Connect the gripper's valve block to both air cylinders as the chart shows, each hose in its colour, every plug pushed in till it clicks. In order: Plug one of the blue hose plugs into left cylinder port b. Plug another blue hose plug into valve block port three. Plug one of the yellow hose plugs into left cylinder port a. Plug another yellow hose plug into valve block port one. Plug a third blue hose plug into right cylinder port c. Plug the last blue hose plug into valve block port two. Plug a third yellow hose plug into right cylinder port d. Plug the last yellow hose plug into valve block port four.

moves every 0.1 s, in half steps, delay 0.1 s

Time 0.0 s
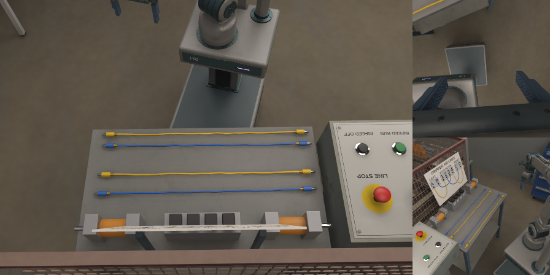C563 R443712456500600499403500525110e508652514

hold
B505500500
B518500500
B534500500
B544500500
B543500500
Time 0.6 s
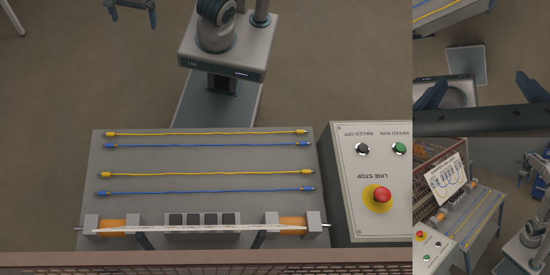C563 R441712447500600499403500525110e507652508

B532500500
B515500500
hold
hold
hold
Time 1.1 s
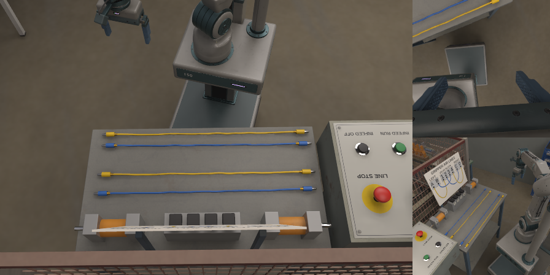C563 R439712437500600499403500525110e503652495

hold
hold
hold
R515506491500496500460
R534514476497490501460
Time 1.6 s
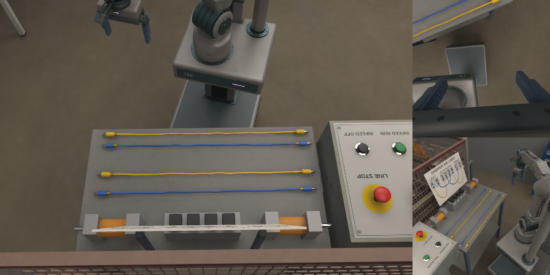C563 R439713436500600499403500524110e503652495

R561524458494482501460
R584534444494476501460
R602540434493468500460
R608542428491464499472
R608542428489460498500
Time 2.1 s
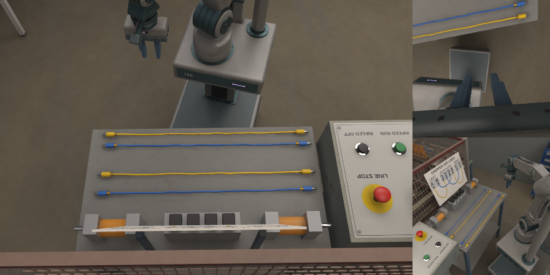C563 R461721422500600494400500501027e506652499

R611544428489458498500
R612544426489456498500
R612544426490456496500
R612544426489454495500
R612544426487454494500
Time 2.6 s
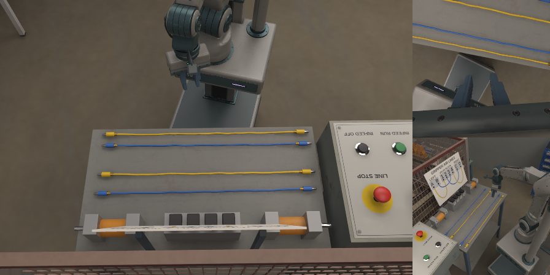C563 R487732405504599488406500467027e504652495

R614544427488454493500
R614544427491452492500
R614544427491452492500
R614544427489452491500
R613544429490452489500
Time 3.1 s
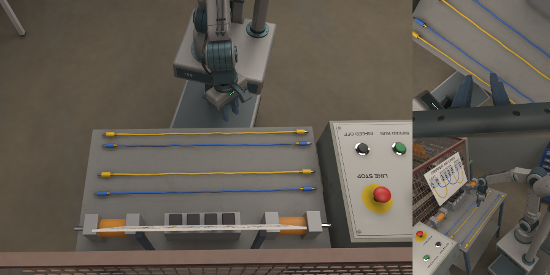C563 R516743386516597484427500431027e499652478

R613544429492454490500
R613548429492454490500
R611552430493454489500
R608556433495456490500
R605560433495458490500
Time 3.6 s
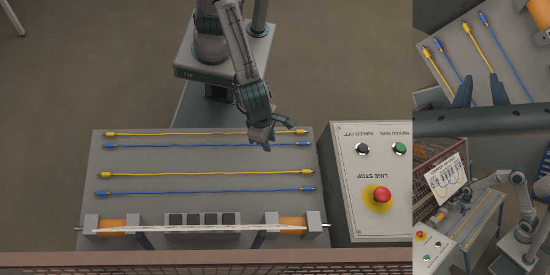C563 R545755369530595488462501408027e497659451

R603568437495460490500
R597574438497464489500
R589578444499466490500
R578576450498470492500
R556562462497478493500
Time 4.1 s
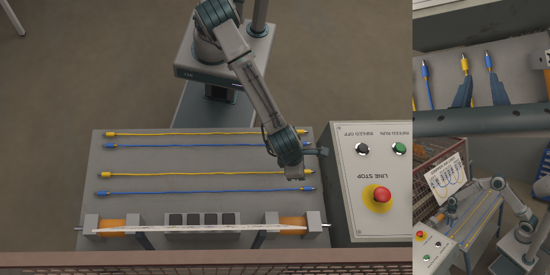C563 R570773354540592499495501400027e502679422

R535544474498488496500
R515522488499494497500
R503508495
hold
hold
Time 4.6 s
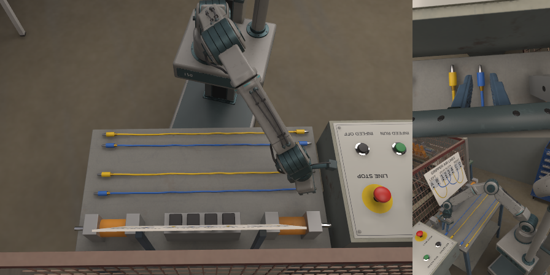C563 R577781349542591502503501400027e506690413

R500506500499500502497
R499514502
R498528503
R498538503
R498544503
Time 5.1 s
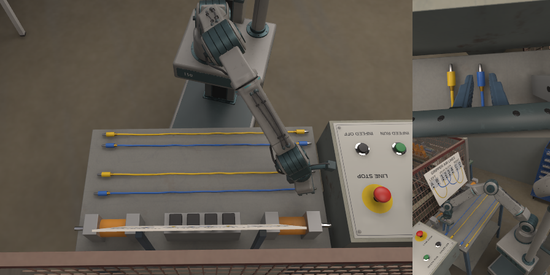C563 R576785350542591502503500400024e506691412

R501542503
R499532502
R499522502500500500495
R500510500
hold
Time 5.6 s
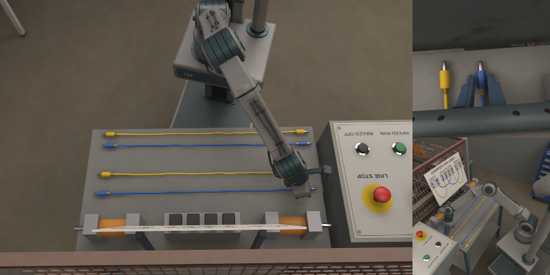C563 R576793350542591502504500400019e506695409

hold
R498500499500500500481
hold
R500496500
R499482502500502500500
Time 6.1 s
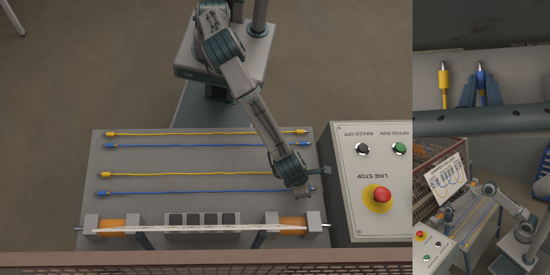C563 R576793350542591502504500400014e506696409

R497466501500506500500
R490454496498522499500
R483452494500542500500
R472458492500556500500
R465466492500560500500
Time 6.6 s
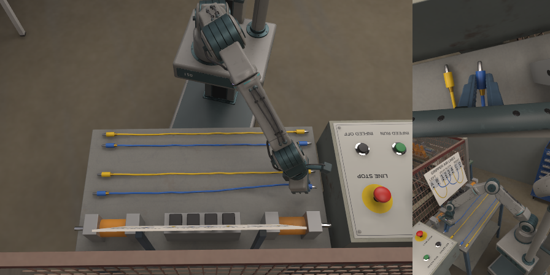C563 R574784349541591493482500402014e506688414

R456480491500562500500
R452488489502562501500
R452496489502562501500
R450500490499562502500
R449500492499564502500
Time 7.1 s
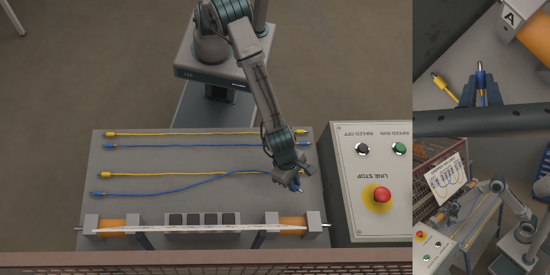C563 R562780347531591472433500426014e510677425

R449500492499564502500
R449502487502564501500
R446504485502562501500
R447504479499558502500
R453506478499554502500
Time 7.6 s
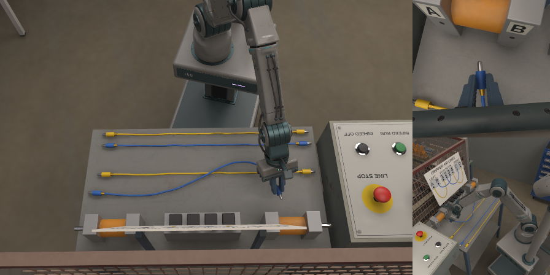C563 R548781343511591460404501474014e523674433

R464508475499538502500
R474510477502522501500
R486506484
R496502495500502500500
hold
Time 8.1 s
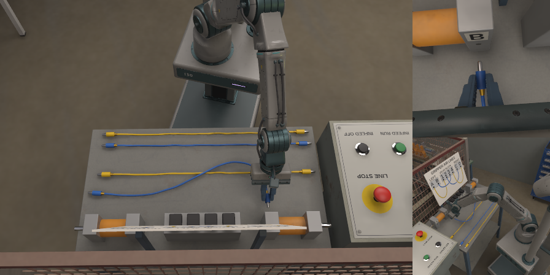C563 R541782338501591458400500498014e530677432

hold
R499496483
R500492469
R499494467
R501498472
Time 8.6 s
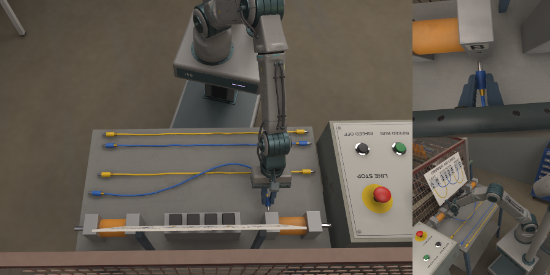C563 R541781334501591458400500498014e530678430

R501500475
R500500477
R499500478
R500500474498500499500
R501500472
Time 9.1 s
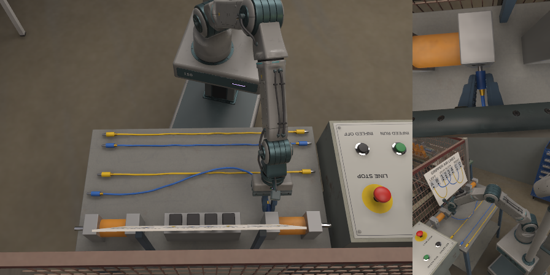C563 R542781329501591459400500498014e530682426

R501500472
R501500472
R501500479496500500500
R501500487
R501500494
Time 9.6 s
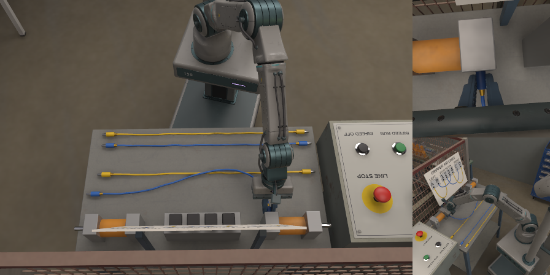C563 R542781327501591459400500498014e530684425

R500500500
R500500504
R499498506
hold
hold
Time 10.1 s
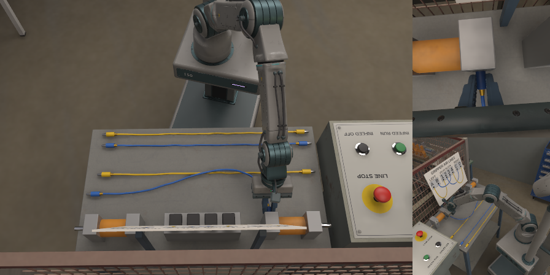C563 R542781327501591458400500498014e530682426

R499498502500500500500
hold
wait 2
R500500500
hold
hold
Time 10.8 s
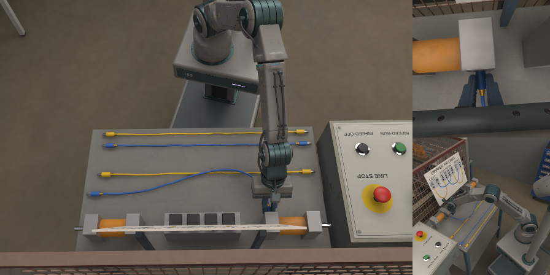C563 R542781327501591458400500498014e530683426

hold
R499500502500500500514
hold
hold
R500498500
R499496502
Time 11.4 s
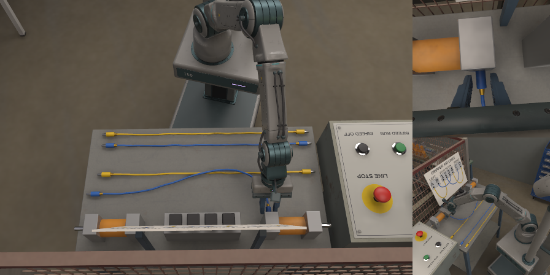C563 R542781328501591458400500498028e530683426

R498480511
R491464523
R465444530500506500500
R433440532502512501500
R397458526502522501500
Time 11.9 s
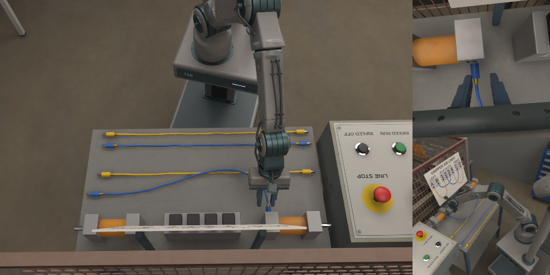C563 R535771333499591458400500502028e526675433

R372482517500534500500
R362498511500540500500
R362500511500544500500
R362500511500546500500
R362500511502548501500
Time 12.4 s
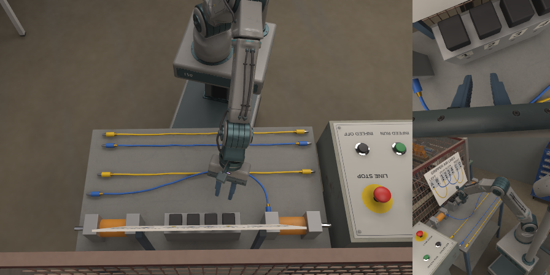C563 R504769336487591460405501532028e520672435

R362500511502548501500
R362500511499550502500
R361500512499550502500
R362500513500550500500
R362500513500550500500
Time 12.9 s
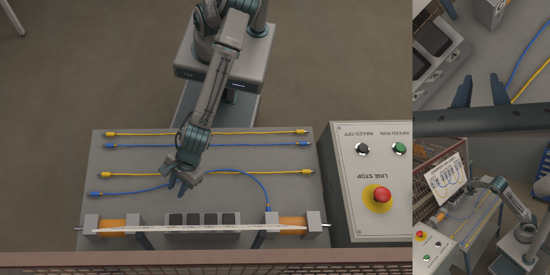C563 R465769340470591471431500573028e514676427

R362500513500548500500e474536455
R362500513502546501500e467542454
R365502513502546501500
R364504514499544502500
R369510513499538502500
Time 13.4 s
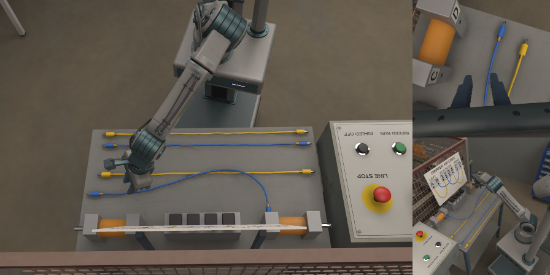C563 R429769343460591486467500594028e503686416

R382530512499532502500
R402550510500524500500
R435552507500512500500
R463538503
R487518502
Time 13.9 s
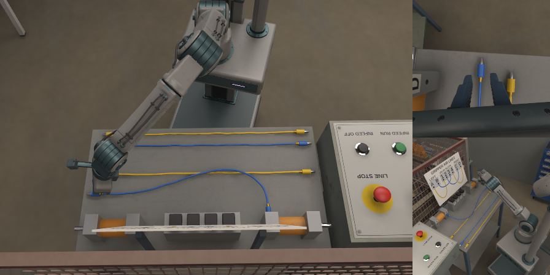C563 R407779345458591494485500599028e490698408

R497506501
hold
R500500500
R500502500500502500496
R498506499500504500500
R495514497500508500500
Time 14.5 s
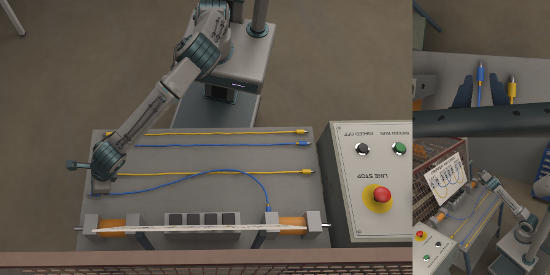C563 R407780345458591494485500599024e490698408

R490528496500514500500
R490540496500520500500
R492546497500516500500
R494544499500510500500
R497532501
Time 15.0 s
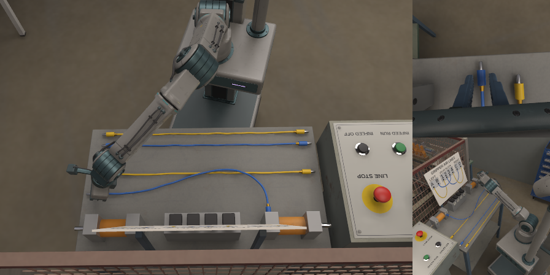C563 R405788344458591499497500600024e488706404

R500520500500500500495
R502510501
R500504500500500500481
hold
hold
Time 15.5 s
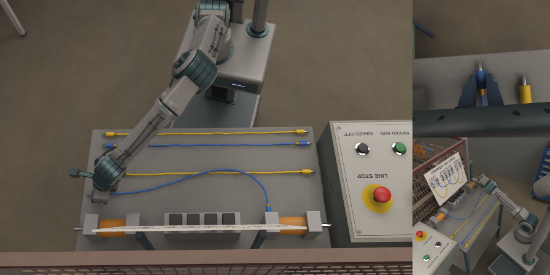C563 R405793344458591500498500600014e488709402

hold
R500496500
R500482500
R506462499500498500500
R527440498500488500500
R553432498500474500500
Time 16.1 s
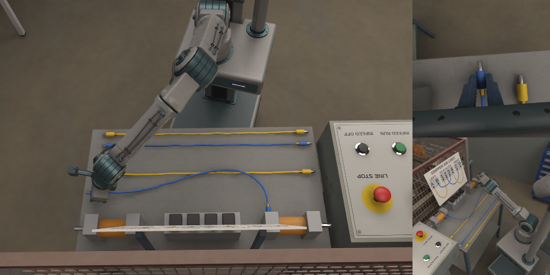C563 R407786344458591498495500600014e489704404

R581450494500458500500
R598476495500448500500
R601494492500442500500
R598498495500440500500
R593500494501440498500
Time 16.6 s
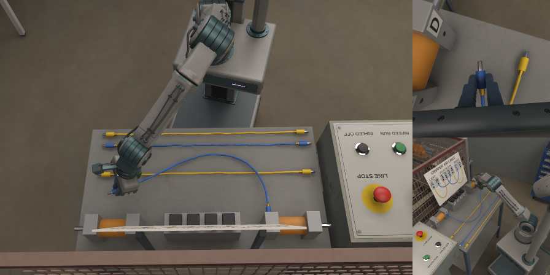C563 R428779343462590481456500590014e499689413

R593498494501442498500
R593498494499442497500
R592500496499442497500
R591500498500440500500
R595498495500440500500
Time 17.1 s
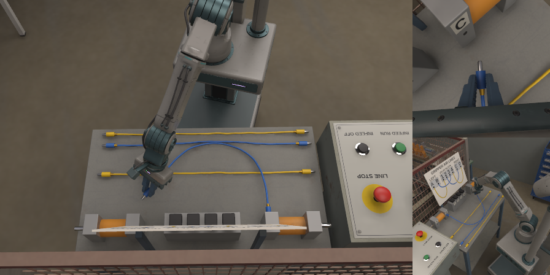C563 R452779342477591465417500555014e498677425

R601498497499442497500
R602500495499442497500
R603504489501446498500
R595506479501454498500
R569510472501470498500
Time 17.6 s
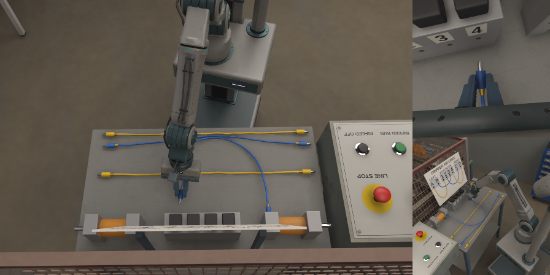C563 R480780339498591458400500504014e492672430

R539510475
R517506484
hold
hold
hold
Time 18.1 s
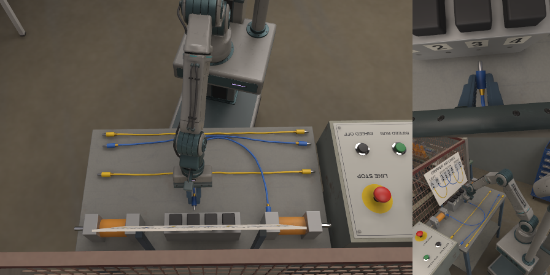C563 R485781335501591458400500498014e493674428

R501500491
R501502484
R500502477
R500500477
R500498477497498501500
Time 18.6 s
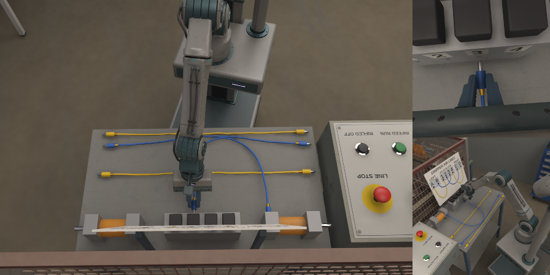C563 R485782332501591458400500498014e493676426

R500500477
R500500477500500500500
R500500474
R500500474
R499502471
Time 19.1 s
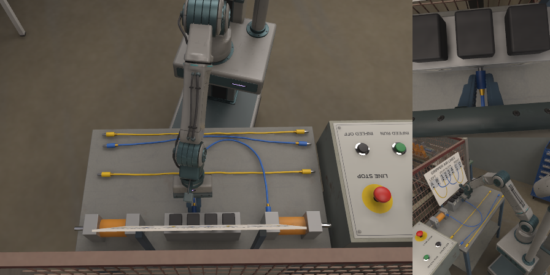C563 R486781328501591459400500498014e493679423

R499502471
hold
R500500486
R500500493
R498500499
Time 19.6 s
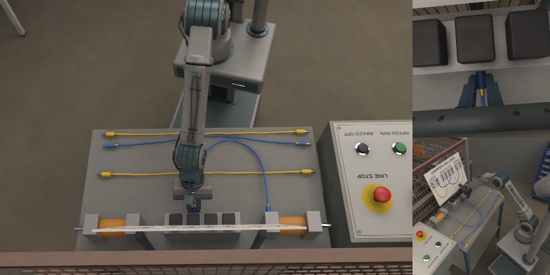C563 R486781326501591459400500498014e493680422

R500500504
R499500506
hold
hold
R499498502500500500500
hold
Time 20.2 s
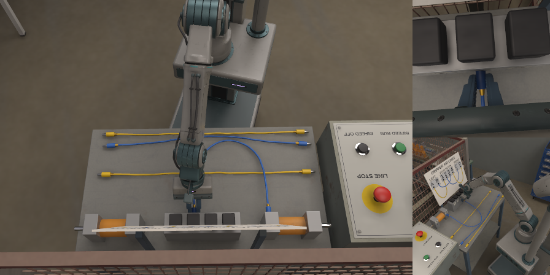C563 R486782326501590457400500498014e493679423

hold
hold
R500500500
hold
hold
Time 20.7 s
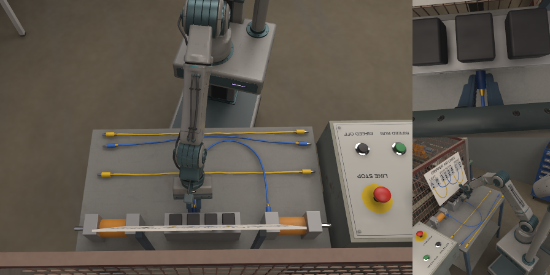C563 R486782326501591458400500498014e493679423

hold
R499500502500500500514
hold
hold
R501490506
R502474515
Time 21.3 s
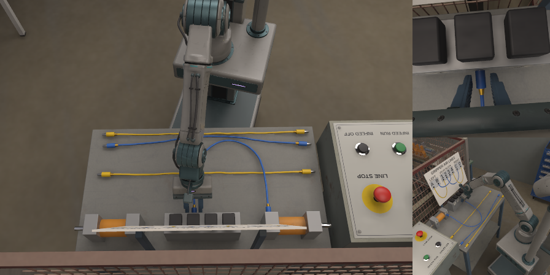C563 R485782327501591458400500498028e493679423

R517454529500494500500
R544438544500482500500
R577446550500466500500
R606468549500450500500
R619490543500442500500
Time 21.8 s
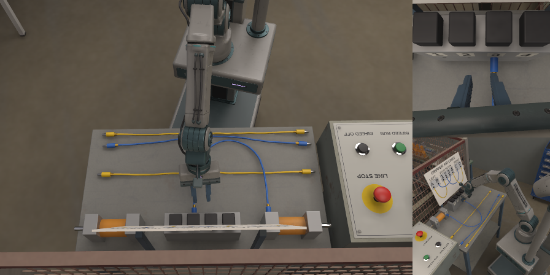C563 R494771335506590458401500485028e494670433

R619498539500440500500
R615500538501438498500
R611500538501438498500
R608500539501438498500
R610498540500438500500
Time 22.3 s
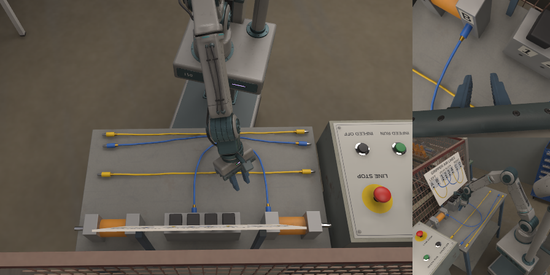C563 R524770346527591467423500437028e492668436

R610498540500440500500
R610500540501440498500
R612502543501440498500
R616506544501438498500
R612520543500444500500
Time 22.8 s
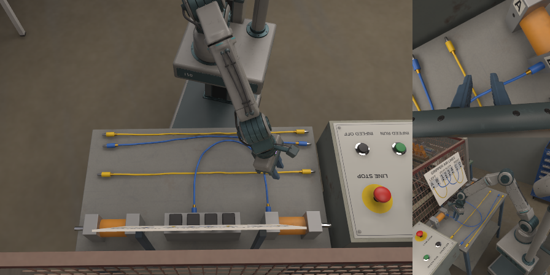C563 R553770356540591486467500406028e494672430

R601540539498452499500
R576550529498468499500
R546546517500484500500
R521528508
R508512503
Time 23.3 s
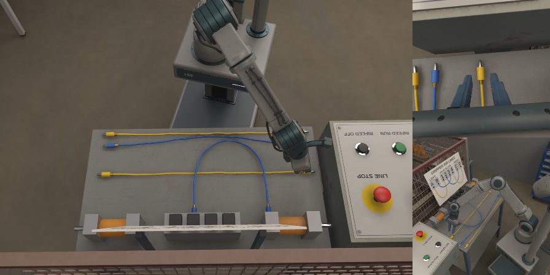C563 R575779365542591501503500400028e501681421

hold
hold
R497500501501500498496
R499506502
R502514501500502500500
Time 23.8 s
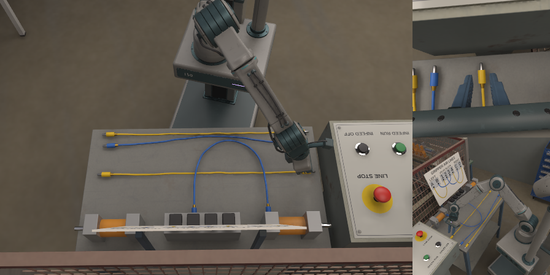C563 R576781365543590502503500400024e501682419

R504528500
R504540500500502500500
R502548501
R502546501
R500534500
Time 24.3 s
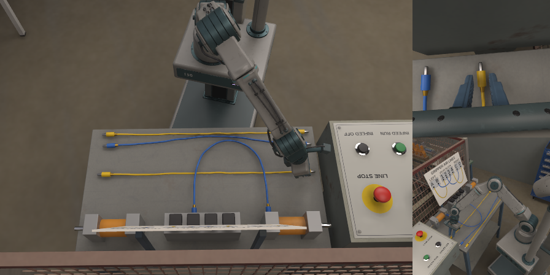C563 R577791365542591501502500400024e503686416

R500522500500502500495
R500510500
hold
R498500499
R498500499500500500481
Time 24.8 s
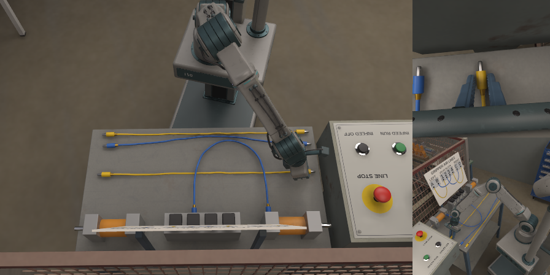C563 R577794365542591501501500400019e503688414

hold
R500498500
R500484500
R500468500500506500500
R499458494500524500500
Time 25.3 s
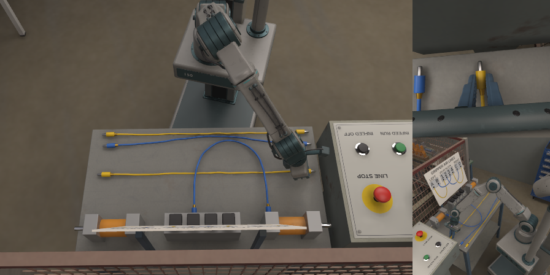C563 R577791365542591500500500400014e503686416

R499460490500542500500
R499460483500554500500
R498464480499560502500
R495470471499562502500
R493480465500562500500
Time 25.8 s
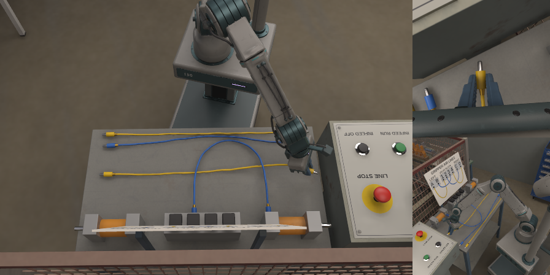C563 R576781360538591481454500411014e511676427

R492488460500562500500
R492496460499562502500
R492500460499562502500
R490502459499562502500
R490504459499562502500
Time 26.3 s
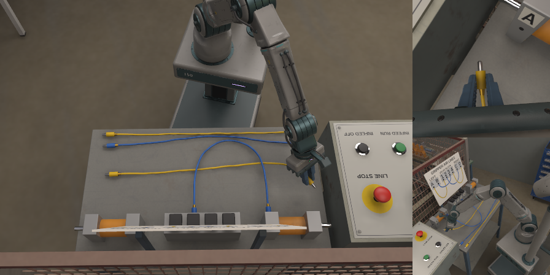C563 R574779351524590465417500444014e524675432

R490506459499562502500
R490508459502560501500
R492508460500554500500e572542505
R495506466499538502500
R497504475499520502500
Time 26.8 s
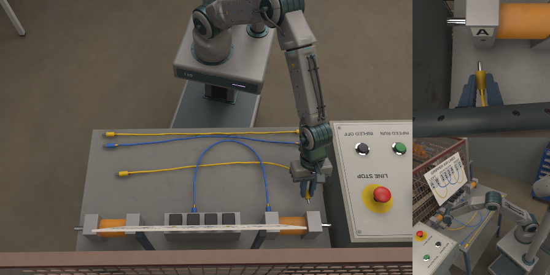C563 R572781339503591458400500494014e546684435

R496504483500508500500
hold
hold
hold
R499498490
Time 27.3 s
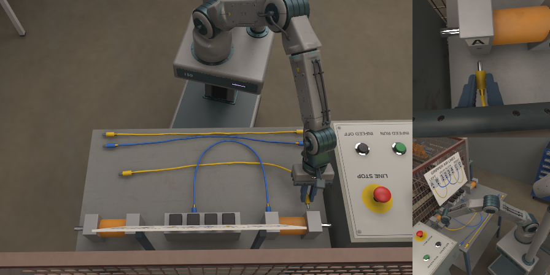C563 R572782337501591458400500498014e547686434

R498496480
R499498476
R500500477
R500500477
R499500476
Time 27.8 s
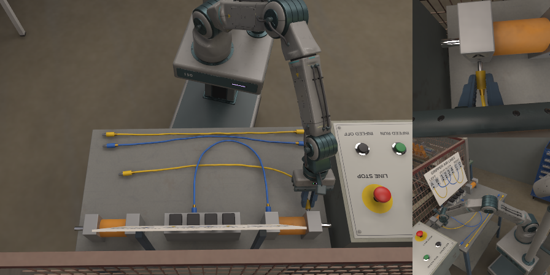C563 R572781332501591458400500497014e547688431

R498500477
R500500474
R500500474
R501502472
R502502471
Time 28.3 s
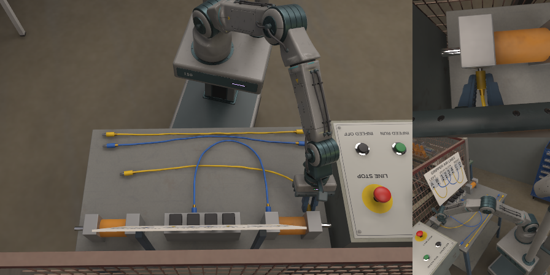C563 R572781329501591460400500498014e547692428

hold
R501500487
R501500494
R500500500
R500500504
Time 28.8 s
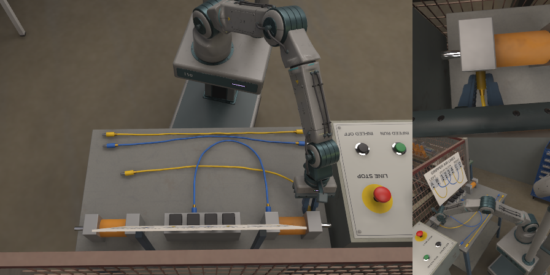C563 R572781328501591459400500498014e547692427

R499500506
R497500505500502500500
hold
R499498506
R499498502500500500500
hold
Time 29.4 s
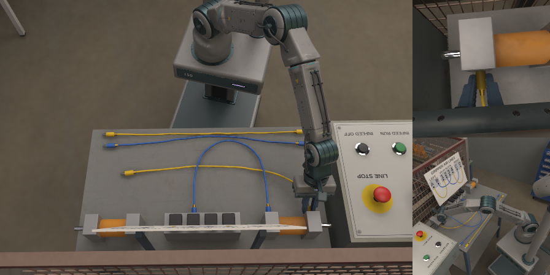C563 R572781328501590457400500498014e547691428

hold
hold
R500498500
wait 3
R500498500500500500514
hold
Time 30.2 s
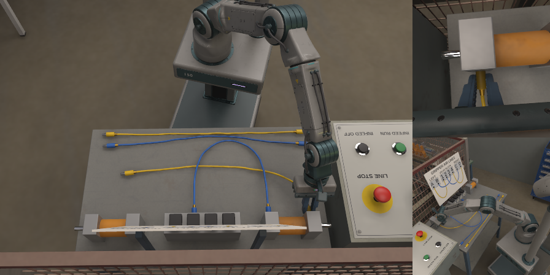C563 R572781328501590457400500498014e547691428

hold
R499502502
hold
R497490508
R497470517
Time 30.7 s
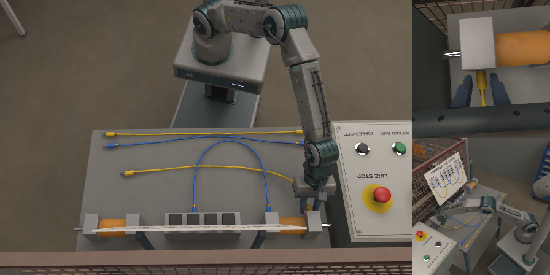C563 R572781328501590457400500498028e546691429

R477450530500504500500
R447438540502508501500
R407448539502518501500
R378472533500530500500
R361494527500538500500
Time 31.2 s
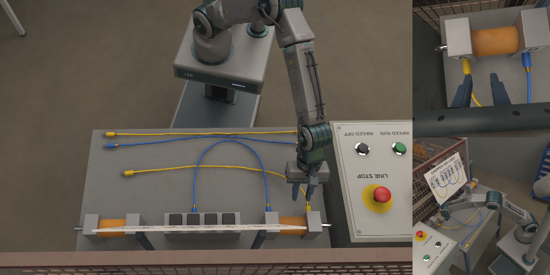C563 R561770336499591458400500504028e542680437

R358498525500542500500
R358498525501546503500
R358498527501548503500
R360500528502550501500
R357500526500552500500
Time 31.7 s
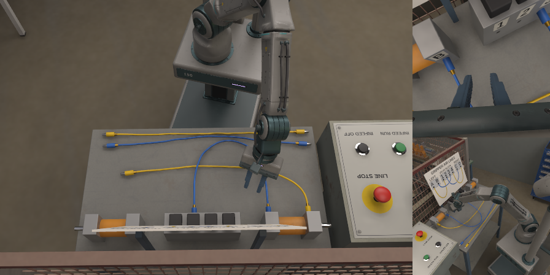C563 R522769343481590462411500545028e534672441

R357500526500552500500
R360500528501552503500e491506485
R359498530501550503500e490510478
R359500530500550500500e483512471
R357500529500550500500e473514464
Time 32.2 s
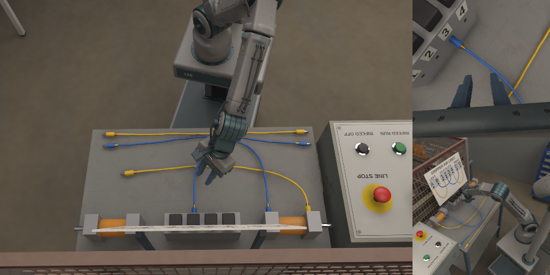C563 R489769350467591473437500577028e531673438

R360500528500548500500e468518461
R362500530500544500500
R362504530500542500500
R368518527501538503500
R384540524502530501500
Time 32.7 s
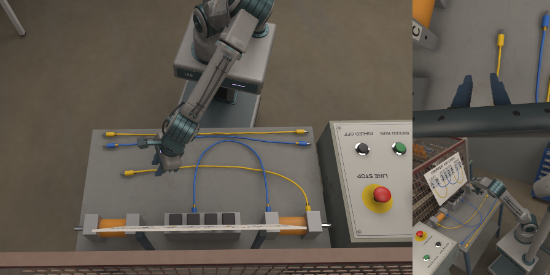C563 R449770359459591490477500597028e519679425

R413548519500518500500
R445544513
R475530506499502502500
hold
hold
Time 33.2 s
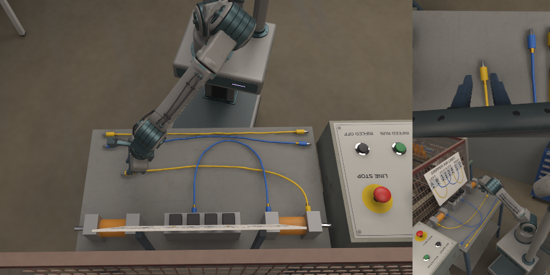C563 R433779362458591495489500599028e512684419

R500498500
R500500500500500500496
R497504501
R496510502500498500500
R493522503500496500500
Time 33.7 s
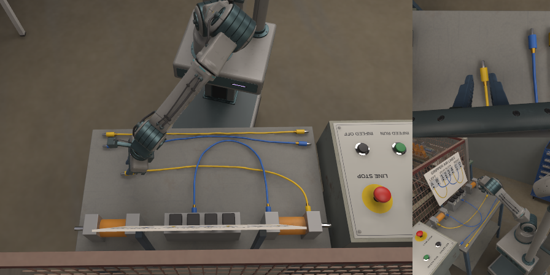C563 R432780362458590495489500599024e511684418

R491536504500496500500
R490546505500496500500
R493550503
R496540502
R500528500500498500495
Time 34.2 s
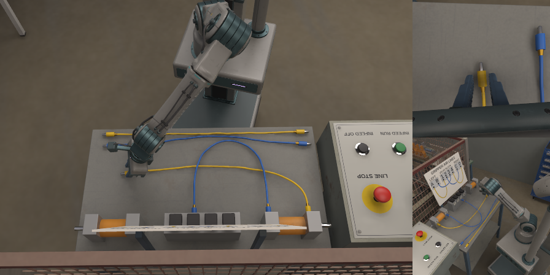C563 R430790363458590494486500599024e509688414

R502514501
R502506501498500499480
R500500500
hold
R500488500
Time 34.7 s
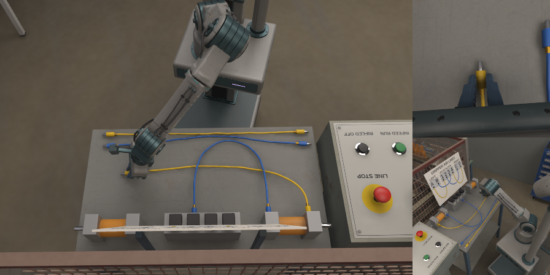C563 R431793363458590493485501599014e508689414

R500470500
R509440496500492500500
R523410493502482501500
R555414483502466501500
R595446472501450498500
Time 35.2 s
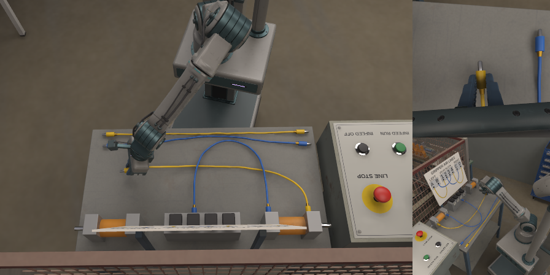C563 R434779362459590490477500597014e511679423

R618480465500440500500
R623494465500436500500
R620500466501436498500
R617500467501436498500
R616500468501436498500
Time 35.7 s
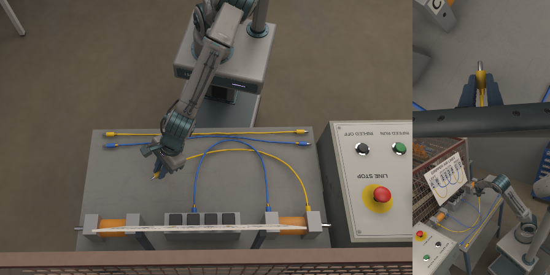C563 R463775353470591471430500571014e513670434

R617498471499436497500
R619500471499438497500
R622500470498438499500
R622510463500440500500
R615522456501444498500
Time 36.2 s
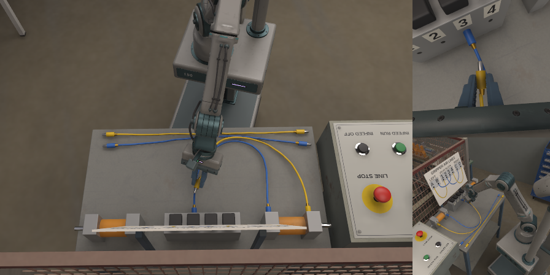C563 R491775346488591459404500527014e510668437

R587532455501460498500
R552532462499480497500
R522524476
hold
hold
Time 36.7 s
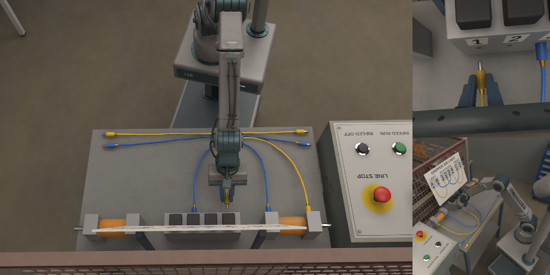C563 R510781336501591458400500498014e509674429

R499498502
hold
hold
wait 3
R499498490
R498498480
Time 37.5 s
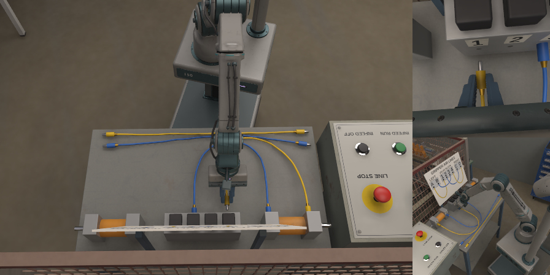C563 R510781335501591458400500498014e509674428

R499500476
R500500477
R500498477
R500500477
R498500477
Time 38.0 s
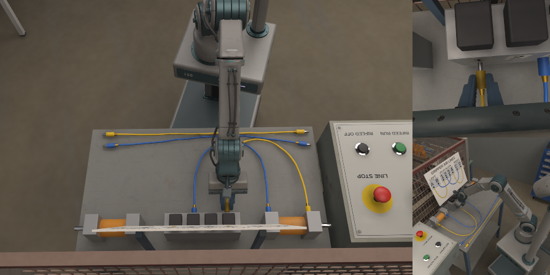C563 R511781330501591458400500498014e509677425

R498500473
R500500474
R499502471
R497502470
hold
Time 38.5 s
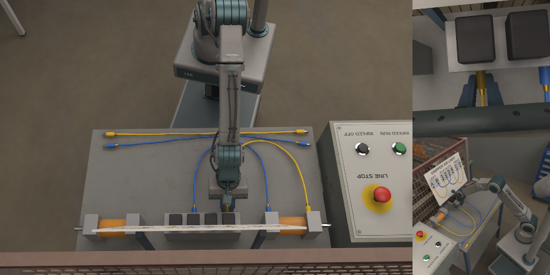C563 R511781327501592460400500498014e509680422

R498500485
R497500493
R498500499
R497500505
hold
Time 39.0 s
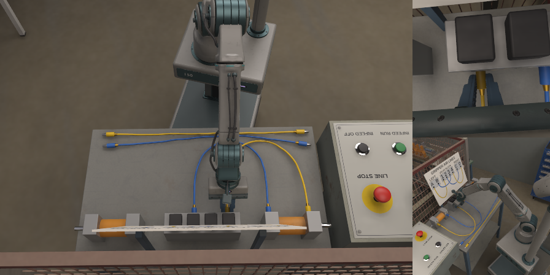C563 R511781327501591458400500498014e509679423

hold
R499498502500500500500
hold
hold
hold
R500498500
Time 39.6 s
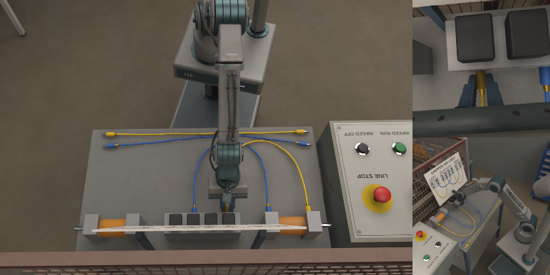C563 R511781327502591458400501497014e508678423

hold
hold
hold
R499500502500500500514
hold
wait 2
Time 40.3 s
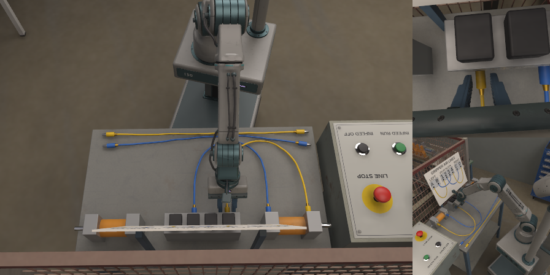C563 R510781327502591458400501498028e508679423

hold
R499488506
R497470517
R478450536499506502500
R452440555499516502500
R418448564500530500500
R390472568502544501500
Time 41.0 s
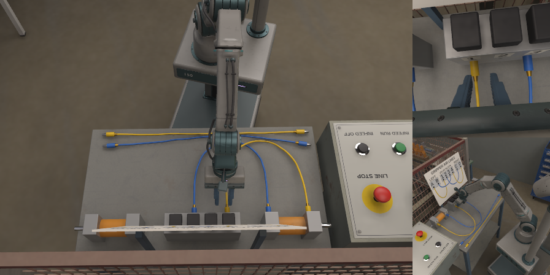C563 R504771336498590457400500505028e507669435

R373492567502554501500
R371500568502558501500
R370500570500562500500
R370500570500564500500
R372500569501564503500
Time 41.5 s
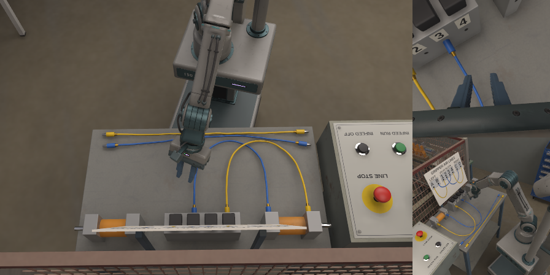C563 R475769352480591462412501547028e507665441

R372498569501564503500
R374500570502564501500
R370500573502564501500
R370502573502562501500
R373502572499558502500
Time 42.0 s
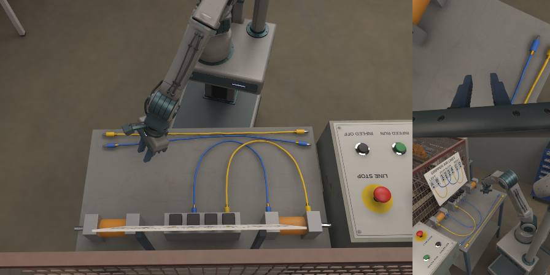C563 R439769372462591482457500590028e506667438

R382518568500552500500
R394538561500544500500
R419550547502530501500
R452546529
R477530514
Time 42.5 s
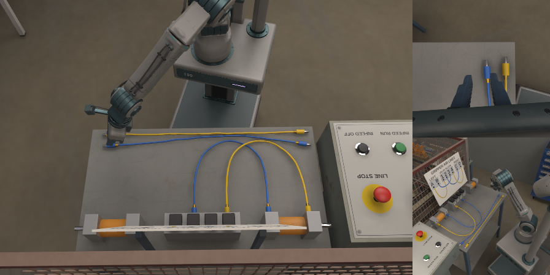C563 R413777387458591497493500600028e496674428

hold
hold
hold
R500500500
hold
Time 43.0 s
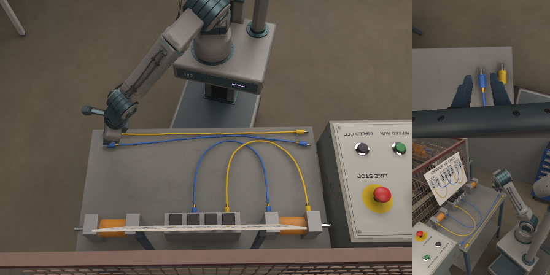C563 R411780388458591497493500600028e495674427

R500502500500502500496
R502508501
R503516499500498500500
R504530500
R504542500
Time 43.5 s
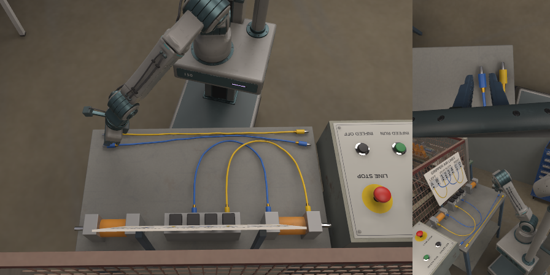C563 R412783388458591497493500600024e495676426

R506550499498498499500
R503546499
R502534501
R502522501500500500495
hold
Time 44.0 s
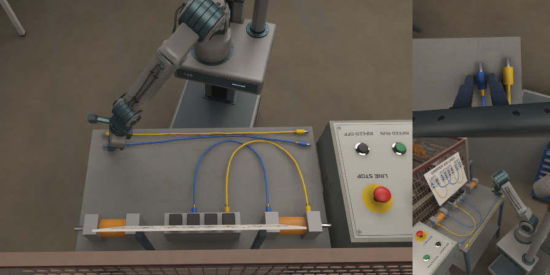C563 R412792388458591496492500600024e492679422

hold
hold
R500500500500500500481
hold
hold
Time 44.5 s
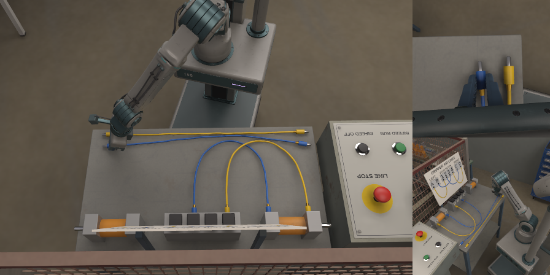C563 R412793388458591496492500600014e492680422

hold
R500496500
R500480500
R501460494500496500500
R511442479500480500500
R521436462500462500500
R531452442500450500500
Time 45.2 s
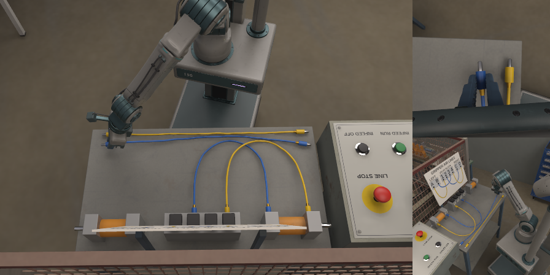C563 R414784385458591492483500598014e493676426

R539474430500442500500
R542492425500438500500
R542498429500438500500
R540500431499438497500
R540500431499438497500
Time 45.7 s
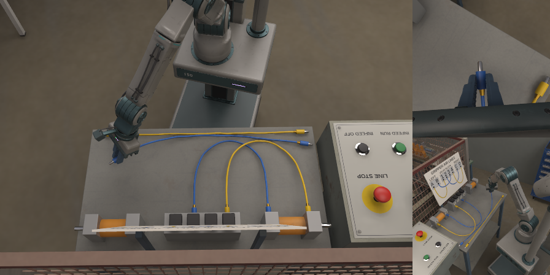C563 R424779368467591473435499576014e487670434

R541500434498436499500
R544500433498436499500
R543500430498438499500
R542502429499440497500
R539504425499442497500
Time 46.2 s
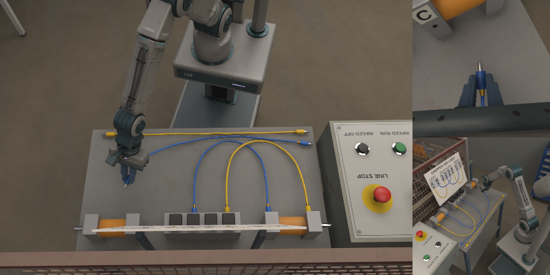C563 R435779350487591460405499530014e473672436

R534508429498448499500
R524510442498466499500
R516508458500484500500
R506504478500494500500
R503502492
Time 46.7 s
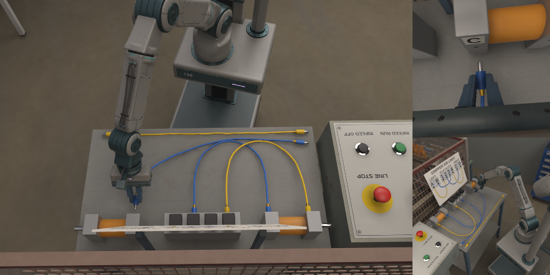C563 R442781335501591458400500498014e463681430

hold
hold
R504500490
R504500482
R503500476
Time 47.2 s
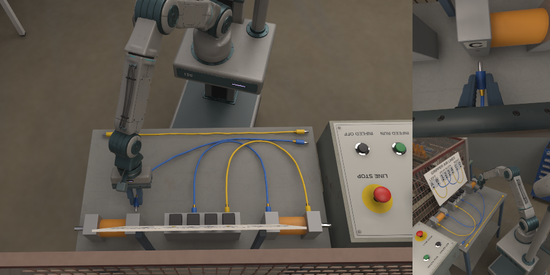C563 R442781333501591458400500498014e463683428

R500500477
R499500476
R500500477
R500500477
R500500474
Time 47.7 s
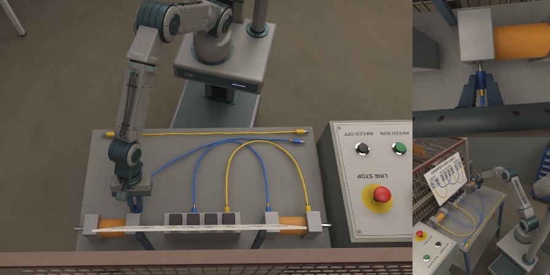C563 R442781328501591458400500498014e464686425

R500500474
R499500471
R499502471
R498500480
R498500487
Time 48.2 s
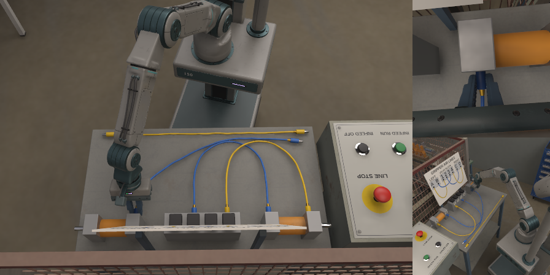C563 R442781325501592460400501498014e464688422

R499500494
R497500501
R499500506
hold
hold
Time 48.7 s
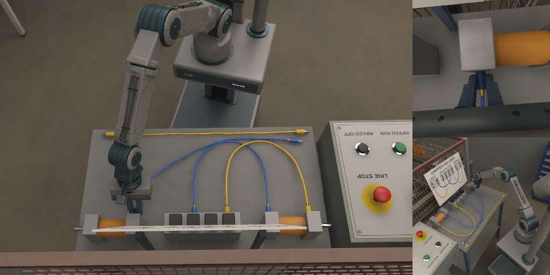C563 R442781325501591458400500498014e464687424

R500498500500500500500
hold
hold
hold
R499498502500500500514
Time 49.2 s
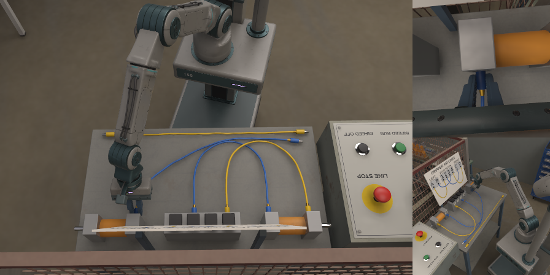C563 R442781325501591458400500498014e464687424

hold
hold
hold
R502500501
R504486509
R505468519
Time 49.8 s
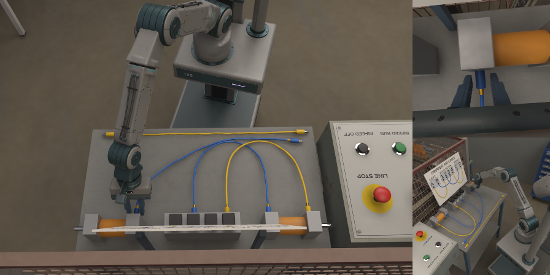C563 R442781326501591458400500498028e464687424

R523448538500496500500
R553440554500490500500
R589452562500480500500
R615476562500470500500
R627496560501462498500
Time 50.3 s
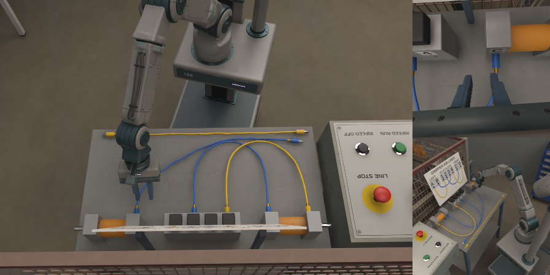C563 R452770336504590457400500491028e469674435

R631500562501458498500
R631498562501454498500
R632498561500452500500
R632500561500452500500
R631500562500452500500
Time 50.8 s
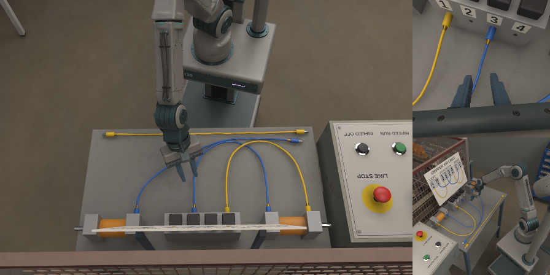C563 R486769352519590462411500455028e474666446

R630498564501450498500
R630498564501450498500
R631500562501450498500
R633498563500450500500
R630498564500452500500
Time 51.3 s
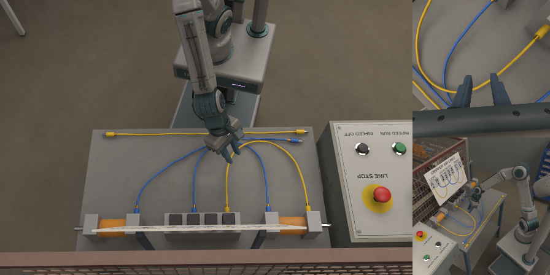C563 R523770370534591475442500419028e481662450

R629498566501454498500
R630502564501456498500
R628506563501460498500
R619522559500466500500
R604544553500472500500
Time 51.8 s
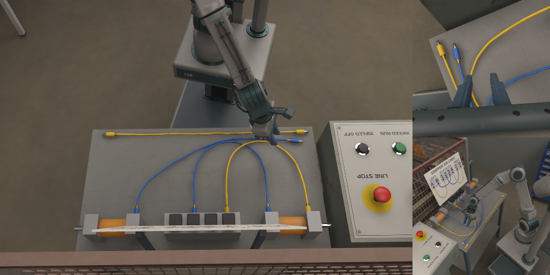C563 R553770385541591489475500403028e487663446

R574552536501484498500
R545546523501494498500
R517526511
R505510503
hold
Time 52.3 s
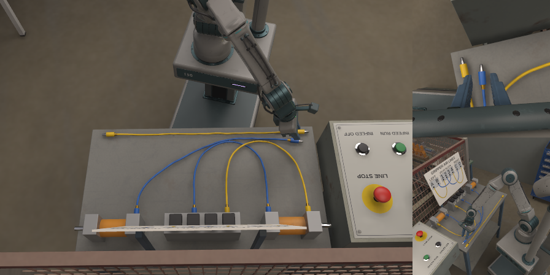C563 R570780394542591495488500401028e495667437

hold
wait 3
R501500498
hold
hold
hold
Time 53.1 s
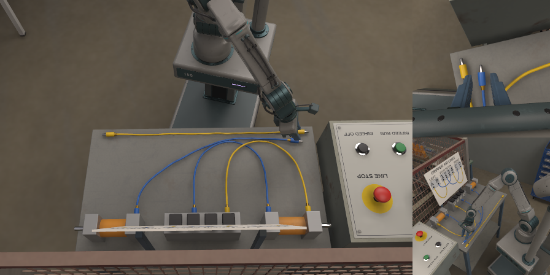C563 R570780393542591495487500401028e495668436

R500506500500500500496
R500516500
R499530502500498500500
R499542502
R499548502
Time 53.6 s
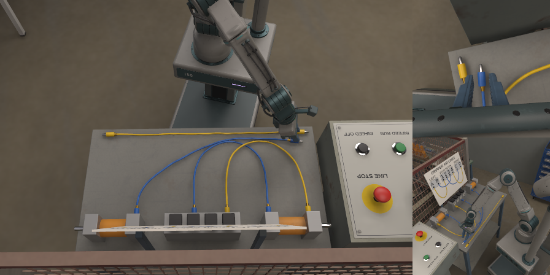C563 R570785394542591495488500401024e495669434

R500546500
R500534500
R500522500499500502495
R499512502
hold
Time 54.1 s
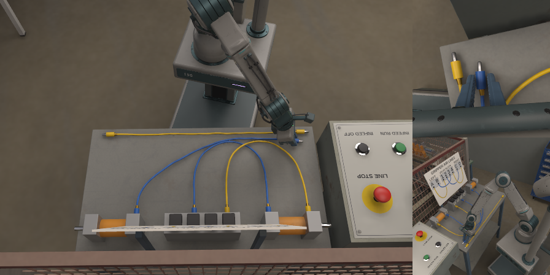C563 R570794394542591495488500401019e497674428

hold
R500500500500500500481
hold
R498498499
R498484499
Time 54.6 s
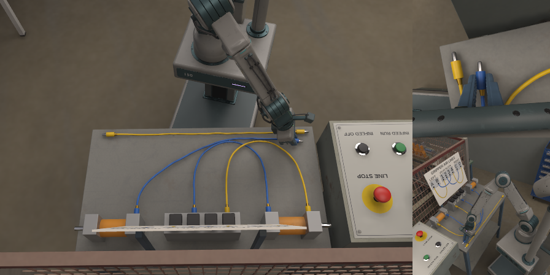C563 R570794394542591495488500401014e498674428

R498462499
R495432497500506500500
R484412488500514500500
R454422464501530498500
R422448440501544498500
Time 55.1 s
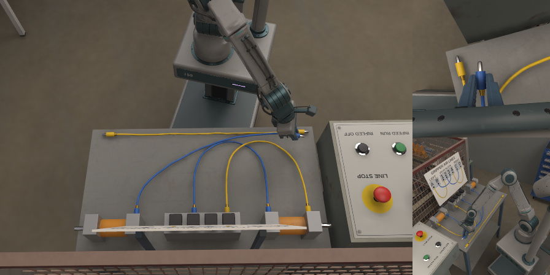C563 R567779392541591492481499402014e495667437

R403476426501552498500
R398492422500556500500
R399500423501558503500
R402502427501560503500
R405502429499560502500
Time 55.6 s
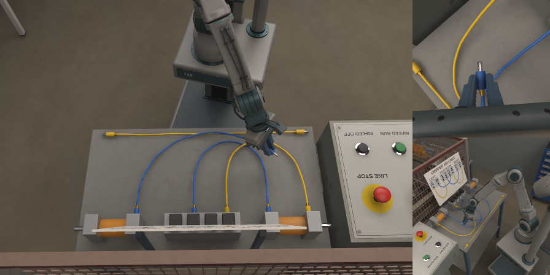C563 R540775371532591472433501425014e492663445

R405500429499558502500
R401502429500558500500
R399502428500558500500
R394502427499558502500
R395504426501556503500
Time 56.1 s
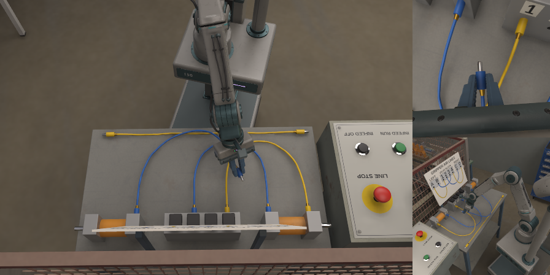C563 R517775354516591461407501464014e494664442

R408518424501550503500
R426530426499542502500
R454534441499524502500
R477528462
R492516483
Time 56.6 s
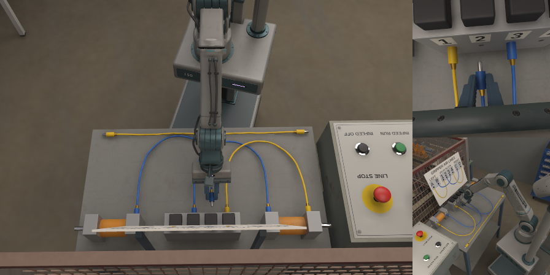C563 R498780337501591458400500498014e498672431

hold
hold
hold
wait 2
R499500490
R498500480500502500500
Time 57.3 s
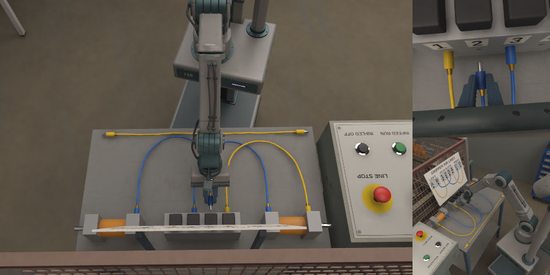C563 R498781335501591458400500497014e498674428

R499502476
R500500477
R500500477
R500500477
R500500477
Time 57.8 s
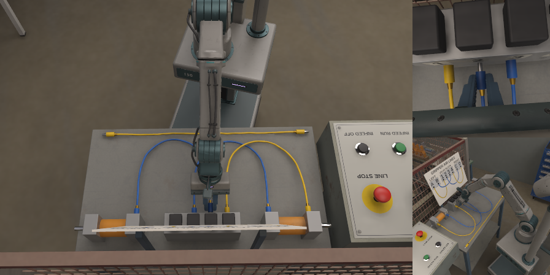C563 R498781329501591458400500498014e498677424

R500500474
R500500474
R499502471
R499502471
hold
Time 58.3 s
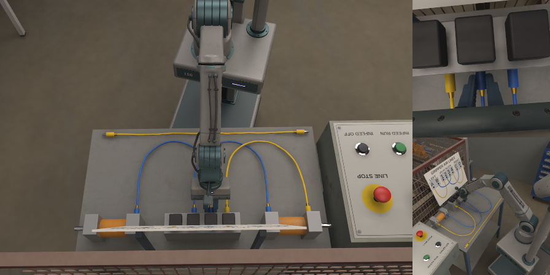C563 R498781326501591460400500498014e499680422

R498500485
R497500493
R498500499
R497500505
hold
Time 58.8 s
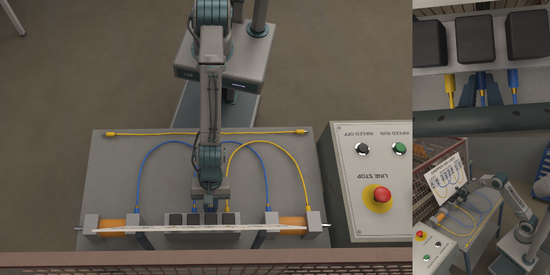C563 R498782326501591458400500498014e498679422

hold
R499498502
hold
hold
hold
R499498502500500500514
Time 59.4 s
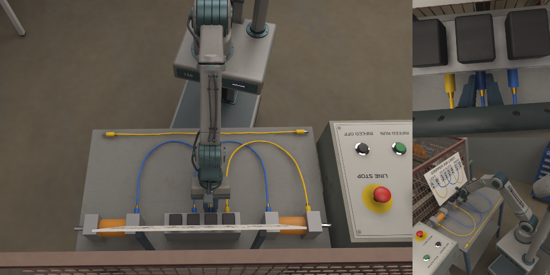C563 R498782327501591458400500498014e498678423

hold
hold
hold
hold
R499488509
R495470520
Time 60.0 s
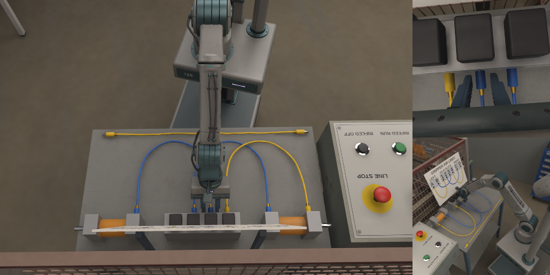C563 R498781327501591458400500498028e498678424

R476448542500508500500
R452438562500520500500
R422452576500534500500
R399478583500548500500
R387496583502558501500
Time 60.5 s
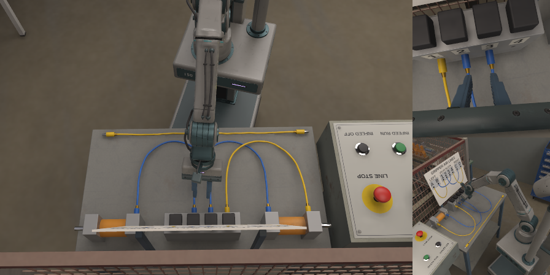C563 R486770341493590458401500516028e499666438

R385498584502562501500
R387500583502564501500
R388500581500564500500
R391500581502564501500
R391498581502564501500
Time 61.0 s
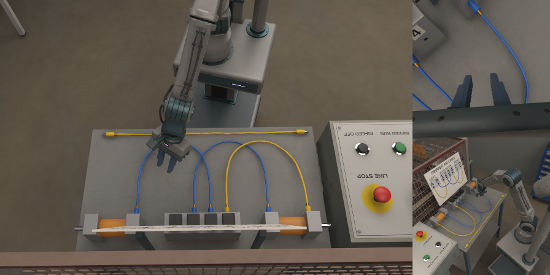C563 R460770360475591466421501561028e501663444

R390500582501564503500
R389500584501564503500
R390502587502562501500
R387504588502562501500
R393522582500554500500
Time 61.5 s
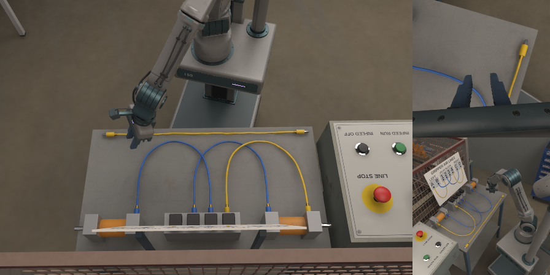C563 R429770384460591488472500596028e500665441

R407542574500544500500
R433550555500528500500
R459542531
R484526514
R495510504
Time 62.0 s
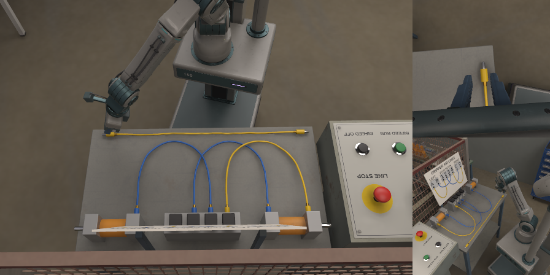C563 R411779398458591499499500600028e492670433

hold
hold
R500506500502500501496
R500516500
R500530500500500500500
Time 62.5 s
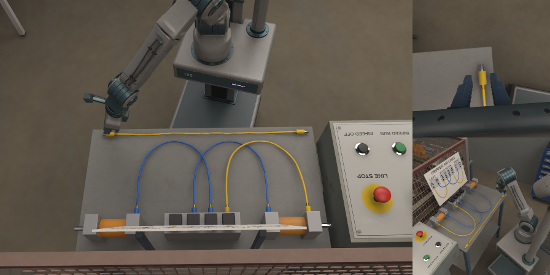C563 R411781399458591500498500600024e492671432

R497542501
R499548502
R500546500
R502536501
R500522500500500500495
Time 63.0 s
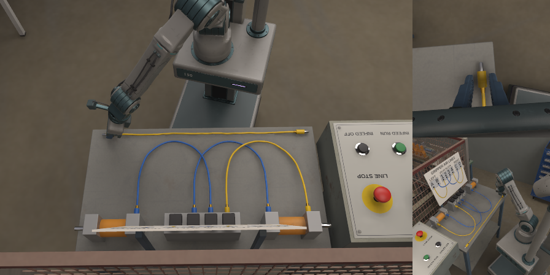C563 R411790399458591500499500600024e490675427

R500510500
hold
R500500500
R500500500500500500481
hold
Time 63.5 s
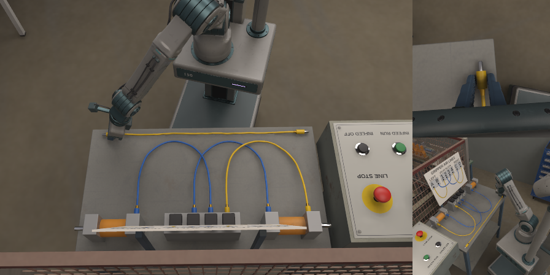C563 R410793399458591500499500600019e489677426

R500498500
R500484500
R499466497500498500500
R501444484500486500500
R499434464500472500500
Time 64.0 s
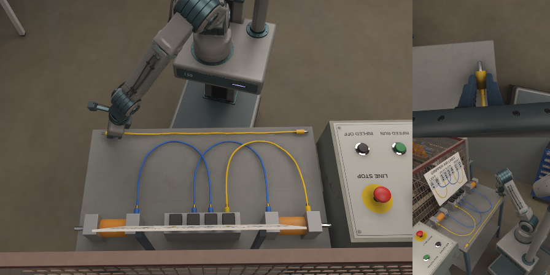C563 R411789398458591499497500600014e490673429

R499448441500458500500
R498472423500448500500
R498490416500442500500
R498496419498442499500
R501498423498442499500
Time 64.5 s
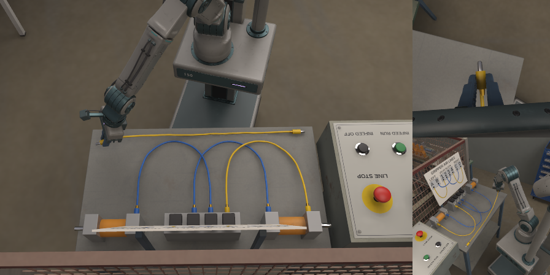C563 R410780383461591484461499592014e484670435

R501500426498442499500
R501500426498440499500
R501500426497440498500
R503500427497442498500
R503500427498442499500
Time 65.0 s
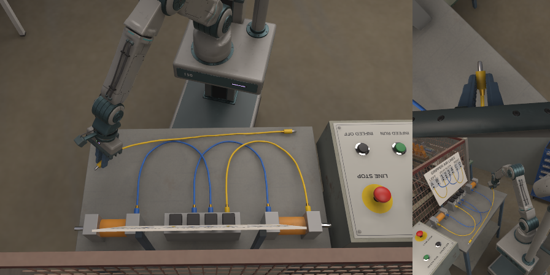C563 R411779363474591466420499560014e467673438

R504502422498442499500
R502504421498442499500
R502506421498446499500
R503506427500452500500
R504508441500470500500
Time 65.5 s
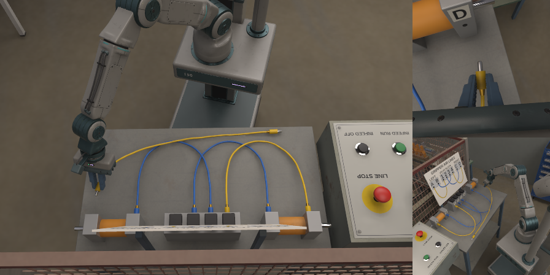C563 R411780343495591458401500513014e449685436

R501508456498486499500
R502504478
R500502493
hold
hold
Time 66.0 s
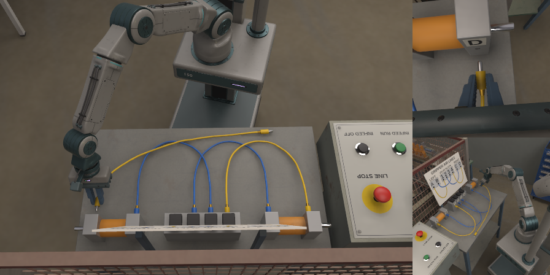C563 R412781334501591457400500498014e445694431

R502500489
R504500479
R504502474
R501502475502500501500
R499500476
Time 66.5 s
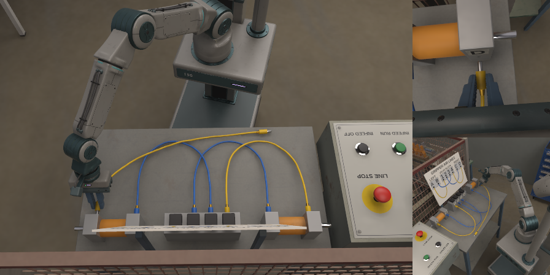C563 R412782330501591458400500498014e445696429

R501500475
R500500477
R500500474497500501500
R500500474
R499500471
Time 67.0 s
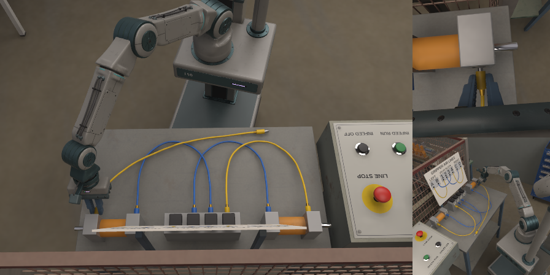C563 R412782326501591459400500498014e446700425

R499502471
R501502479
R500502486
R500502493
R500500500
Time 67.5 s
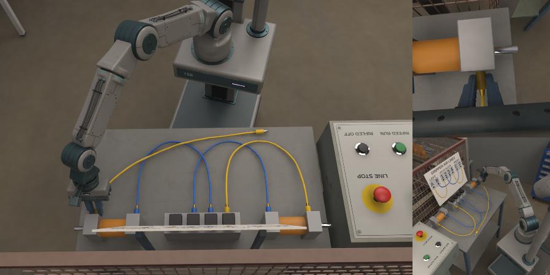C563 R413782324501591459400500498014e447702423

R500500504
hold
R500500504
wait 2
R500498500500500500500 B500500500
hold
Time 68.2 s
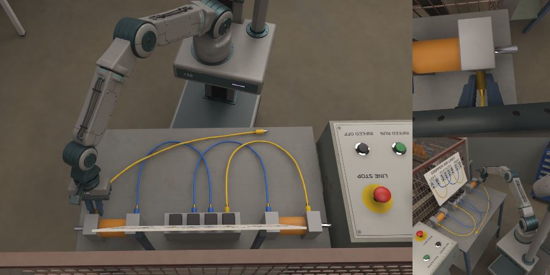C563 R413782324501590457400500498014e447700425

hold
hold
R502500501500500500514
hold
R500500500
hold
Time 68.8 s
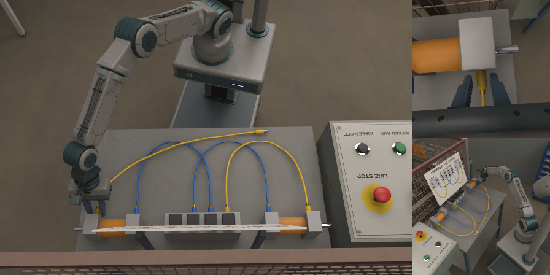C563 R413782325500591458400500498028e447700424

R500494504
R502480513
R509460527500498500500
R530444542500494500500
R557442556500488500500
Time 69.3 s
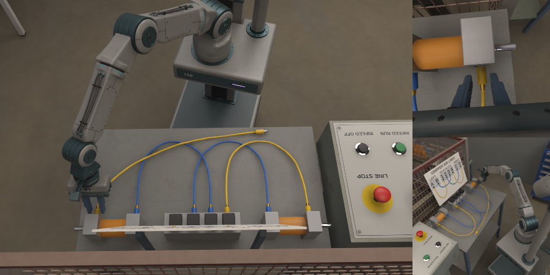C563 R413778327501591458400500498028e447696427

R588460564500476500500
R610484566501464498500
R620496565501458498500
R621498563501454498500
R623498564500452500500
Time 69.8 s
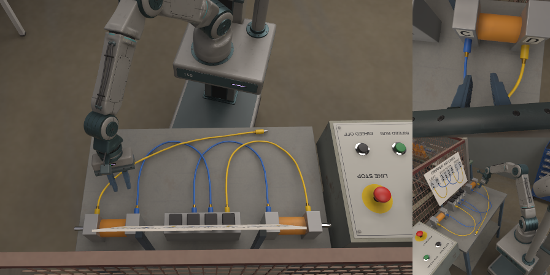C563 R436770343510591459403500475028e453678442

R623500564500450500500
R622500566501448498500
R622498566501446498500
R622498566501446498500
R623498567500446500500
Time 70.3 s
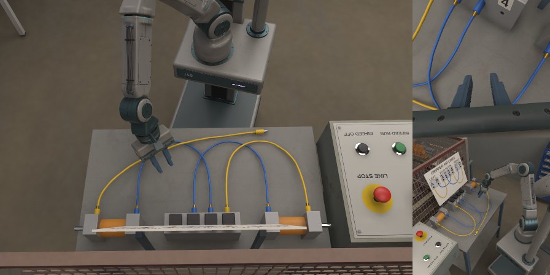C563 R467770360527591467424499436028e457669453

R620500568500446500500
R619500567501446498500
R619498567501446498500
R620498568501448498500
R619498569501450498500
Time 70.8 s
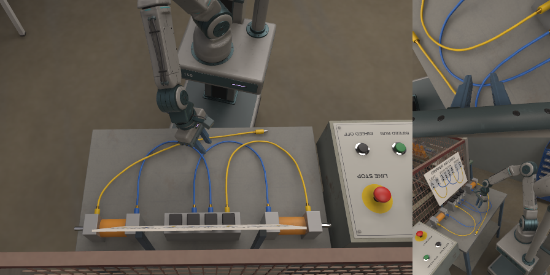C563 R498770377539591484462500408028e462665457

R618500568500454500500
R616504567498456499500
R611514564501460498500
R597536556501468498500
R579550544501480498500
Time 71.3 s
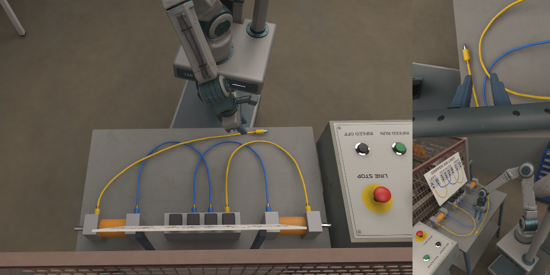C563 R530772397542591502505500400028e469664452

R552546530500490500500
R527532517
R508516505
hold
hold
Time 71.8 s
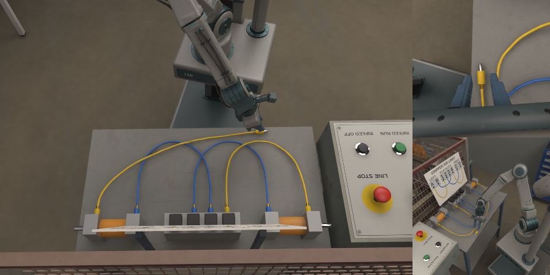C563 R540780402542591505512500401028e472667445

R500500500
R500504500500500500496
R500510500
R502520501
R503534502501502498500
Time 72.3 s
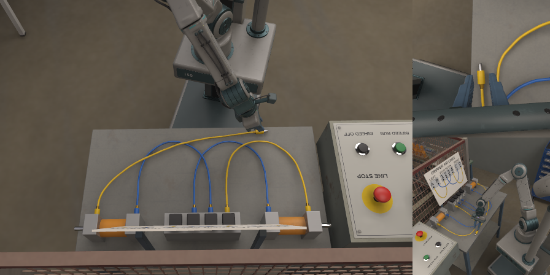C563 R540783402542591505512500401024e471668444

R502544504
R501548503
R500544500
R500532500
R500520500499500502495
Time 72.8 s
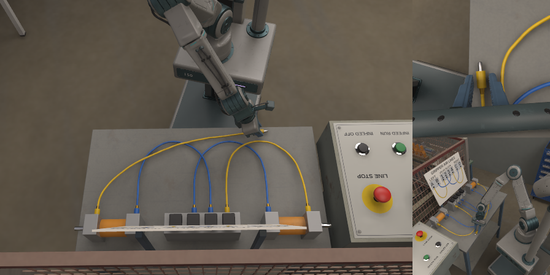C563 R540793402542590505511500401024e471673436

hold
hold
hold
R500502500500500500481
hold
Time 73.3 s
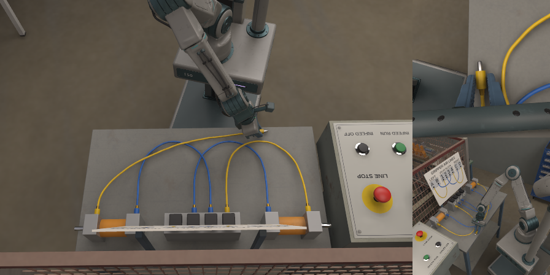C563 R540794403542591505511500401015e472673435

R500502500
hold
R500494500
R500476500
R498448496500504500500
R489416488500514500500
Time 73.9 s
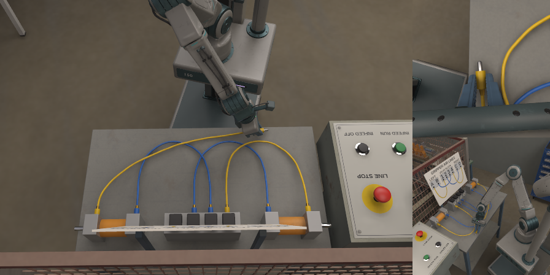C563 R540791403542591504511500401014e472672436

R471406470501526498500
R440432441501544498500
R417464418501558498500
R408488410500564500500
R410498414500564500500
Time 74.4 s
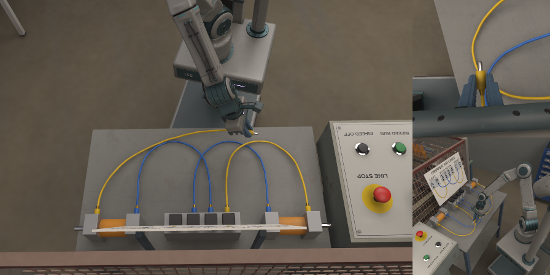C563 R527775389541591490476501403014e471664452

R412502417500564500500
R413502420500564500500
R414500423499564502500
R413500420501564503500
R413502420501564503500
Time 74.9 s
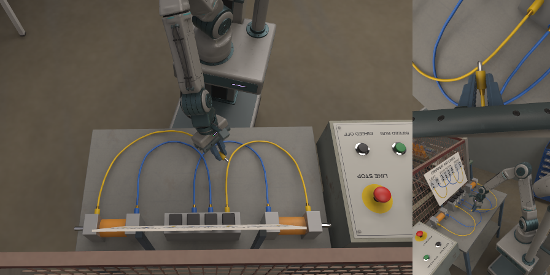C563 R504775368529590469427500432014e472664451

R410502421501564503500
R405502418499564502500
R406508413499562502500
R414522411500556500500
R433532418501546503500
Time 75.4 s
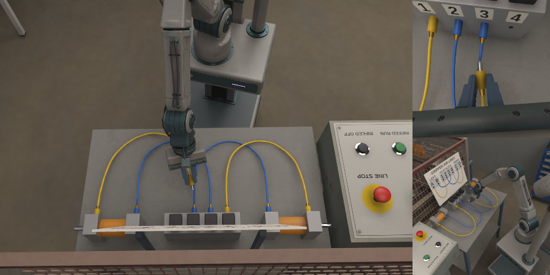C563 R479776344507591458401501486014e479669437

R458534439501526503500
R482526461499510502500
R492514483
hold
hold
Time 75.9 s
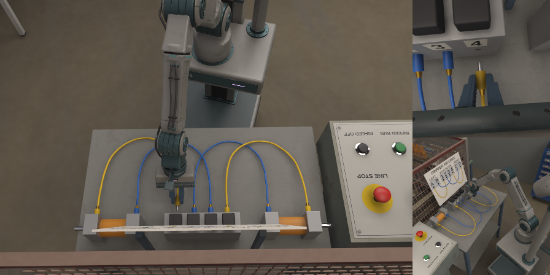C563 R473782335501591458400500498014e481675429

hold
hold
R502500501
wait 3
R501500491
R502500482
R501500475
R500500477
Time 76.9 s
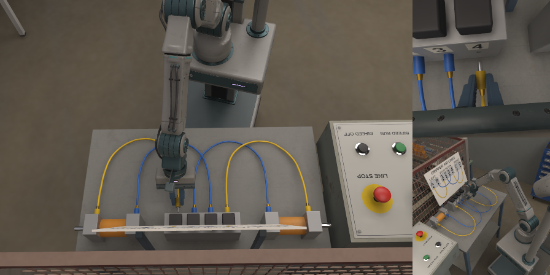C563 R473782333501591458400500498014e481676428

R500500477
R500500477
R500500477
R501502472
R501502475
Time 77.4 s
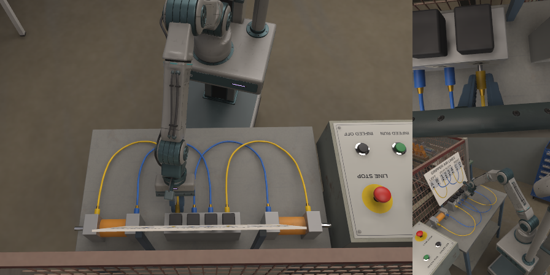C563 R473781328501591458400500498014e481680424

R501502472
R501502472
hold
R500502486
R500502493
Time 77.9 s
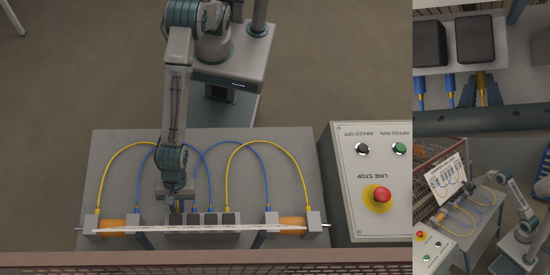C563 R473781326501591459400500498014e482681422

R500502500
R500502504
R500500504
R501500506
hold
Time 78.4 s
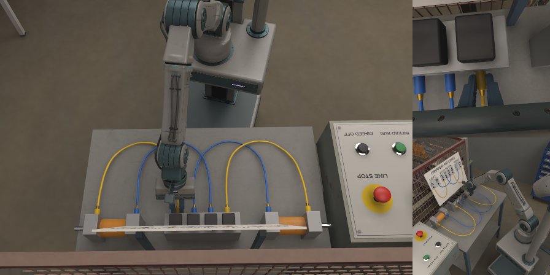C563 R473782326501590457400500498014e482680423

hold
R500498500500500500500
hold
hold
hold
R499500502500500500514
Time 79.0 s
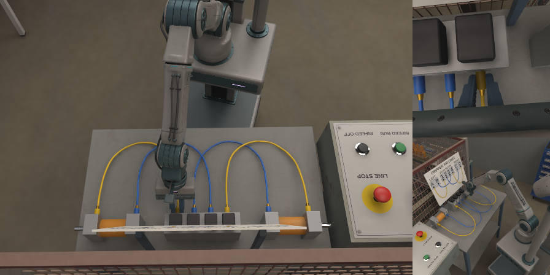C563 R473782326501590457400500498014e482680423

hold
hold
hold
R501494503
R500482512
R500464523
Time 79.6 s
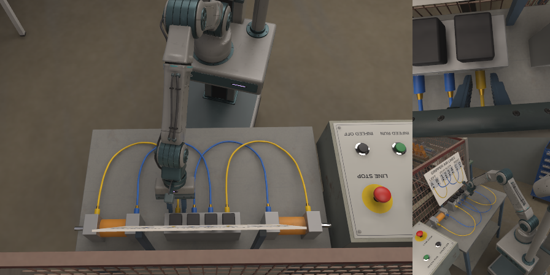C563 R473781326500590457400500498028e482680423

R498438537
R499420551
R499410570
R499414582503498499540
R499426584503498499540
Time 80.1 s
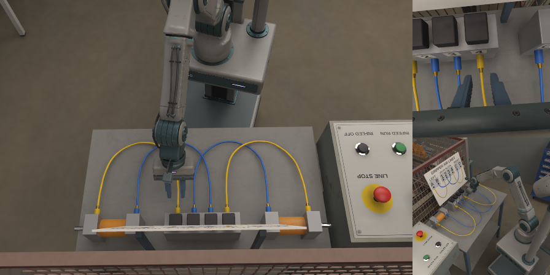C563 R473765337500590457400500498028e483668437

R499442574500500500530
R497460554
R499476532
R499492513
hold
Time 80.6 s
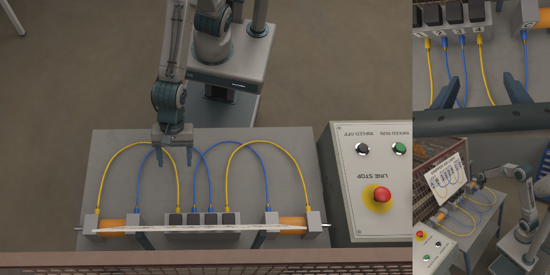C563 R473752354501590457400500498070e486659455

hold
hold
hold
hold
hold
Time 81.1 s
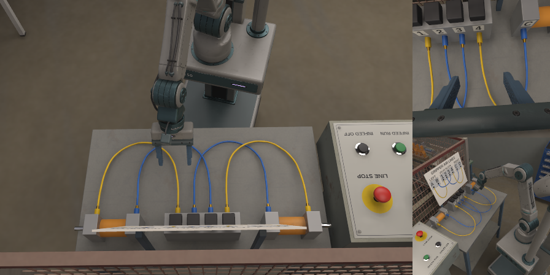C563 R473752354501590457400500498070e487659455

hold
hold
hold
hold
hold
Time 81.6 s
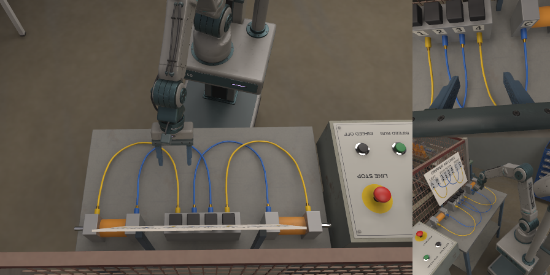C563 R473752354501590457400500498070e487659455

done
